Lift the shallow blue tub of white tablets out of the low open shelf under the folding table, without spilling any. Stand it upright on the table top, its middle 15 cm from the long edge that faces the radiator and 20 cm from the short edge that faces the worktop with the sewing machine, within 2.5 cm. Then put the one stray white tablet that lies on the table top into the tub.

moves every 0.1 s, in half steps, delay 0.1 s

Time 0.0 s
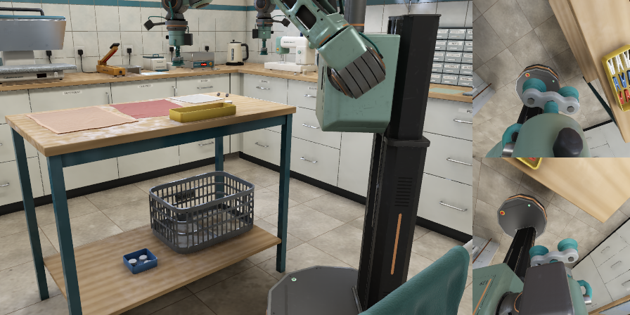C518 R529523665500600500512500599040e565440602 L454528579501600500512500599040e520461532

hold
R492510500500496503500
R479524500500492506500
R463542499499486507500
R452556500498480511500
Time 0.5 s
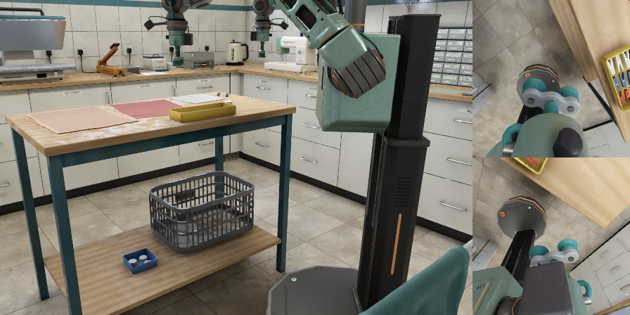C518 R524528665497600500506500600040e561440605 L454528579501600500512500599040e519461532

R442566496499476516500
R436572491498472520500
R434570486498470523500
R438562482499472526500
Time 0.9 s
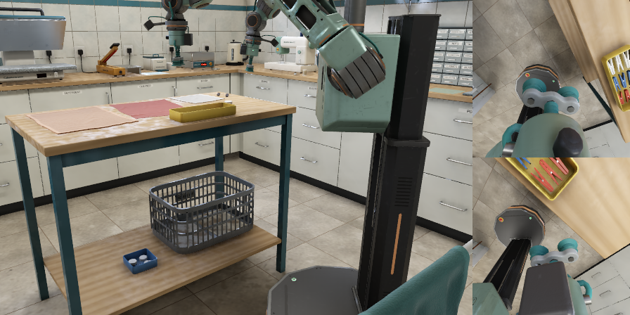C518 R511543664484599497486501599040e551443614 L454528579501600500512500599040e520461532

R442554478499474528500
R445548475500474530500
R448542472500476530500
R449538467499476531500
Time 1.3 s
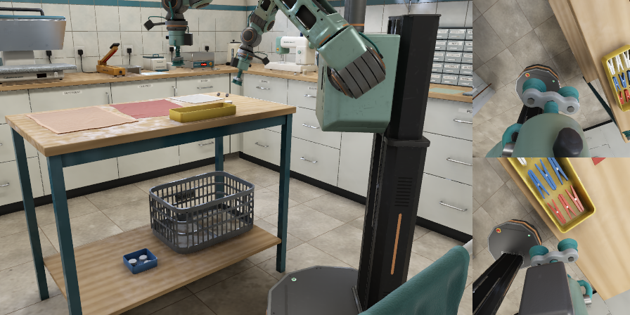C518 R498554659466594492467497594040e543447621 L454528579501600500512500599040e520461532

R450534463500476533500
R453530460502478531500e466524523
R454524456503480532500
R452520452502480534500
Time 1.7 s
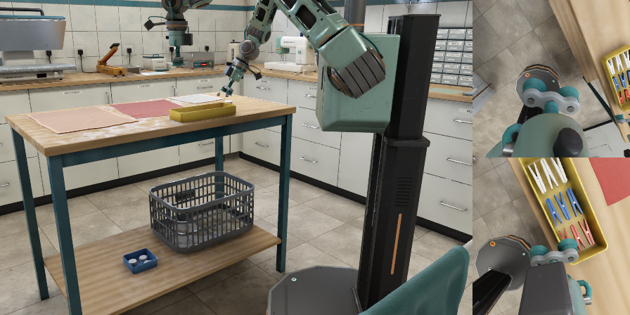C518 R488561650447584485454486588040e536451627 L454528579501600500512500599040e520461532

R455518449505480534500
R456518447505482534500
R459514444506484535500
R459512441509486535500
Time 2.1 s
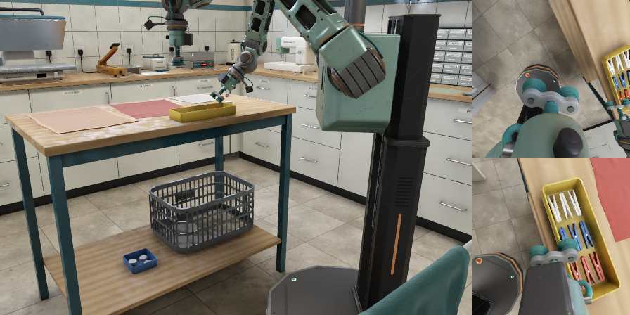C518 R478565639431569480447471580040e529458631 L454528579501600500512500599040e520461532

R460510437509488535500
R458510436510490533500
R458510436512492535500e455546481
R459512438515494535500e453552474
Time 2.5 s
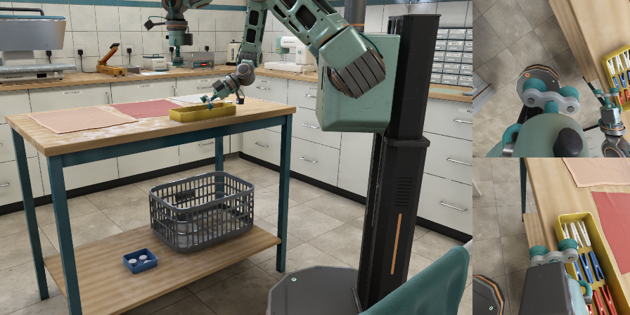C518 R469568625417551479451451572040e520466629 L454528579501600499512500599040e520461532

R457512440516498533500e457556472
R457514440517500534500e457558467
R459516441517502534500
R460518443516502533500
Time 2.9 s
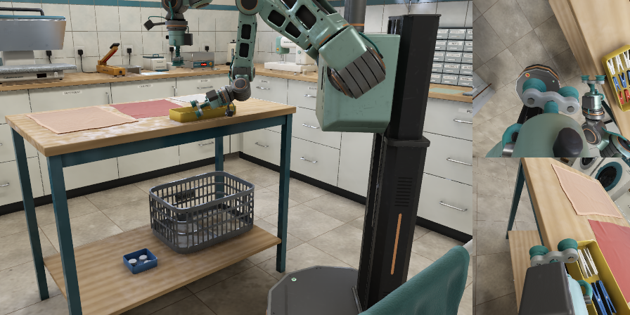C518 R459571612407531483466432564040e511478621 L454528579501600499512500599040e520461532

R465516447516504530500
R471514452516506528500
R477510463511504523500
R483508474509502517500
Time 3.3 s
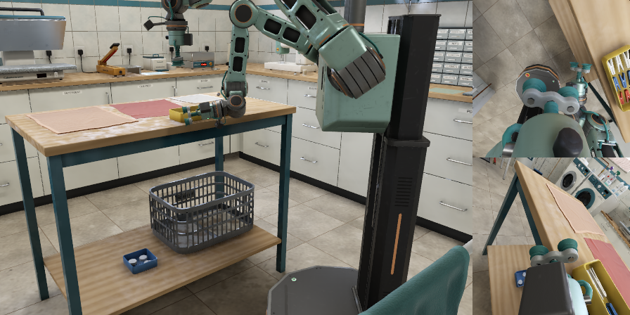C518 R452574602402513488483420557040e505489618 L454528579501600499512500599040e520461532

R490506481505502510500
R497502492502502504500
hold
hold
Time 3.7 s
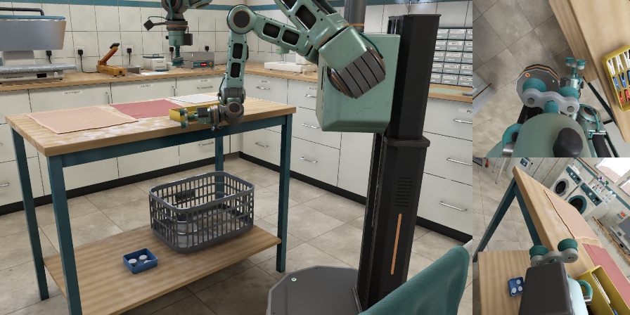C518 R451575600401509490487418555040e504492618 L454528579501600500512500599040e519461532

hold
R500502500 L501502499
R500506500e499508499 L501506499e500506500
R500512500e500516500 L500512500e500514500
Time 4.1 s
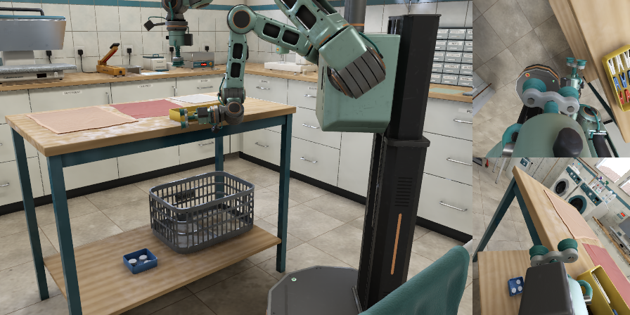C518 R451575600401509490487417555040e504493618 L454528579501600500512500599040e519462532

R500520500e500520500 L499520501e500522500
R500526500e500526500 L500526500e500526500
R500532500e500532500 L500532500e500532500
R500538500e500538500 L500536500e500538500
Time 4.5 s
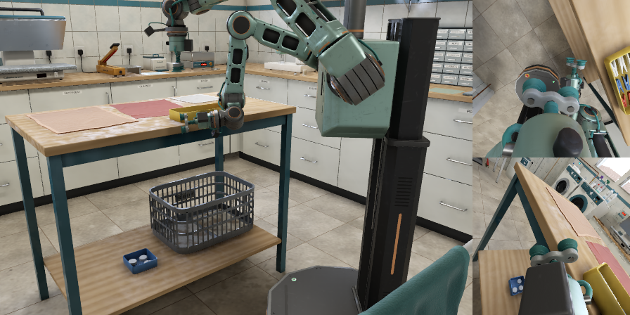C518 R451581600401509490487418555040e504498618 L454534579501600500512500599040e519467532

R500544500e500542497 L500542500e500540500
R500548500e498548493 L500548500e499542499
R500548500e497548494 L500548500e499542499
R500542500e500542500 L500544500e500540500
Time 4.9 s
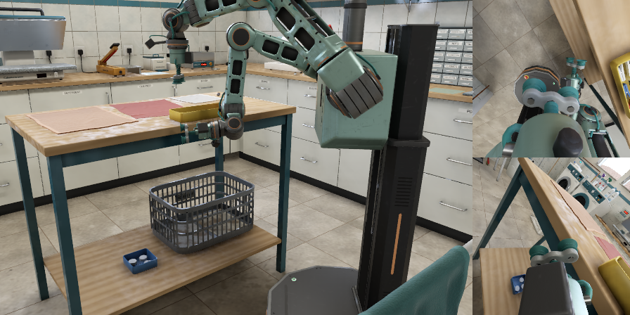C518 R451591600401509490487418555040e504508617 L454544579501600500512500599040e519476532

R500538500e501538501 L501538499e500540500
R501540499e500540500 L501540499e500542500
R501542499e500542500 L500542500e500542500
R500542500e500542500 L500542500e500542500
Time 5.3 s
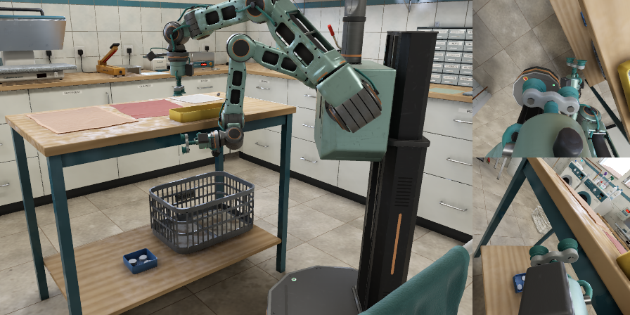C518 R451600600401509490487417555040e504517617 L454553579501600500512500599040e519485532

R500542500e500542500 L500542500e500542500
R500538500e500540500 L500538500e500540500
R500536500e500538500 L500536500e500538500
R500536500e500536500 L500536500e500538500
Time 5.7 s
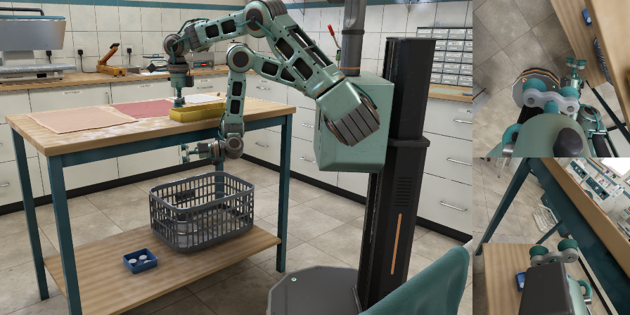C518 R451609600401509490487417555040e504526617 L454562579501600500512500599040e519494532

R500538500e500538500 L501538499e500538500
R500538500e500538500 L501538499e501538499
R500538500e500538500 L500538500e500540500
R500538500e500538500 L500538500e500540500
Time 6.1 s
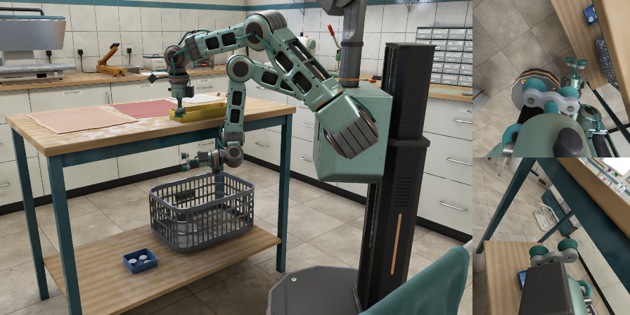C518 R451617600401509490487418555040e504535617 L454570579501600500512500599040e519502532

R500540500e500538500 L501540501e501540501
R500540500e500540500 L500540500e501540501
R501538499e500540500 L500538500e500540500
R500538500e500538500 L500538500e500540500
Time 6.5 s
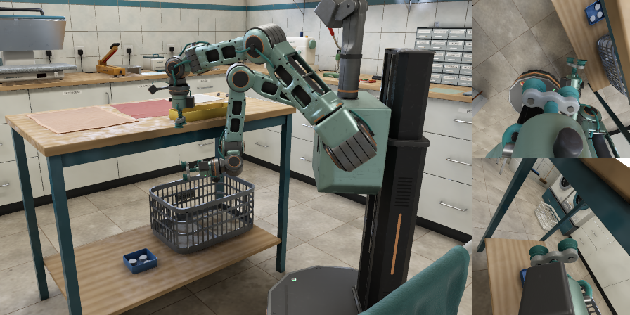C518 R451626600401509490487417555040e504543617 L454579579501600499512500599040e519511532

R500540500e500538500 L500538500e500540500
R500540500e500540500 L500540500e500540500
R500538500e500540500 L500540500e500540500
R500538500e501538501 L500538500e500540500
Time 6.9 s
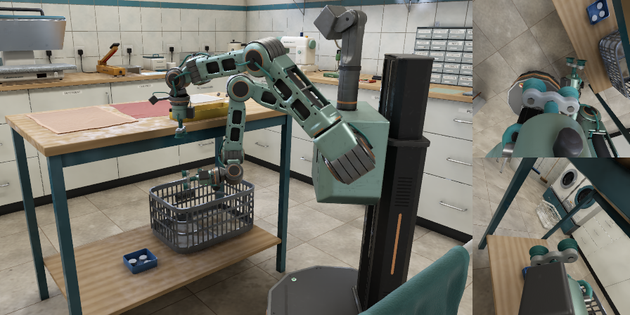C518 R451635600401509490487418555040e504552617 L454588579501600500512500599040e519520532

R500540500e500540500 L501540499e500540500
R501540499e500540500 L501540499e500540500
R500542500e499542499 L500542500e500540500
R500540500e500540500 L500538500e500540500
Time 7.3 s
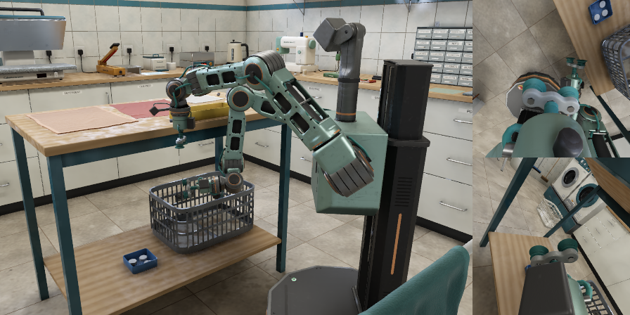C518 R451644600401509490487418555040e504561617 L454596579501600500512500599040e519529532

R500540500e500540500 L500540500e500540500
R501536501e501536501 L500538500e501540501
R500540500e500540500 L500540500e500540500
R500538500e500538500 L500536500e500540500
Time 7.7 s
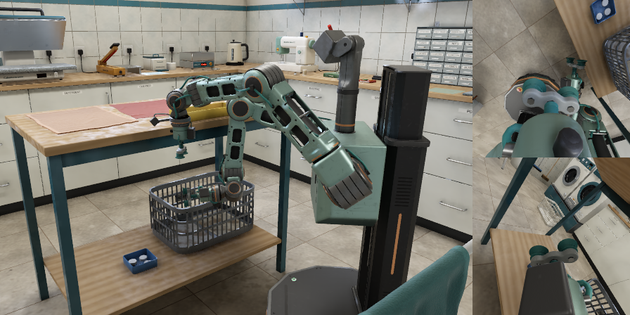C518 R451652600401509490487417555040e504569617 L454605579501600500512500599040e519537532

R500538500e500540500 L500538500e500540500
R500540500e500540500 L500540500e500540500
R500540500e500540500 L500540500e500540500
R500540500e500540500 L500540500e500540500
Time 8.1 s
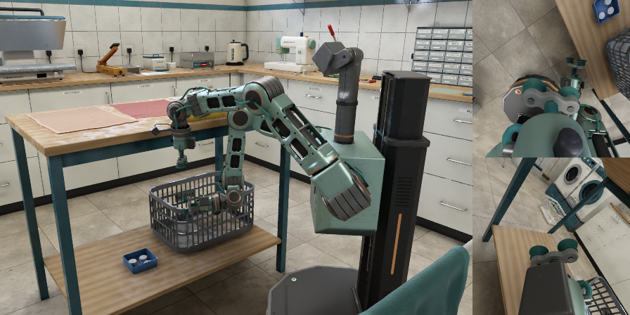C518 R451661600401509490487418555040e504578617 L454614579501600500512500599040e519546532

R501540499e500540500 L501540501e500540500
R501538499e500538500 L500538500e500538500
R500536500e500538500 L501538499e500538500
R500534500e503536503 L501534499e503538500
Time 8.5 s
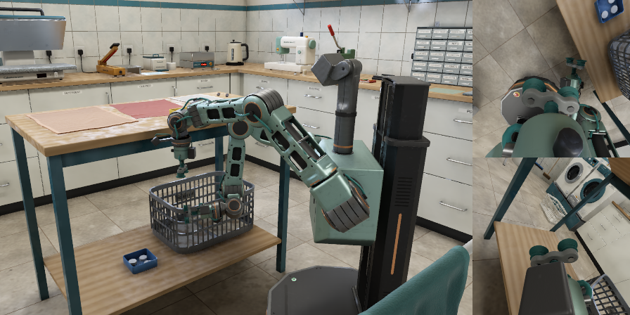C518 R451669600401509490487417555040e504587617 L454622579501600499512500599040e519554532

R500530500e505530507 L500528500e504538501
R500520500e503522506 L500520500e501530501
R500514500e500516503 L500514500e500518500
R500508500e500508500 L500508500e500508500
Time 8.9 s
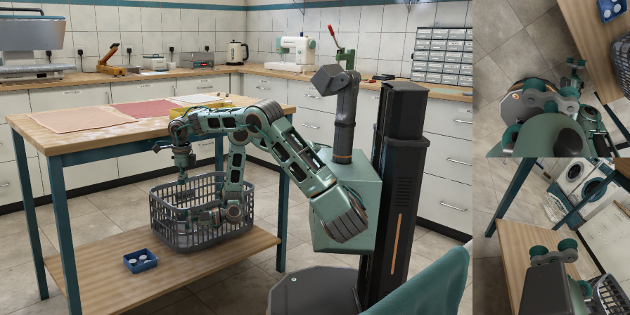C518 R451674600401509490487418555040e504592618 L454627579501600500512500599040e519561532

R500504500
hold
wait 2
R500502500 L500504500
R500510500e500510497 L500510500e500510500
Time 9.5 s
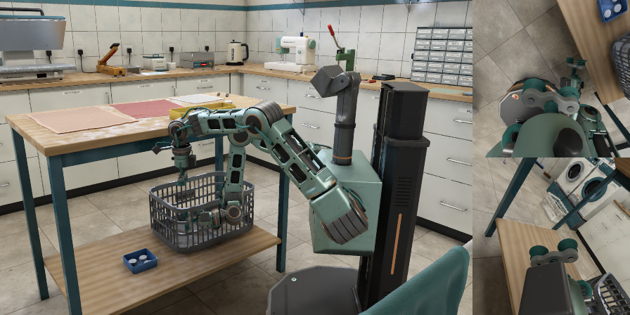C518 R451675600401509490487418555040e504592618 L454627579501600500512500599040e519561532

R500520500e500522497 L500520500e500522500
R500532500e500532500 L500532500e500532500
R500540500e500538497 L500540500e500538500
R500548500e498548493 L500548500e499542499
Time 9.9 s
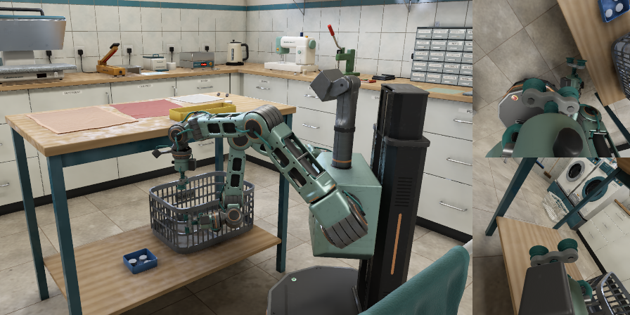C518 R451681600401509490487418555040e504599617 L454634579501600499512500599040e519567532

R500550500e497550494 L500550500e499542499
R500546500e500544497 L500546500e499542499
R500540500e500540500 L501540499e500542500
R501540499e500542500 L500540500e500542500
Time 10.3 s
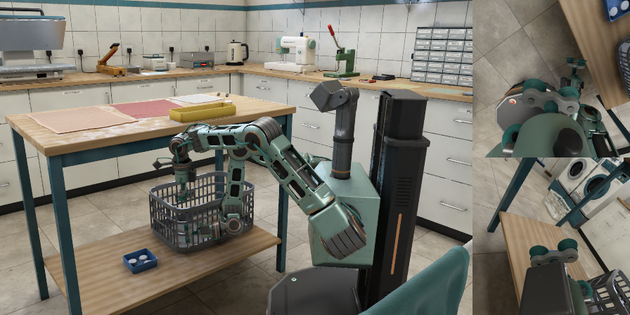C518 R451690600401509490487417555040e504609617 L454643579501600500512500599040e519577532

R500542500e500542500 L500542500e500542500
R500540500e500540500 L500540500e500540500
R500540500e500540500 L500540500e500540500
R500538500e500538500 L500538500e500540500
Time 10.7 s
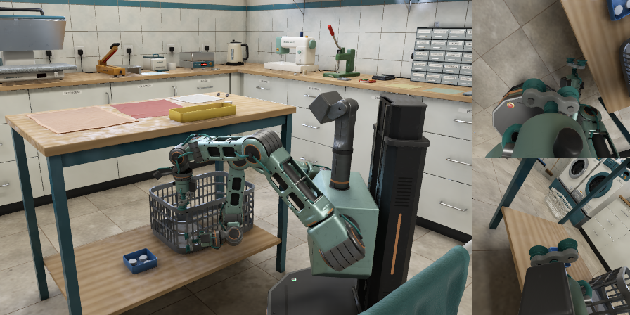C518 R451699600401509490487418555040e504618617 L454652579501600500512500599040e519585532

R500540500e500540500 L500540500e500540500
R500538500e500538500 L500538500e500538500
R500536500e501536501 L500536500e501538501
R500538500e500540500 L500538500e500540500
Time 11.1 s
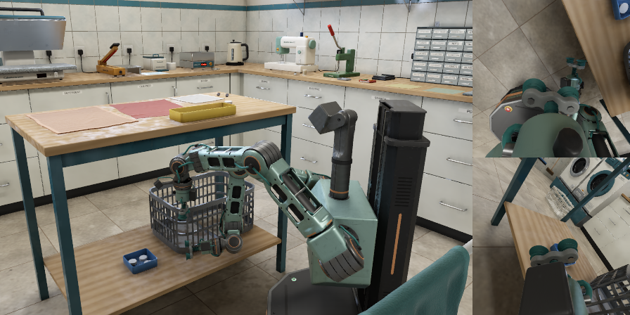C518 R451708600401509490487418555040e504626617 L454661579501600500512500599040e519594532

R500540500e500542500 L500540500e500540500
R500542500e500540500 L500540500e500540500
R500538500e500538500 L501538499e501540499
R501538499e500540500 L500540500e501540499
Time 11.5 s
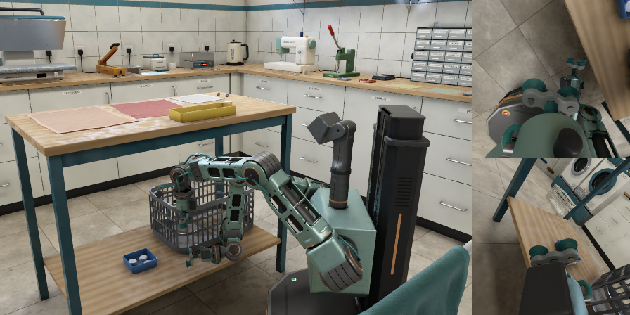C518 R451717600401509490487418555040e504635617 L454669579501600500512500599040e519603532

R500538500e500538500 L500540500e500540500
R500534500e503534503 L500532500e501538501
R500524500e505524507 L500522500e504534501
R500512500e503514506 L500512500e503520500
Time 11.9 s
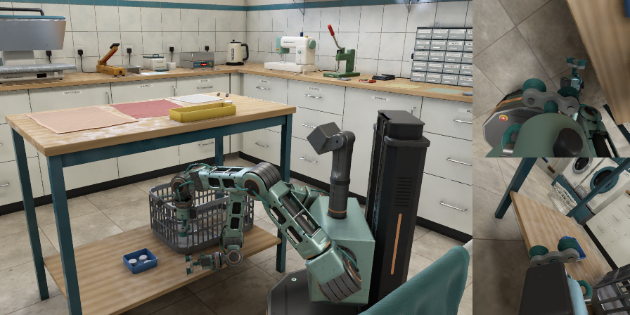C518 R451724600401509490487418555040e504642617 L454677579501600500512500599040e519611532

hold
hold
hold
hold
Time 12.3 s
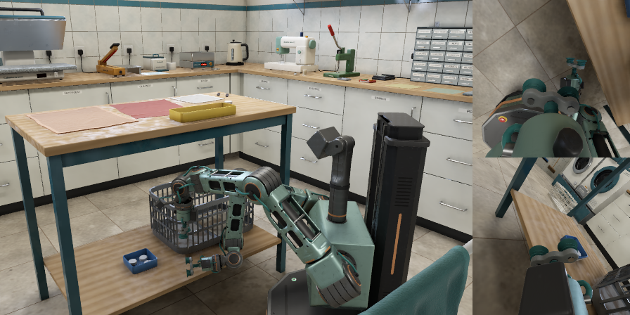C518 R451725600401509490487418555040e504642618 L454678579501600500512500599040e520612532

hold
R488504505503506503500
R474508511509512505500
R461510519513518506500
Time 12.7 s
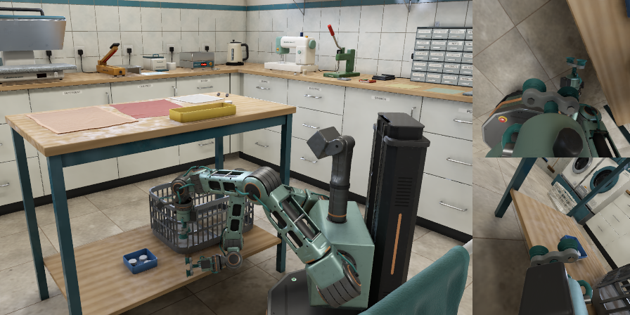C518 R449726600401507493490416554040e503646626 L454678579501600500512500599040e520612532

R452510521515522508500
R443512527517526508500
R441512530520528507500
R441510533520530505500
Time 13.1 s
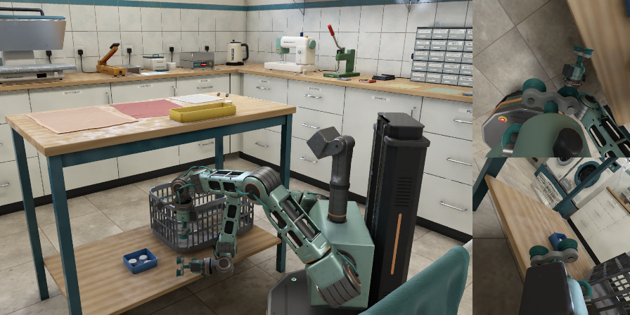C518 R438728606401502511503410544040e502661644 L454678579501600500512500599040e520612532

R442510534518532500500
R445510537517534496500
R449510535517534493500
R454512536517532491500
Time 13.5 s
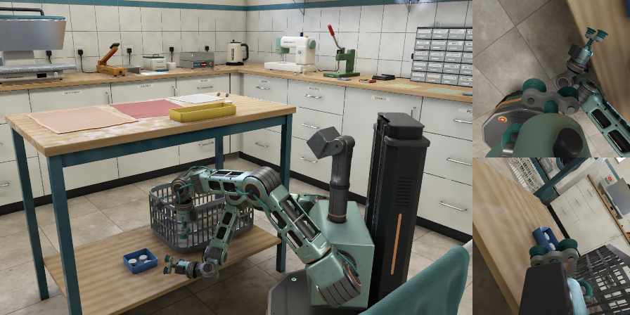C518 R426730614407500536511405529040e503679651 L454678579501600500512500599040e520612532

R457512536515532489500
R461514537512532487500
R467518537509532484500
R472522537508532483500
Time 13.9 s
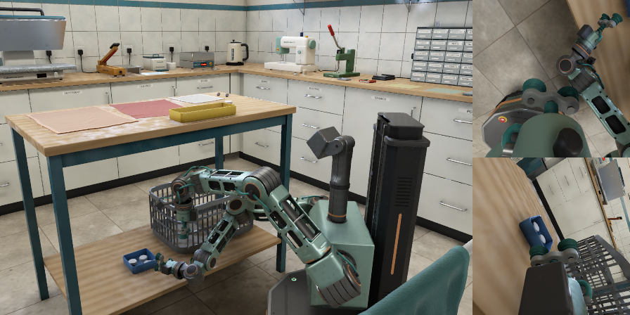C518 R417733623418503558508402516040e504693649 L454678579501600500512500599040e520612532

R476524535508530483500
R482524532505528483500
R486520528503524484500
R488516522504518487500
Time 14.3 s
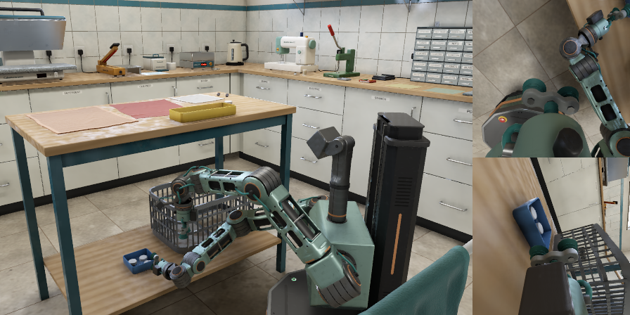C518 R412739631434510575498401511040e505702640 L454678579501600500512500599040e520612532

R494512516502514491500
R497506506
R499502501
R500498500500500500500
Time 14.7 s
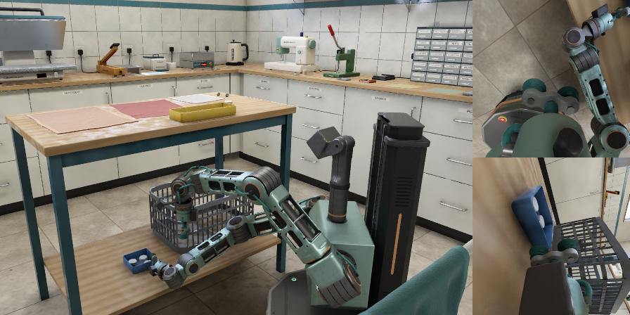C518 R411741634441512580493401510040e504704636 L454678579501600500512500599040e520612532

hold
R500500500500500500460
R493506507
R487510515e496496486
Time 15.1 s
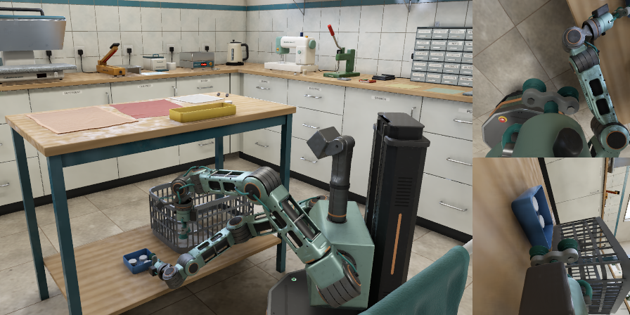C518 R410741635441512580493401510000e504704636 L454678579501600500512500599040e519612532

R484510521
R484510521
R484512521
R485506519
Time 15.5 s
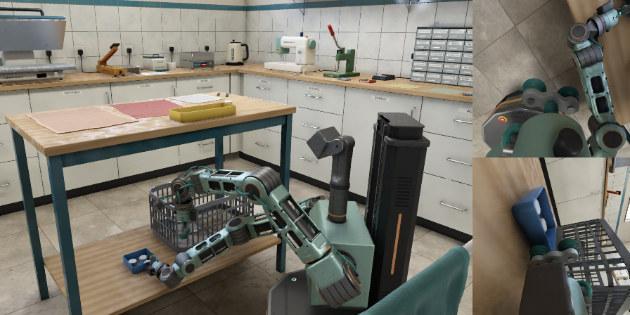C518 R407744639441512580493401510000e504704632 L454678579501600500512500599040e519612532

R488502516
R491500513
R493500510
R495500506
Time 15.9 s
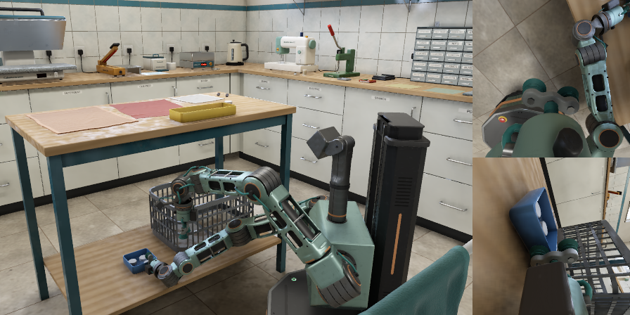C518 R405744642441513580493401510000e504704631 L454678579501600500512500599040e520612532

R497500503
hold
hold
hold
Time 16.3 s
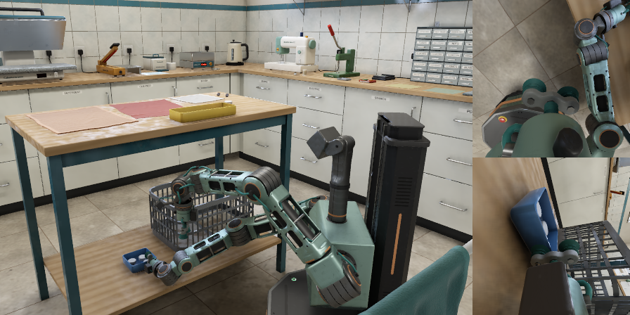C518 R404744643442514580492401511000e504704631 L454678579501600500512500599040e519612532

Re504510501
hold
R506496500
R513484498
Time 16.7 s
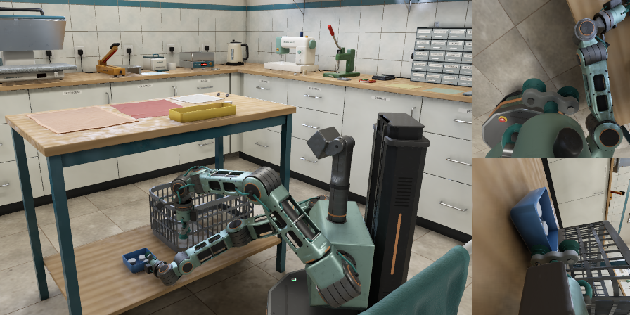C518 R405744642441514580492401511000e504705633 L454678579501600500512500599040e519612532

R521472492506498503500
R532462486507494504500
R543462477507488507500
R551468468509478508500
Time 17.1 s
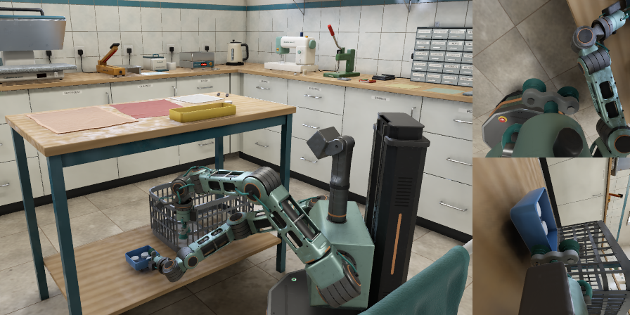C518 R411737639437514577491401510000e506700646 L454678579501600500512500599040e519612532

R556476459507470507500
R559484456506468505500
R560488454505466507500
R559488456505464507500
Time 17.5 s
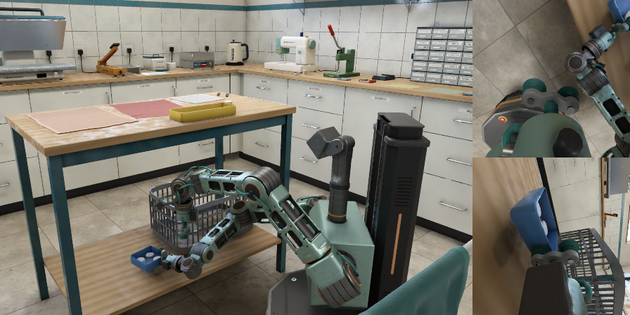C518 R423733629420512559491401507000e509692660 L454678579501600500512500599040e519612532

R559484456505464507500
R558482453503464506500
R558478453503464506500
R557472455503464506500
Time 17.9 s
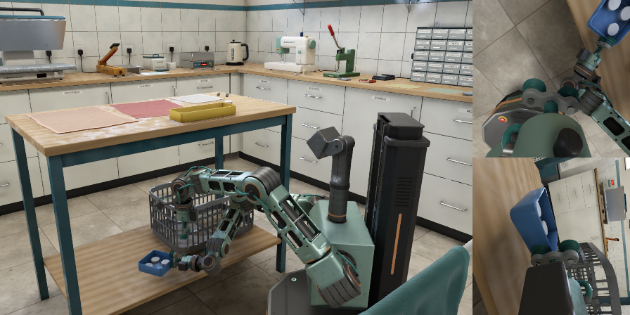C518 R436729619407511535490401504000e509676664 L454678579501600499512500599040e519612532

R556464453503464506500
R555458450503464506500
R554448449502464504500
R553436451500466506500e506352389
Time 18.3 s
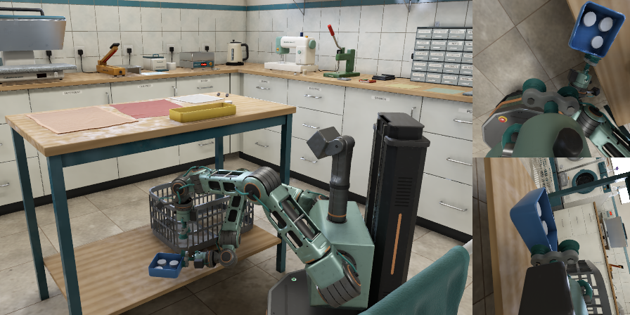C518 R449720608401512508488401501000e509650656 L454678579501600499512500599040e519612532

R550428451500468506500e521348363
R544420451502470507500e539352344
R536420454502474507500e554372339
R528426457500480506500e564400348
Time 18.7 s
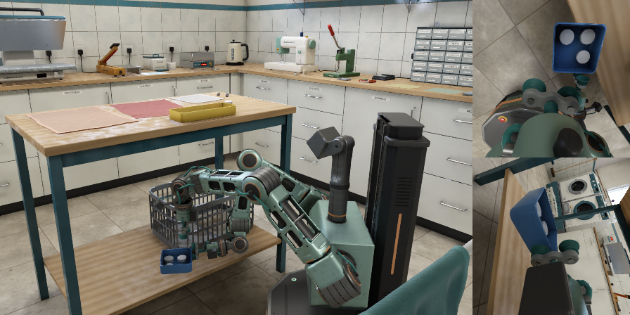C518 R459704598402512485489401498000e517620629 L454678579501600500512500599040e519612532

R521440468497486506500
R514450472499490507500
R509468484499494507500
R504484490499496510500
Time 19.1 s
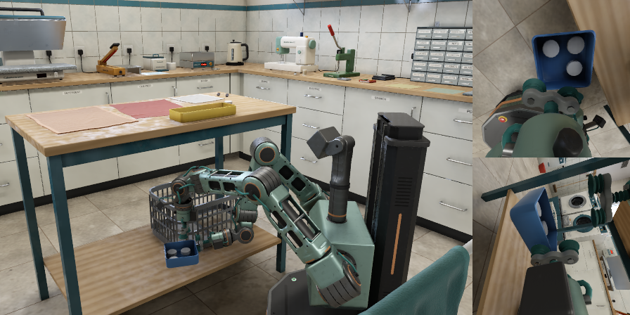C518 R462694593403512477488401497000e529608608 L454678579501600499512500599040e519612532

Re500508470
Re487506521
R500500500499500504500
hold
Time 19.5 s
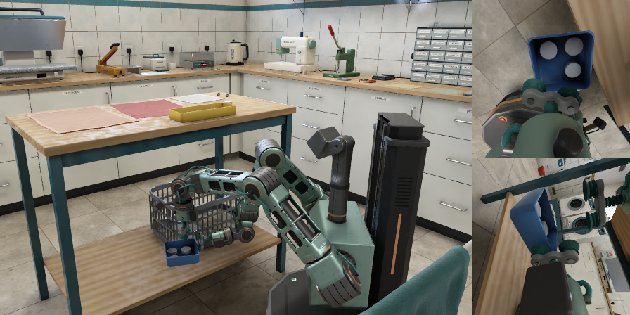C518 R462693592404511476489401497000e531608600 L454678579501600499512500599040e519612532

R501498499499500507500
R500496497
R500498497496500510500
hold
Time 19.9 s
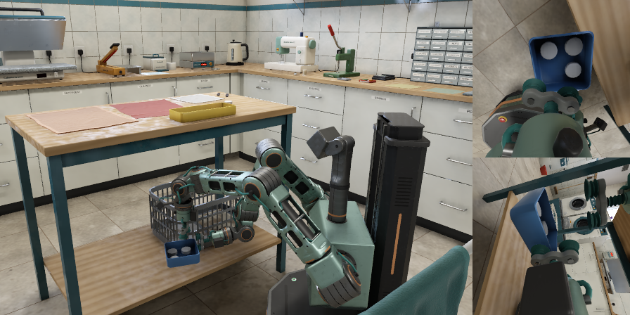C518 R462693593404513476488401496000e532608600 L454678579501600499512500599040e519612532

R501506496496502510500e478504542
R501510493496502513500e461510588
R501512496496502510500e454518604
R501512499496504507500e458526594
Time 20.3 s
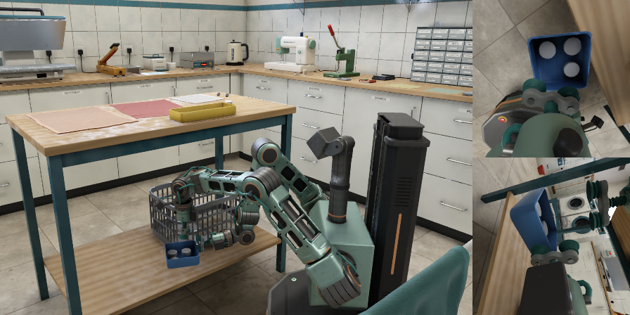C518 R463696592403510478490401498000e526610616 L454678579501600500512500599040e520612532

R501512496498502509500e463530574
R501512496498502509500e469530550
R500506494498502509500e481518521
Re493504499
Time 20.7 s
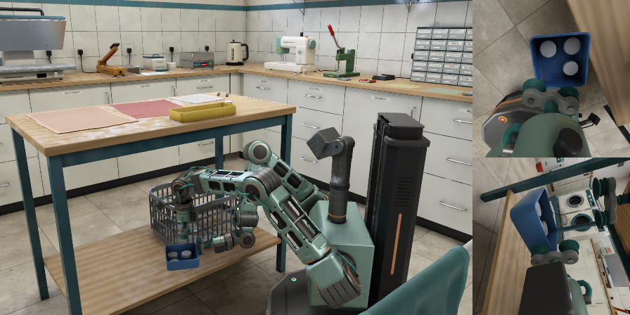C518 R463698592402509480491400498000e520617631 L454678579501600500512500599040e520612532

Re498494482
Re499492480
Re498494485
Re498494485
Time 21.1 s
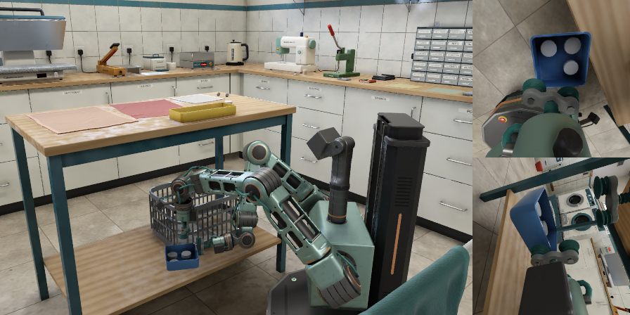C518 R463698592402509480491400498000e521617631 L454678579501600500512500599040e520612532

R500498500
R500496500 L500496500
R500488497e497496519 L500490500e500490500
R500482500e494492530 L500484500e500482500
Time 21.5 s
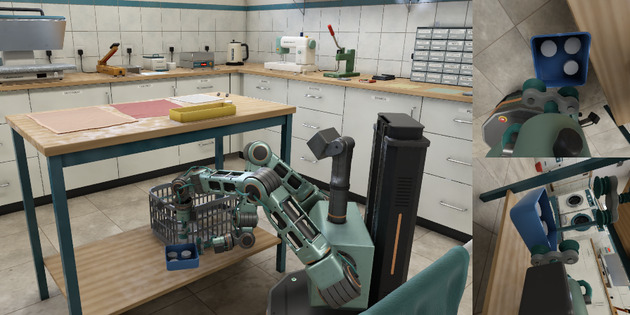C518 R462697592402509480491400498000e521616631 L454677579501600500512500599040e520612532

R501476499e497474494 L500478500e497474500
R503470494e499464480 L501470499e497468500
R500466497e500464494 L501466501e499466501
R500460497e502466510 L500460500e500466500
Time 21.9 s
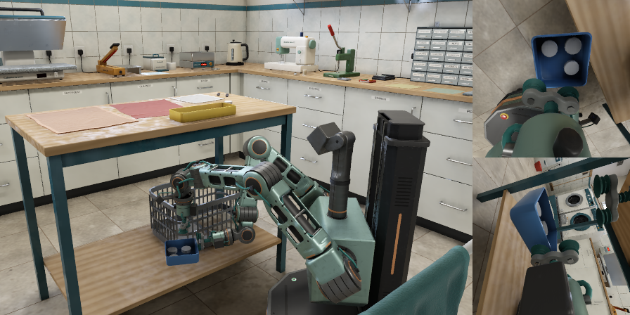C518 R463691593402510481491400498000e521611634 L454671579501600500512500599040e520606532

R500462497e502466504 L500462500e499466501
R500468497e499464486 L500470500e497468500
R500468494e498464482 L500472500e497468500
R501468496e498464485 L500470500e497468500
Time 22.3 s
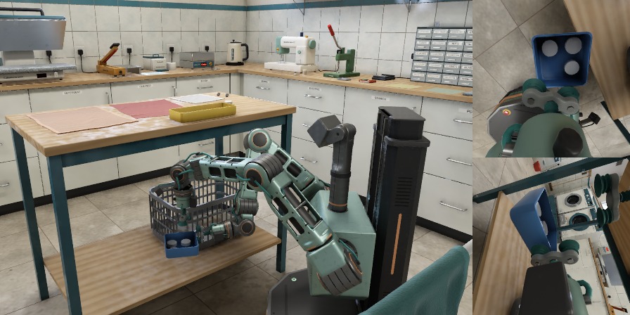C518 R462684593402510481490400498000e522605636 L454664579501600500512500599040e520599532

R501470496e498464485 L500470500e497468500
R501472496e497464479 L500472500e497468500
R500470497e498464482 L500472500e497468500
R501470496e499462480 L500472500e497468500
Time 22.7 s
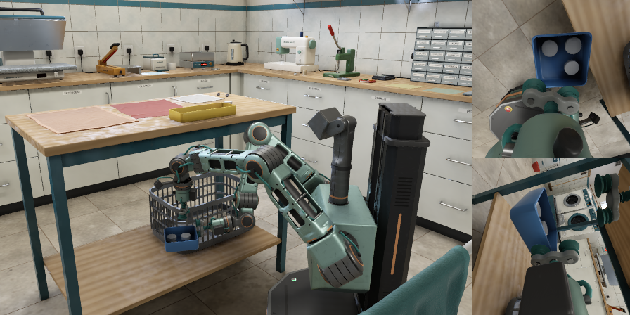C518 R463678593402510481490400498000e521598636 L454657579501600500512500599040e520593532

R501472496e498464482 L500472500e497468500
R501470496e496464486 L500470500e497468500
R500468497e499464486 L500470500e497466500
R500468497e499462483 L500470500e497468500
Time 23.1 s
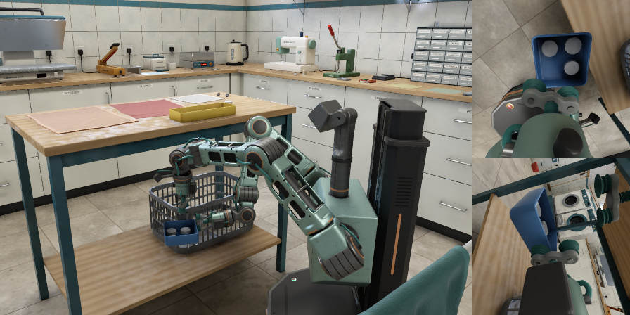C518 R463671593402510481490400499000e521592637 L454651579501600500512500599040e520587532

R500470494e499464483 L500472500e497468500
R501470496e499464486 L500470500e497468500
R500472497e499464477 L500474500e496468499
R501470496e497462476 L501472499e497468500
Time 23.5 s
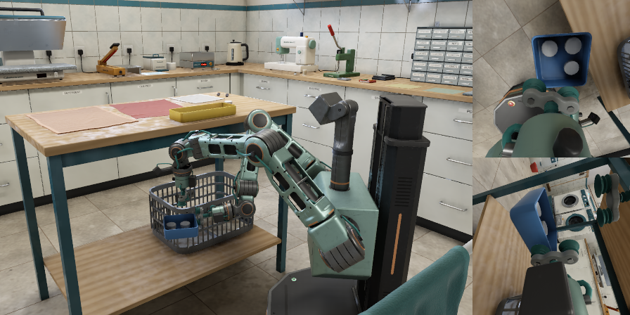C518 R463665593402510481490400498000e521586636 L454645579501600500512500599040e520581532

R501470496e498464482 L501472499e497468500
R500468497e498466490 L500470500e497468500
R500468497e499464489 L500468500e496468502
R501470496e497464479 L500472500e497468500
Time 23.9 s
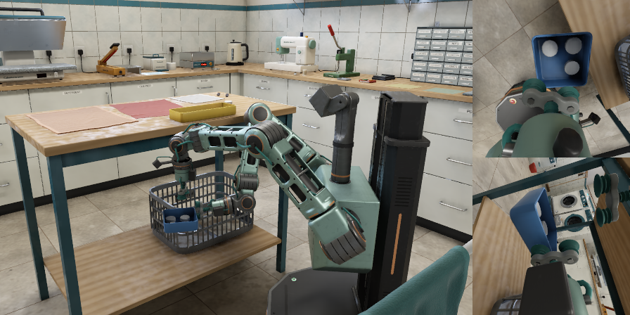C518 R462659593402510481490400498000e522580637 L454638579501600500512500599040e520574532

R501470496e497462479 L500472500e497468500
R501468496e499464486 L500470500e497466500
R500468497e498464487 L501468501e499466501
R501472496e497464479 L500472500e496466502
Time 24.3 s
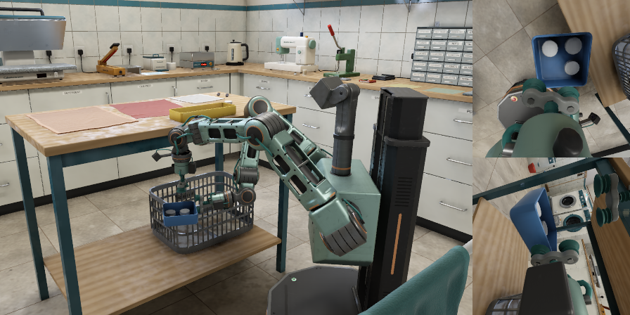C518 R463652593402510481490400498000e522573637 L454632579501600500512500599040e520568532

R501470496e497462479 L500472500e497468500
R501468496e499462486 L500470500e497468500
R500470497e498464482 L500470500e497468500
R500470497e499464480 L500470500e497466500
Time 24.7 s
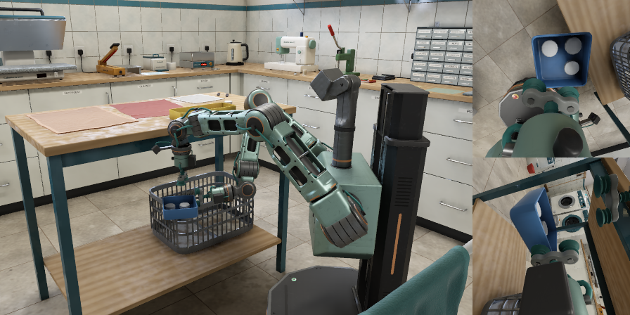C518 R463646593402510481490400499000e521567636 L454625579501600500512500599040e520561532

R500468494e499464486 L500470500e497468500
R500470497e498466485 L500472500e497468500
R500470497e499464480 L500472500e496468499
R500468494e499464486 L500470497e497466500
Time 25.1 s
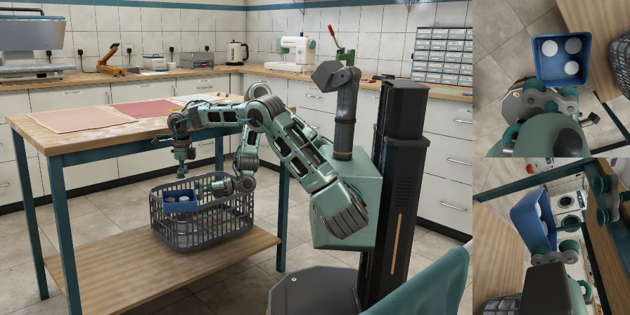C518 R462640593402510481491400498000e522560636 L454619579501600500512500599040e520555532

R501468496e498466490 L500468500e497468500
R501472496e499462477 L501472501e497468500
R501470496e499462477 L500472500e497468500
R501468496e499462483 L500470500e497468500
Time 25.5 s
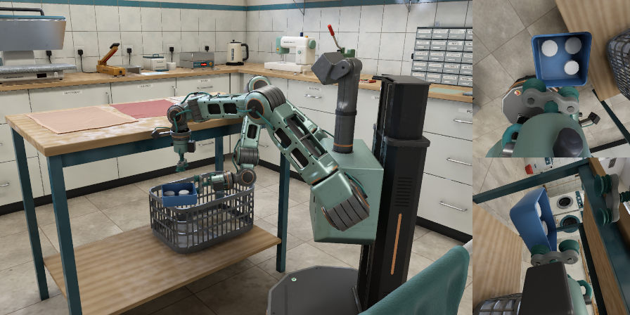C518 R462633592402510481491400498000e521554636 L454613579501600500512500599040e520549532

R500468497e499464486 L500470500e497466500
R500470497e498464485 L500470500e497468500
R501470496e498464482 L501470499e497468500
R501470496e498464482 L500472500e497468500
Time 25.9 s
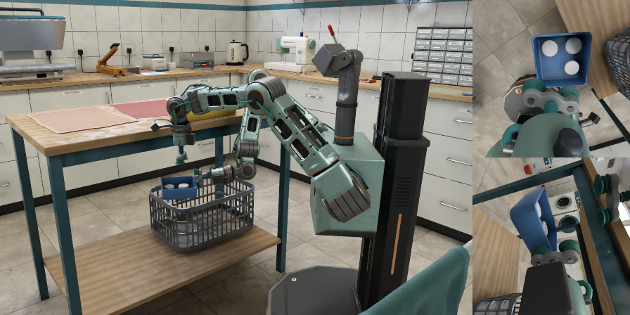C518 R462627593402510481490400498000e521548637 L454606579501600500512500599040e520542532

R501470496e498464482 L500472500e497468500
R501472496e499464480 L500472500e496468499
R501468496e499464486 L500470500e497468500
R500468497e499464483 L500470500e497468500
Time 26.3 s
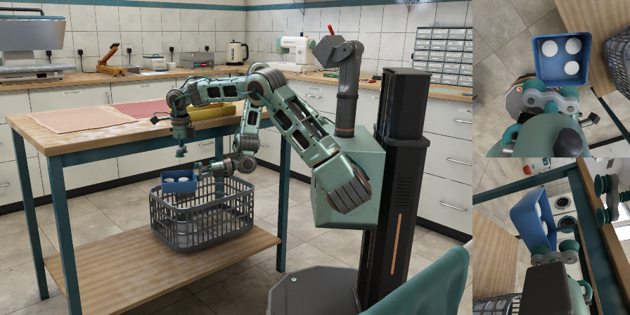C518 R463621592402510481490400498000e521541637 L454600579501600500512500599040e520536532

R500470497e499464483 L500470500e497466500
R500472494e497464479 L500472500e497468500
R501470496e498464482 L500472500e497468500
R501468496e499462486 L500470500e497466500
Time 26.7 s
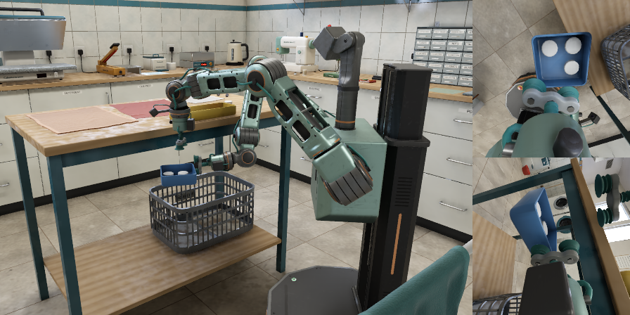C518 R462615593402510481490400498000e521535636 L454594579501600500512500599040e520530533

R501468496e498464485 L501470499e497466500
R500470497e499462480 L501470499e496466499
R501468496e499462480 L500472500e497468500
R501468496e499464486 L500470500e497468500
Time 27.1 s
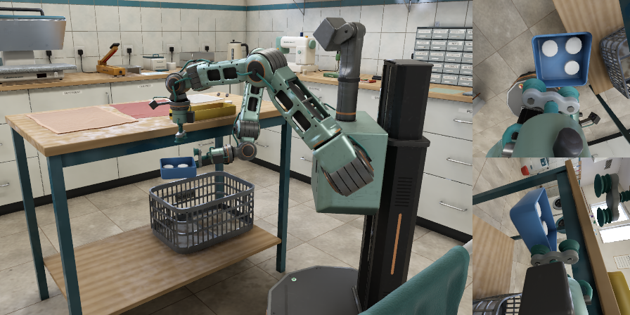C518 R463608592402510481490400498000e521529636 L454588579501600500512500599040e520523532

R500470497e498464485 L500470500e497468500
R500470497e497464479 L500472500e497468500
R500470494e499462480 L500472500e497466500
R501472496e496464478 L500474500e497468500
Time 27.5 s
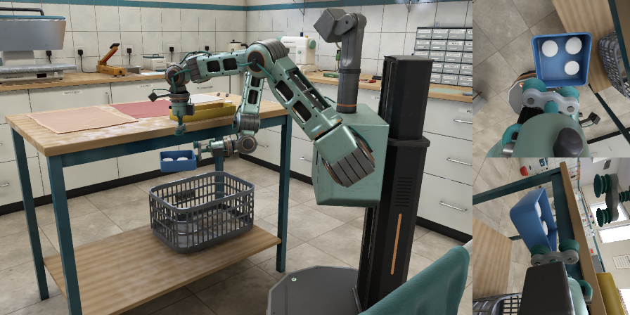C518 R462602592402510481491400498000e521522636 L454581579501600500512500599040e520517532

R501478499e495464463 L500478500e496468499
R501484496e495468461 L500486500e494474500
Re496484478 L500492497e496486499
Re496496486 Le497494500
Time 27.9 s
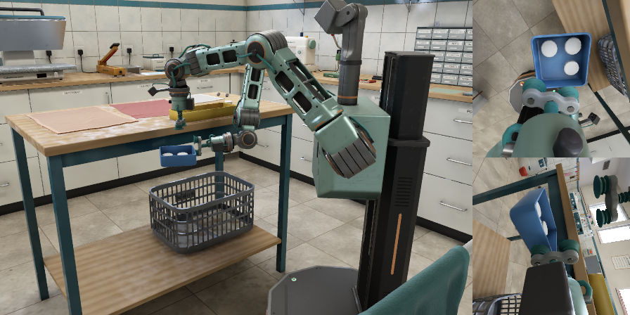C518 R463599592402510481491400498000e521517632 L454578579501600500512500599040e520512532

Re499494489
R500496497e498494487
Re501494490
Re499494489
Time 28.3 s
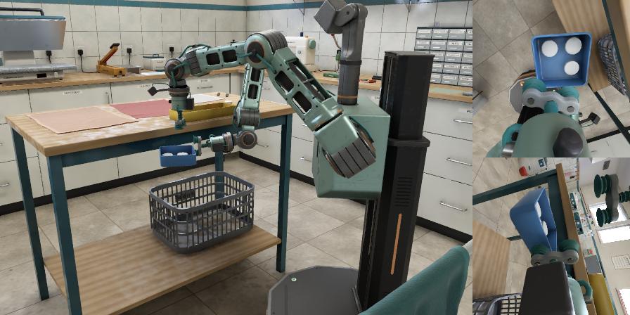C518 R463599592402509481491400498000e521517632 L454578579501600500512500599040e520513532

Re498494487
R500500500
R500496500 L500496500
R501482496e497496530 L500486497e500486500
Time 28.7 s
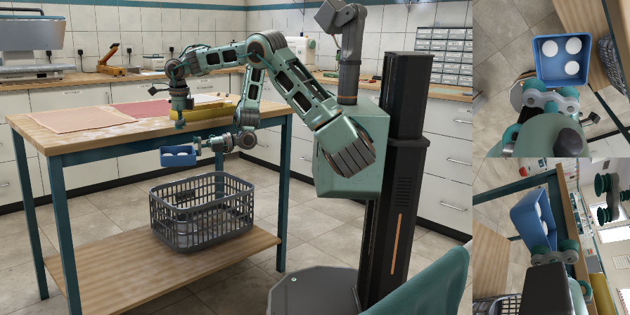C518 R462598592402509480491400498000e522515626 L454578579501600500512500599040e520513532

R500472500e493490553 L500472500e499472499
R500462503e500470518 L500462506e500464500
R501456493e503462500 L501458499e500464500
R502462491e500466500 L501464493e497466500
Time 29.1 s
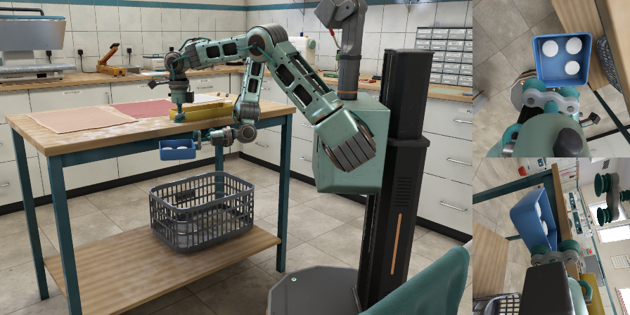C518 R462591593402510481490400498000e522512638 L454570579501600500512500599040e521507532

R500470497e496464483 L500472500e497468500
R499472499e497462479 L500472503e496468502
R501470496e498464482 L500470500e497468500
R501470496e498464482 L501472499e497468500
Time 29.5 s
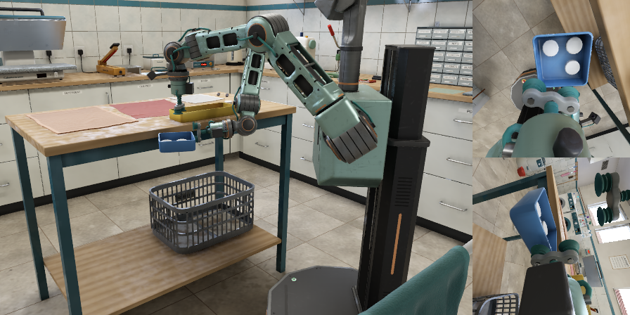C518 R462585593402510481490400498000e522506638 L454564579501600500512500599040e521501532

R501470496e498464482 L500474500e497468500
R500468497e499464489 L500470500e497466500
R501468496e498464487 L500468500e497468500
R501470496e498464482 L500470500e496468499
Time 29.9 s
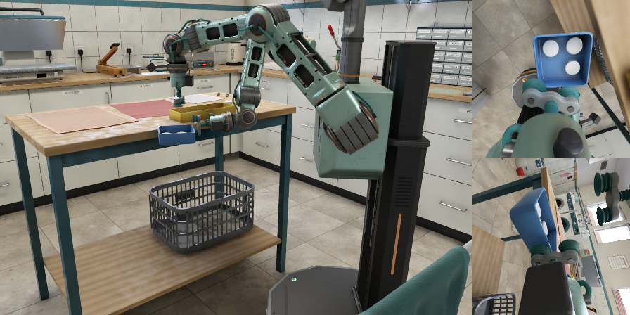C518 R462578593402510481490400499000e522500639 L454558579501600500512500599040e521494532

R501472496e496464478 L500472500e497468500
R500472494e496462478 L499474499e497468500
R500468494e498464485 L500472500e497468500
R500468497e499464489 L500470500e497466500
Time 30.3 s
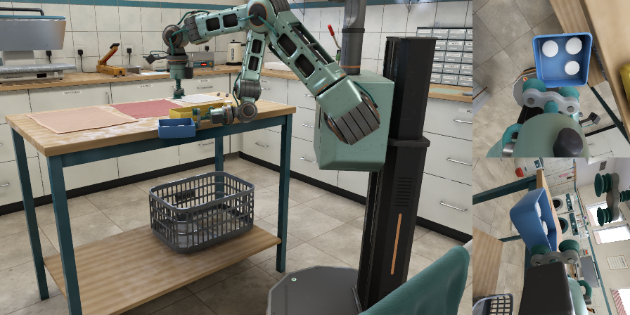C518 R462572593402510481490400498000e522494638 L454552579501600500512500599040e521488532

R503468497e499462483 L500470500e497468500
R501470496e497464479 L501472499e497468500
R500470494e496464480 L501472499e497468500
R501472496e496464483 L500472500e497468500
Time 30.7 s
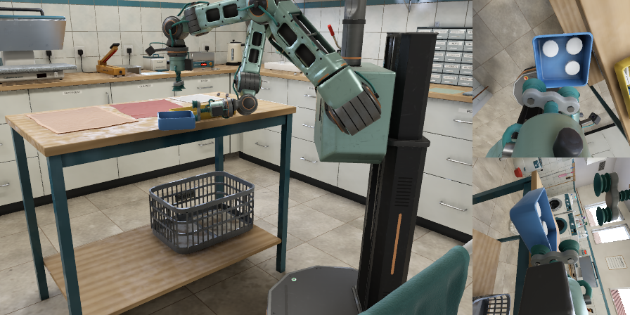C518 R462566593402510481490400498000e522487638 L454545579501600500512500599040e521482532

R500472497e498464482 L500472500e494468500
R500474497e496464472 L500476500e496470499
R501484496e492466455 L500486500e494472500
Re494480465 Le496484499
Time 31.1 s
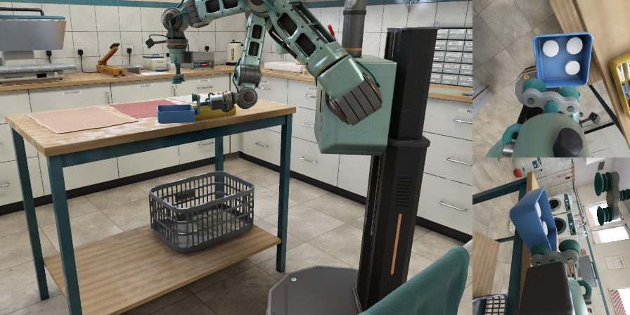C518 R463561593402509481491400499000e522481634 L454541579501600500512500599040e521476532

Re492492485 Le494490500
Re491494492 Le493490499
Re491492486 Le494490500
hold
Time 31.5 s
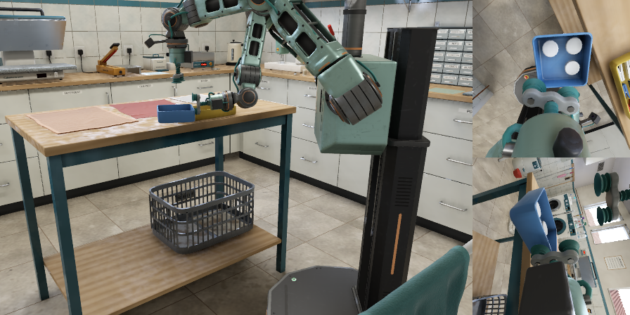C518 R462561593402509481491400499000e522481634 L454541579501600500512500599040e521477532

hold
R497492516499504507500
R492486541499508507500e512492532
R489478560499512504500e523484540
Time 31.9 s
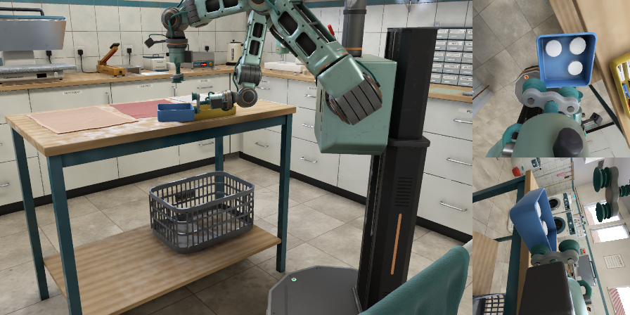C518 R462560597402509484491400498000e524480637 L454541578501600500512500599040e521477533

R487474580497516506500e530466514
R487462586499518507500e537454495
R489458590500520508500e541466523
R491458600499522507500e545474543
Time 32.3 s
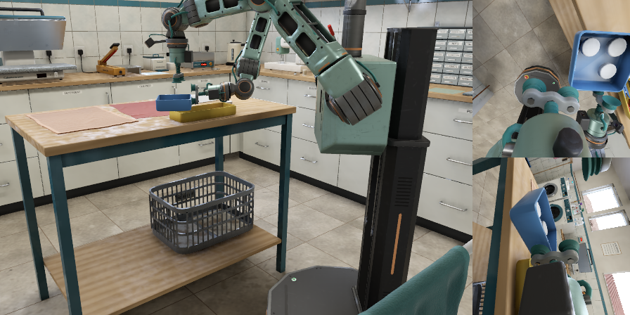C518 R459553616401510496490401500000e533474644 L454541578501600500512500599040e521477533

R495458604499524507500e548474543
R501460603499526507500e544476535
R508464602500528506500e540482528
R514468601502530507500e530484514
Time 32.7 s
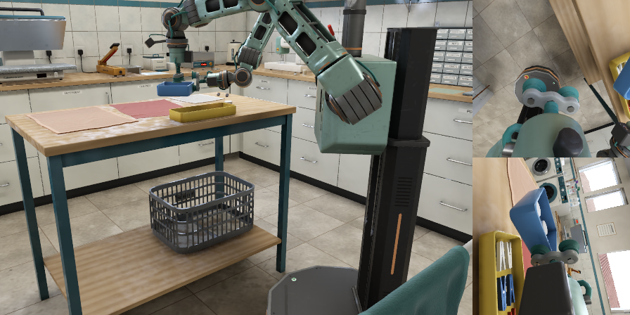C518 R460546639402511514490401503000e544469652 L454541579501600499512500599040e521477533

R520474607502534507500e520486502
R526480609500536506500e506488487
R531484609500538506500e493488475
R535488604502540507500e475492459
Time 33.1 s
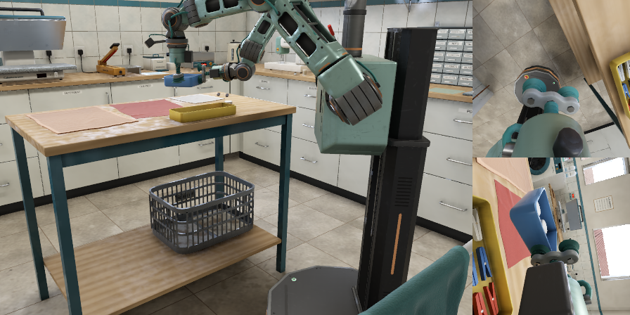C518 R466542662408512538490401506000e549466652 L454541579501600499512500599040e521477533

R539488597503540508500e465496447
R540492587503542506500e454500437
R541496577503542506500e444508434
R543498566505542507500e437514432
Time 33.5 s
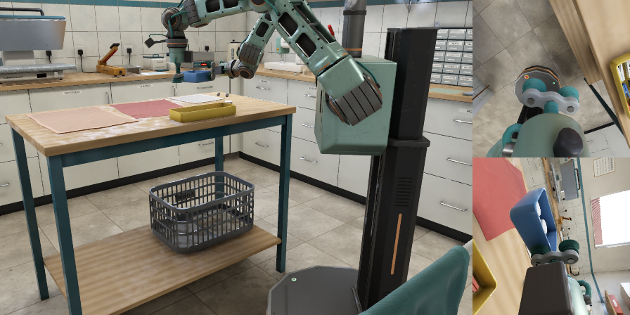C518 R476541680423512563492401509000e544466643 L454541579501600499512500599040e521477533

R544504556505542507500e435518420
R548508546504540504500e431524397
R550512537504540504500e433530392
R551516530504540504500e438540417
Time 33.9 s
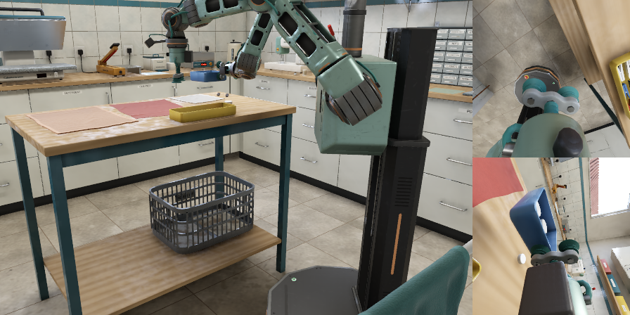C518 R486542690445512582495401512000e534469627 L454541579501600500512500599040e521477533

R552524526506540503500e440548430
R556530521506540503500e440554432
R559536515506540503500e442558448
R564546509504540501500e442562469
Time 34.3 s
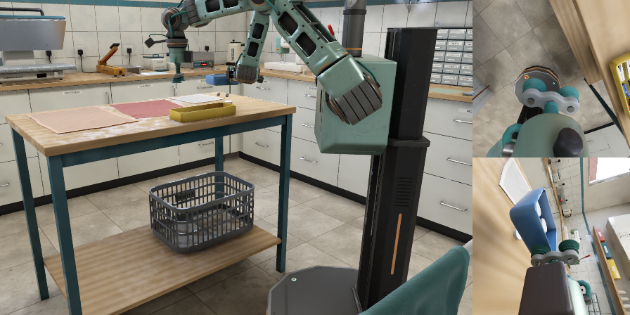C518 R499549695471513595499401513000e524478617 L454541579501600499512500599040e521477533

R568554505506540500500e440568483
R564560501506534500500e441574490
R556562497506524500500e446578491
R541560496506512500500e450578496
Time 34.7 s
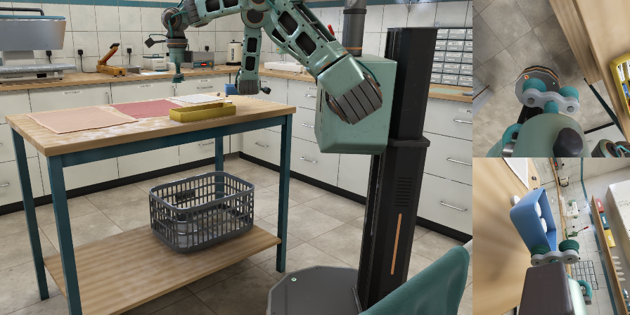C518 R512561695494513599502401513000e514489616 L454541579501600499512500599040e521476533

R525552496
R513542498506498500500
R506530500506496500500
R504516501508498500500
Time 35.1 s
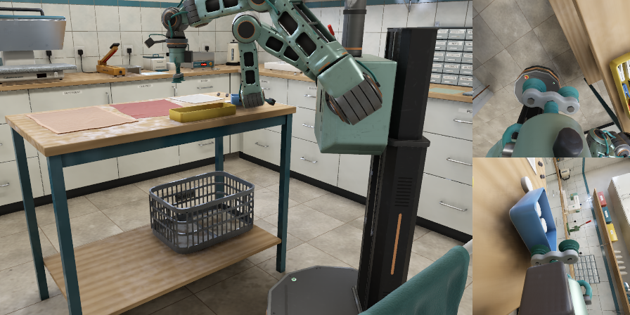C518 R516570695494513599502401513000e508500616 L454541579501600500512500599040e521477533

R503504500510498498500
R500500500510500498500
hold
R500498500508500500500
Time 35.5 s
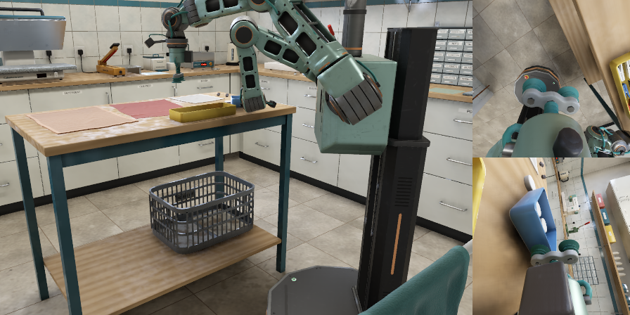C518 R516571695494511599501401511000e507502615 L454541579501600500512500599040e521477533

hold
hold
R499504501
R499508501507500498500
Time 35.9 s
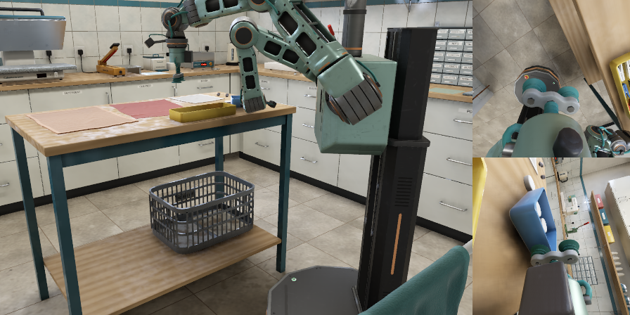C518 R516572695494511599500401511000e507503615 L454541579501600500512500599040e521477533

R500510503
R501510501507500501500
R500512500
R500512500
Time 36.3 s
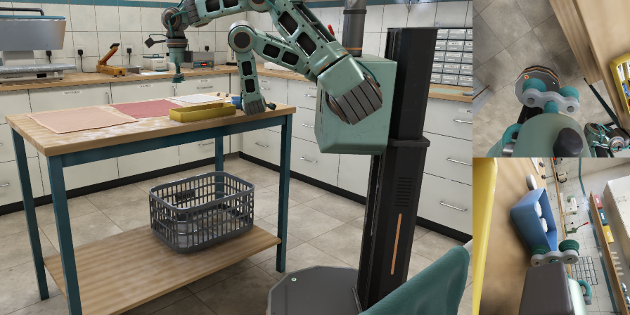C518 R516573695493509599500400509000e505507615 L454541579501600500512500599040e521477533

R500500500506500500500
hold
hold
hold
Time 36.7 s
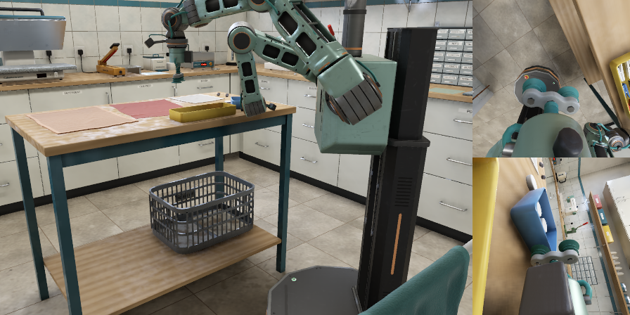C518 R516573695493509599500400509000e505507615 L454541579501600500512500599040e521477533

hold
hold
R499500501497500497530
hold
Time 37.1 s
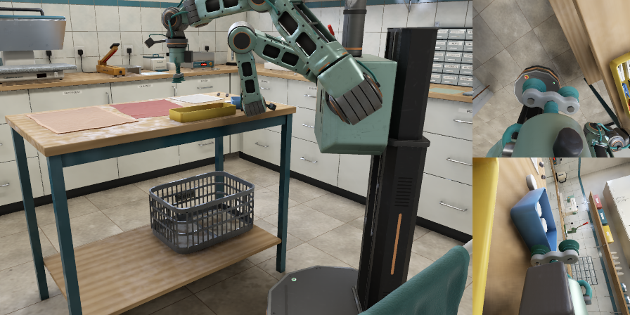C518 R516573695493511599500401511000e506505615 L454541579501600500512500599040e521477533

hold
hold
R500500500
hold
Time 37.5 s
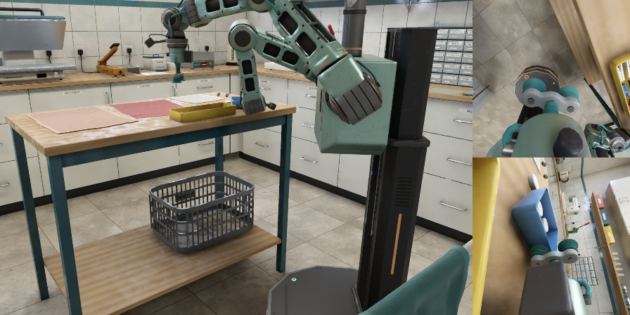C518 R516574695493511599499401511040e506505615 L454541579501600499512500599040e521477533

hold
hold
R499498499
R497490494500504500500
R495480490497508500500
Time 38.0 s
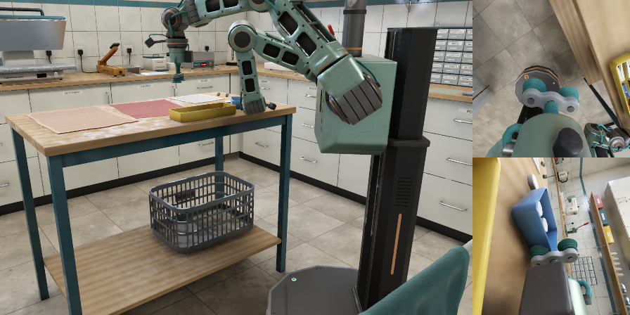C518 R516573695494510599499401510040e506504615 L454541579501600499512500599040e521477533

R492466488496514499500
R489456485493520502500
R485458492486524504500
R485466502479524508500
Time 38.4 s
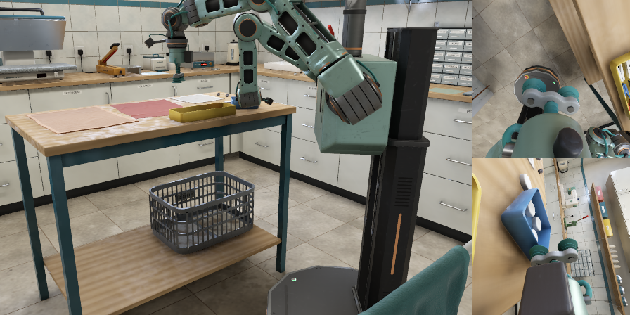C518 R514566692506515599502401515040e514490614 L454541579501600499512500599040e521477533

R482478514474522511500
R480486519471520511500
R480492522471518511500
R479496524470514513500
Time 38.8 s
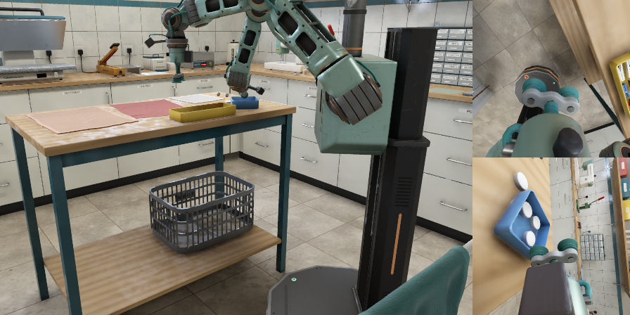C518 R510561695520535591513407533040e524478624 L454541579501600500512500599040e521477533

R477500528468512514500
R476502532468512514500
R476504535468512512500
R476506535468510512500
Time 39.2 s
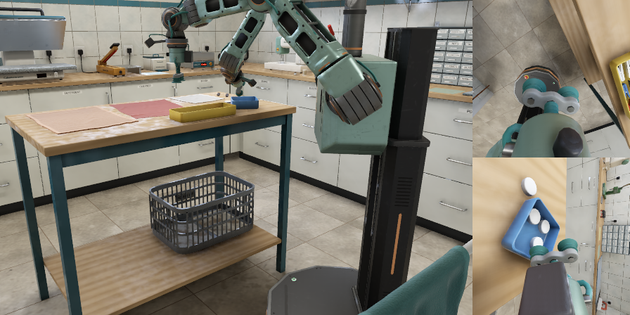C518 R505562702524558578526419552040e531473638 L454541579501600500512500599040e521477532

R478506537467508513500
R476506538467506513500
R478508539467504513500
R478508542465504512500
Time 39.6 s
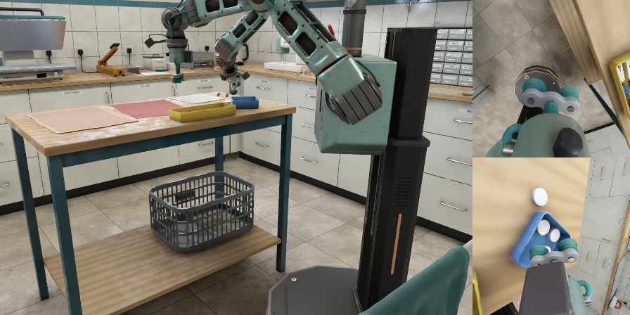C518 R500563710521577560537437569040e538473652 L454541579501600500512500599040e521477532

R480508544465502512500
R481510545465502512500
R483510546465500512500
R487510547467498513500
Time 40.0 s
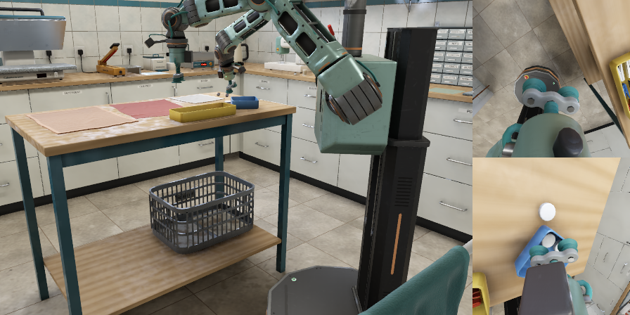C518 R496565719515592536543461581040e542478666 L454541579501600500512500599040e521477532

R491510549467496513500
R491508549467494513500
R495508544471494511500
R499506540475494510500
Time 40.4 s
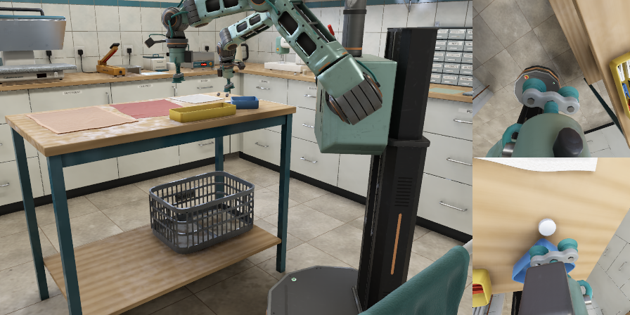C518 R493568730505599512542487590040e545485678 L454541579501600500512500599040e521477532

R500504530481494507500
R501502520486496506500
R499500510493498505500
R500500503
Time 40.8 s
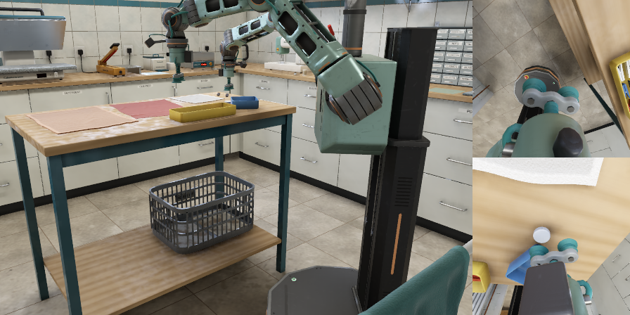C518 R494569736500600499540501592040e546490683 L454541579501600499512500599040e521477533

R500500500500500500500
hold
R501502499500500500460e499490504 Le497488500
R505516494501500499500e505490507
R509534490503500500500
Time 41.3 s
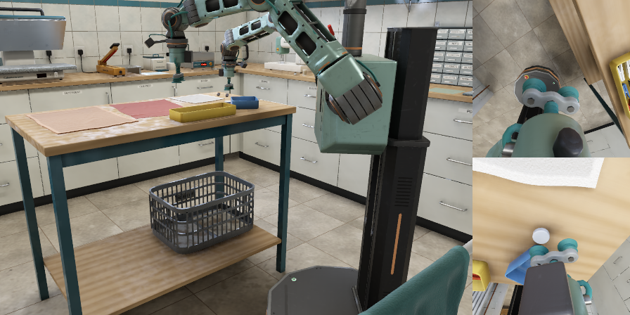C518 R494569736500600499539501592040e546489683 L454540579501600499512501599040e521475533

R508544491
R506542497
R501534499
R501526499
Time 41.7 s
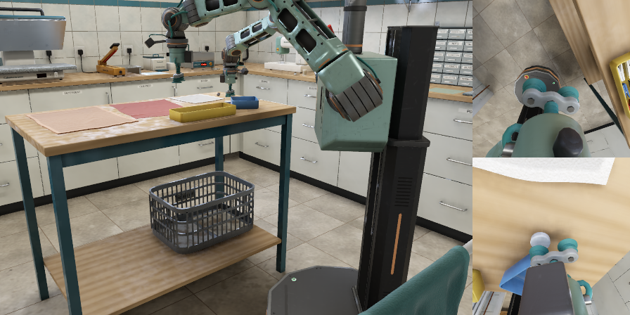C518 R495578735500600500539500592000e547492686 L454541579501600499512500599040e521475533

R501518499
R500512500
hold
R500500500
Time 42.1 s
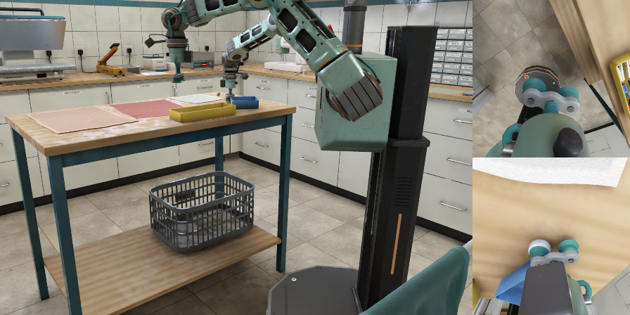C518 R495582734500600499539501592000e547493687 L454541579501600500512500599040e521475532

R500500500504500498500
hold
R500496500
R500484500
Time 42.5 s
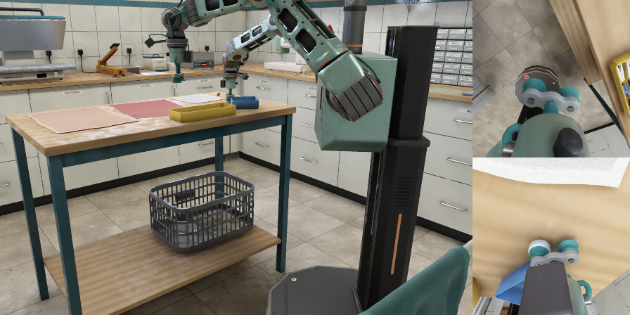C518 R495582734499600498539503592000e547493687 L454541579501600500512500599040e521475533

R500468500
R500448500
R501432496508498497500
R507426477510488495500
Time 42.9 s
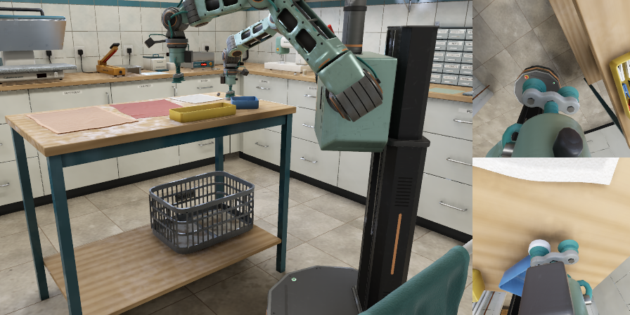C518 R495573734499600498539502592000e549488684 L454541579501600499512500599040e521475533

R515432454510476495500
R525450431508472497500
R531472418508472497500
R531498423506476497500
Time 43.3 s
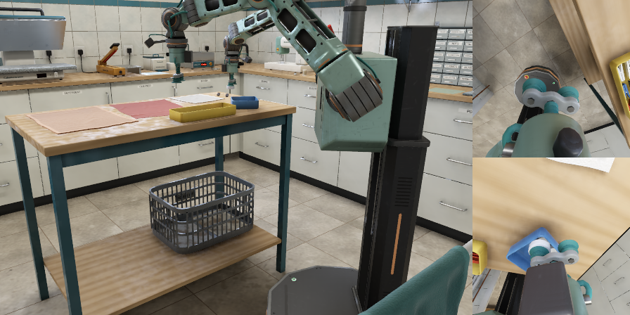C518 R499561723500600501523499597000e557475676 L454541579501600499512500599040e520475533

R528518433504482498500
R521526449504486498500
R515522465504490498500e516494501
R506512481e507500501
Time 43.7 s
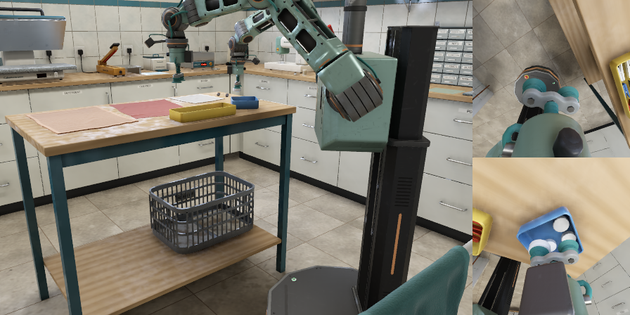C518 R504564710500600501510499600000e563471675 L454541579501600499512500599040e521475533

Re500498497
R500500500508500500500
hold
R500500500508500500500
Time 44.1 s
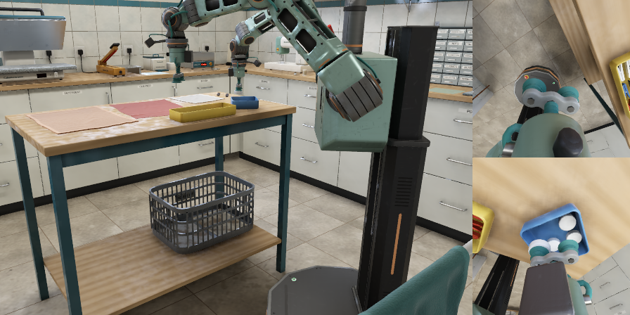C518 R505565708500600501509499600000e563471675 L454541579501600499512500599040e521475533

hold
hold
R501520501
R503542503
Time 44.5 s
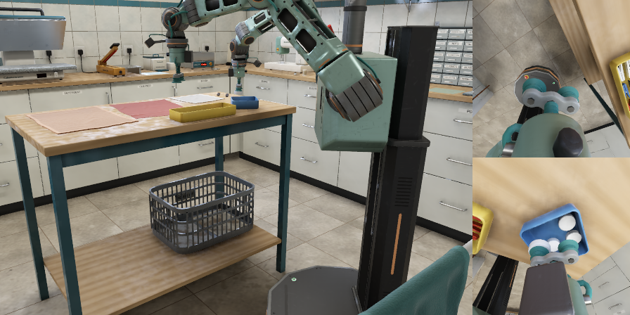C518 R505566708500600502509498600000e563472676 L454541579501600500512500599040e521475533

R504552504
R503550503
R500540500
R500528500
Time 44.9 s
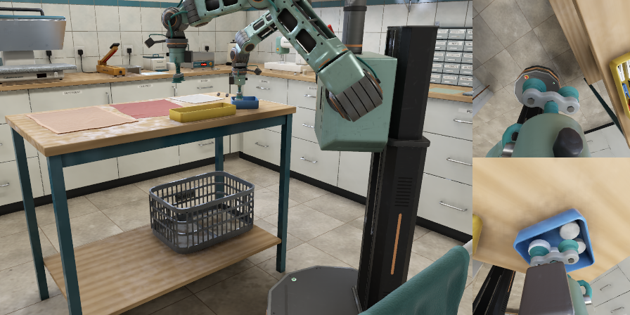C518 R506577709501600502509498600000e560476679 L454541579501600499512500599040e521475532

R501518499
R500514500
hold
R500502500
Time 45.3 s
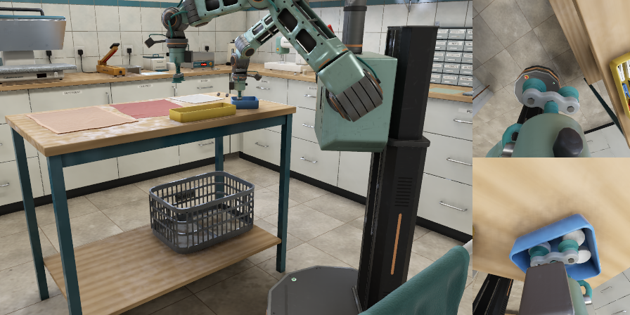C518 R506581709500600502509498600000e559478681 L454541579501600500512500599040e521475532

hold
hold
R500500500501500501530
hold
hold
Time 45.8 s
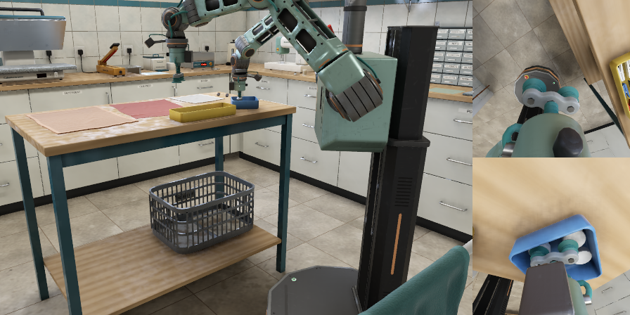C518 R506581708500600500509500600000e560478681 L454541579501600500512500599040e521475533

hold
R500500500504500498500
R500500500
hold
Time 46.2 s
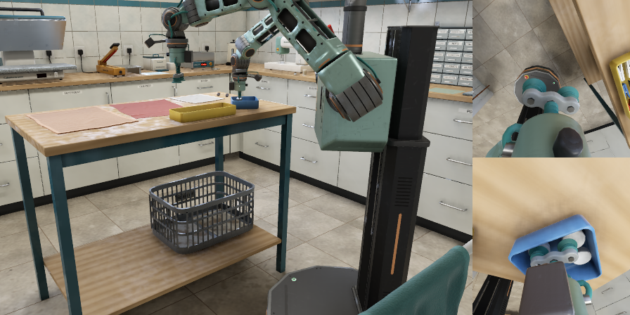C518 R506581709500600502509498600040e559478681 L454541579501600500512500599040e521475533

hold
R500498500
R500490500
R500480500
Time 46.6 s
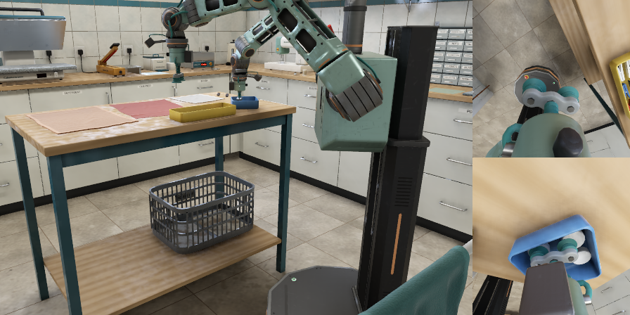C518 R506580709500600503509497600040e559477680 L454541579501600499512500599040e521475533

R501464499
R501448499
R500430500
R500420500
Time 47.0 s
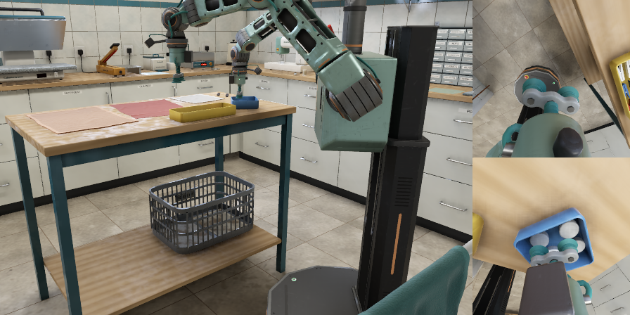C518 R506569709500600503509497600040e562472676 L454541579501600499512500599040e521475533

R500422500
R501432499
R500448500
R500464500
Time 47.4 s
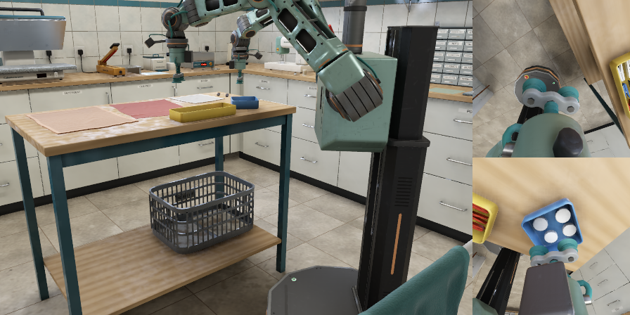C518 R506554708500600503509498600040e565467670 L454541579501600499512500599040e521475533

R500482500
hold
R500498500
hold
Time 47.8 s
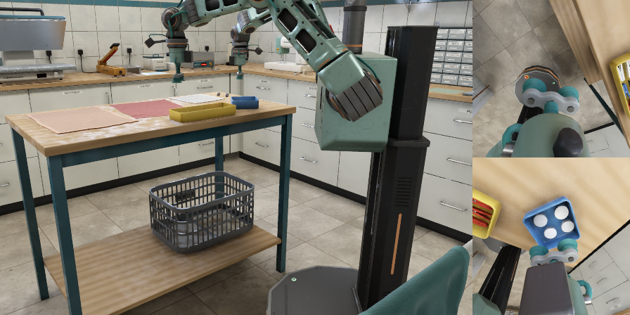C518 R506552709500600502509498600040e566466669 L454541579501600499512500599040e521475533

hold
hold
hold
hold
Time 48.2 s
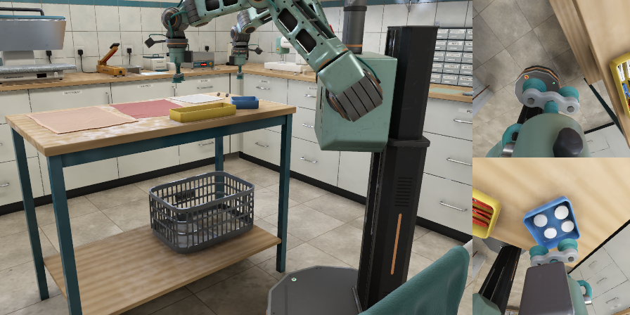C518 R506552709500600502509498600040e566466669 L454541579501600499512500599040e521475533

hold
hold
hold
hold
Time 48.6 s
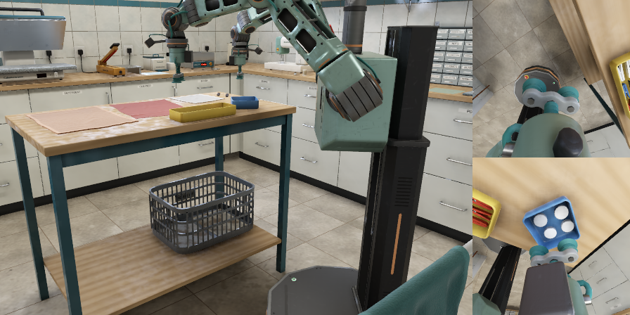C518 R506552709500600502509498600040e566466669 L454541579501600499512500599040e521475533

done
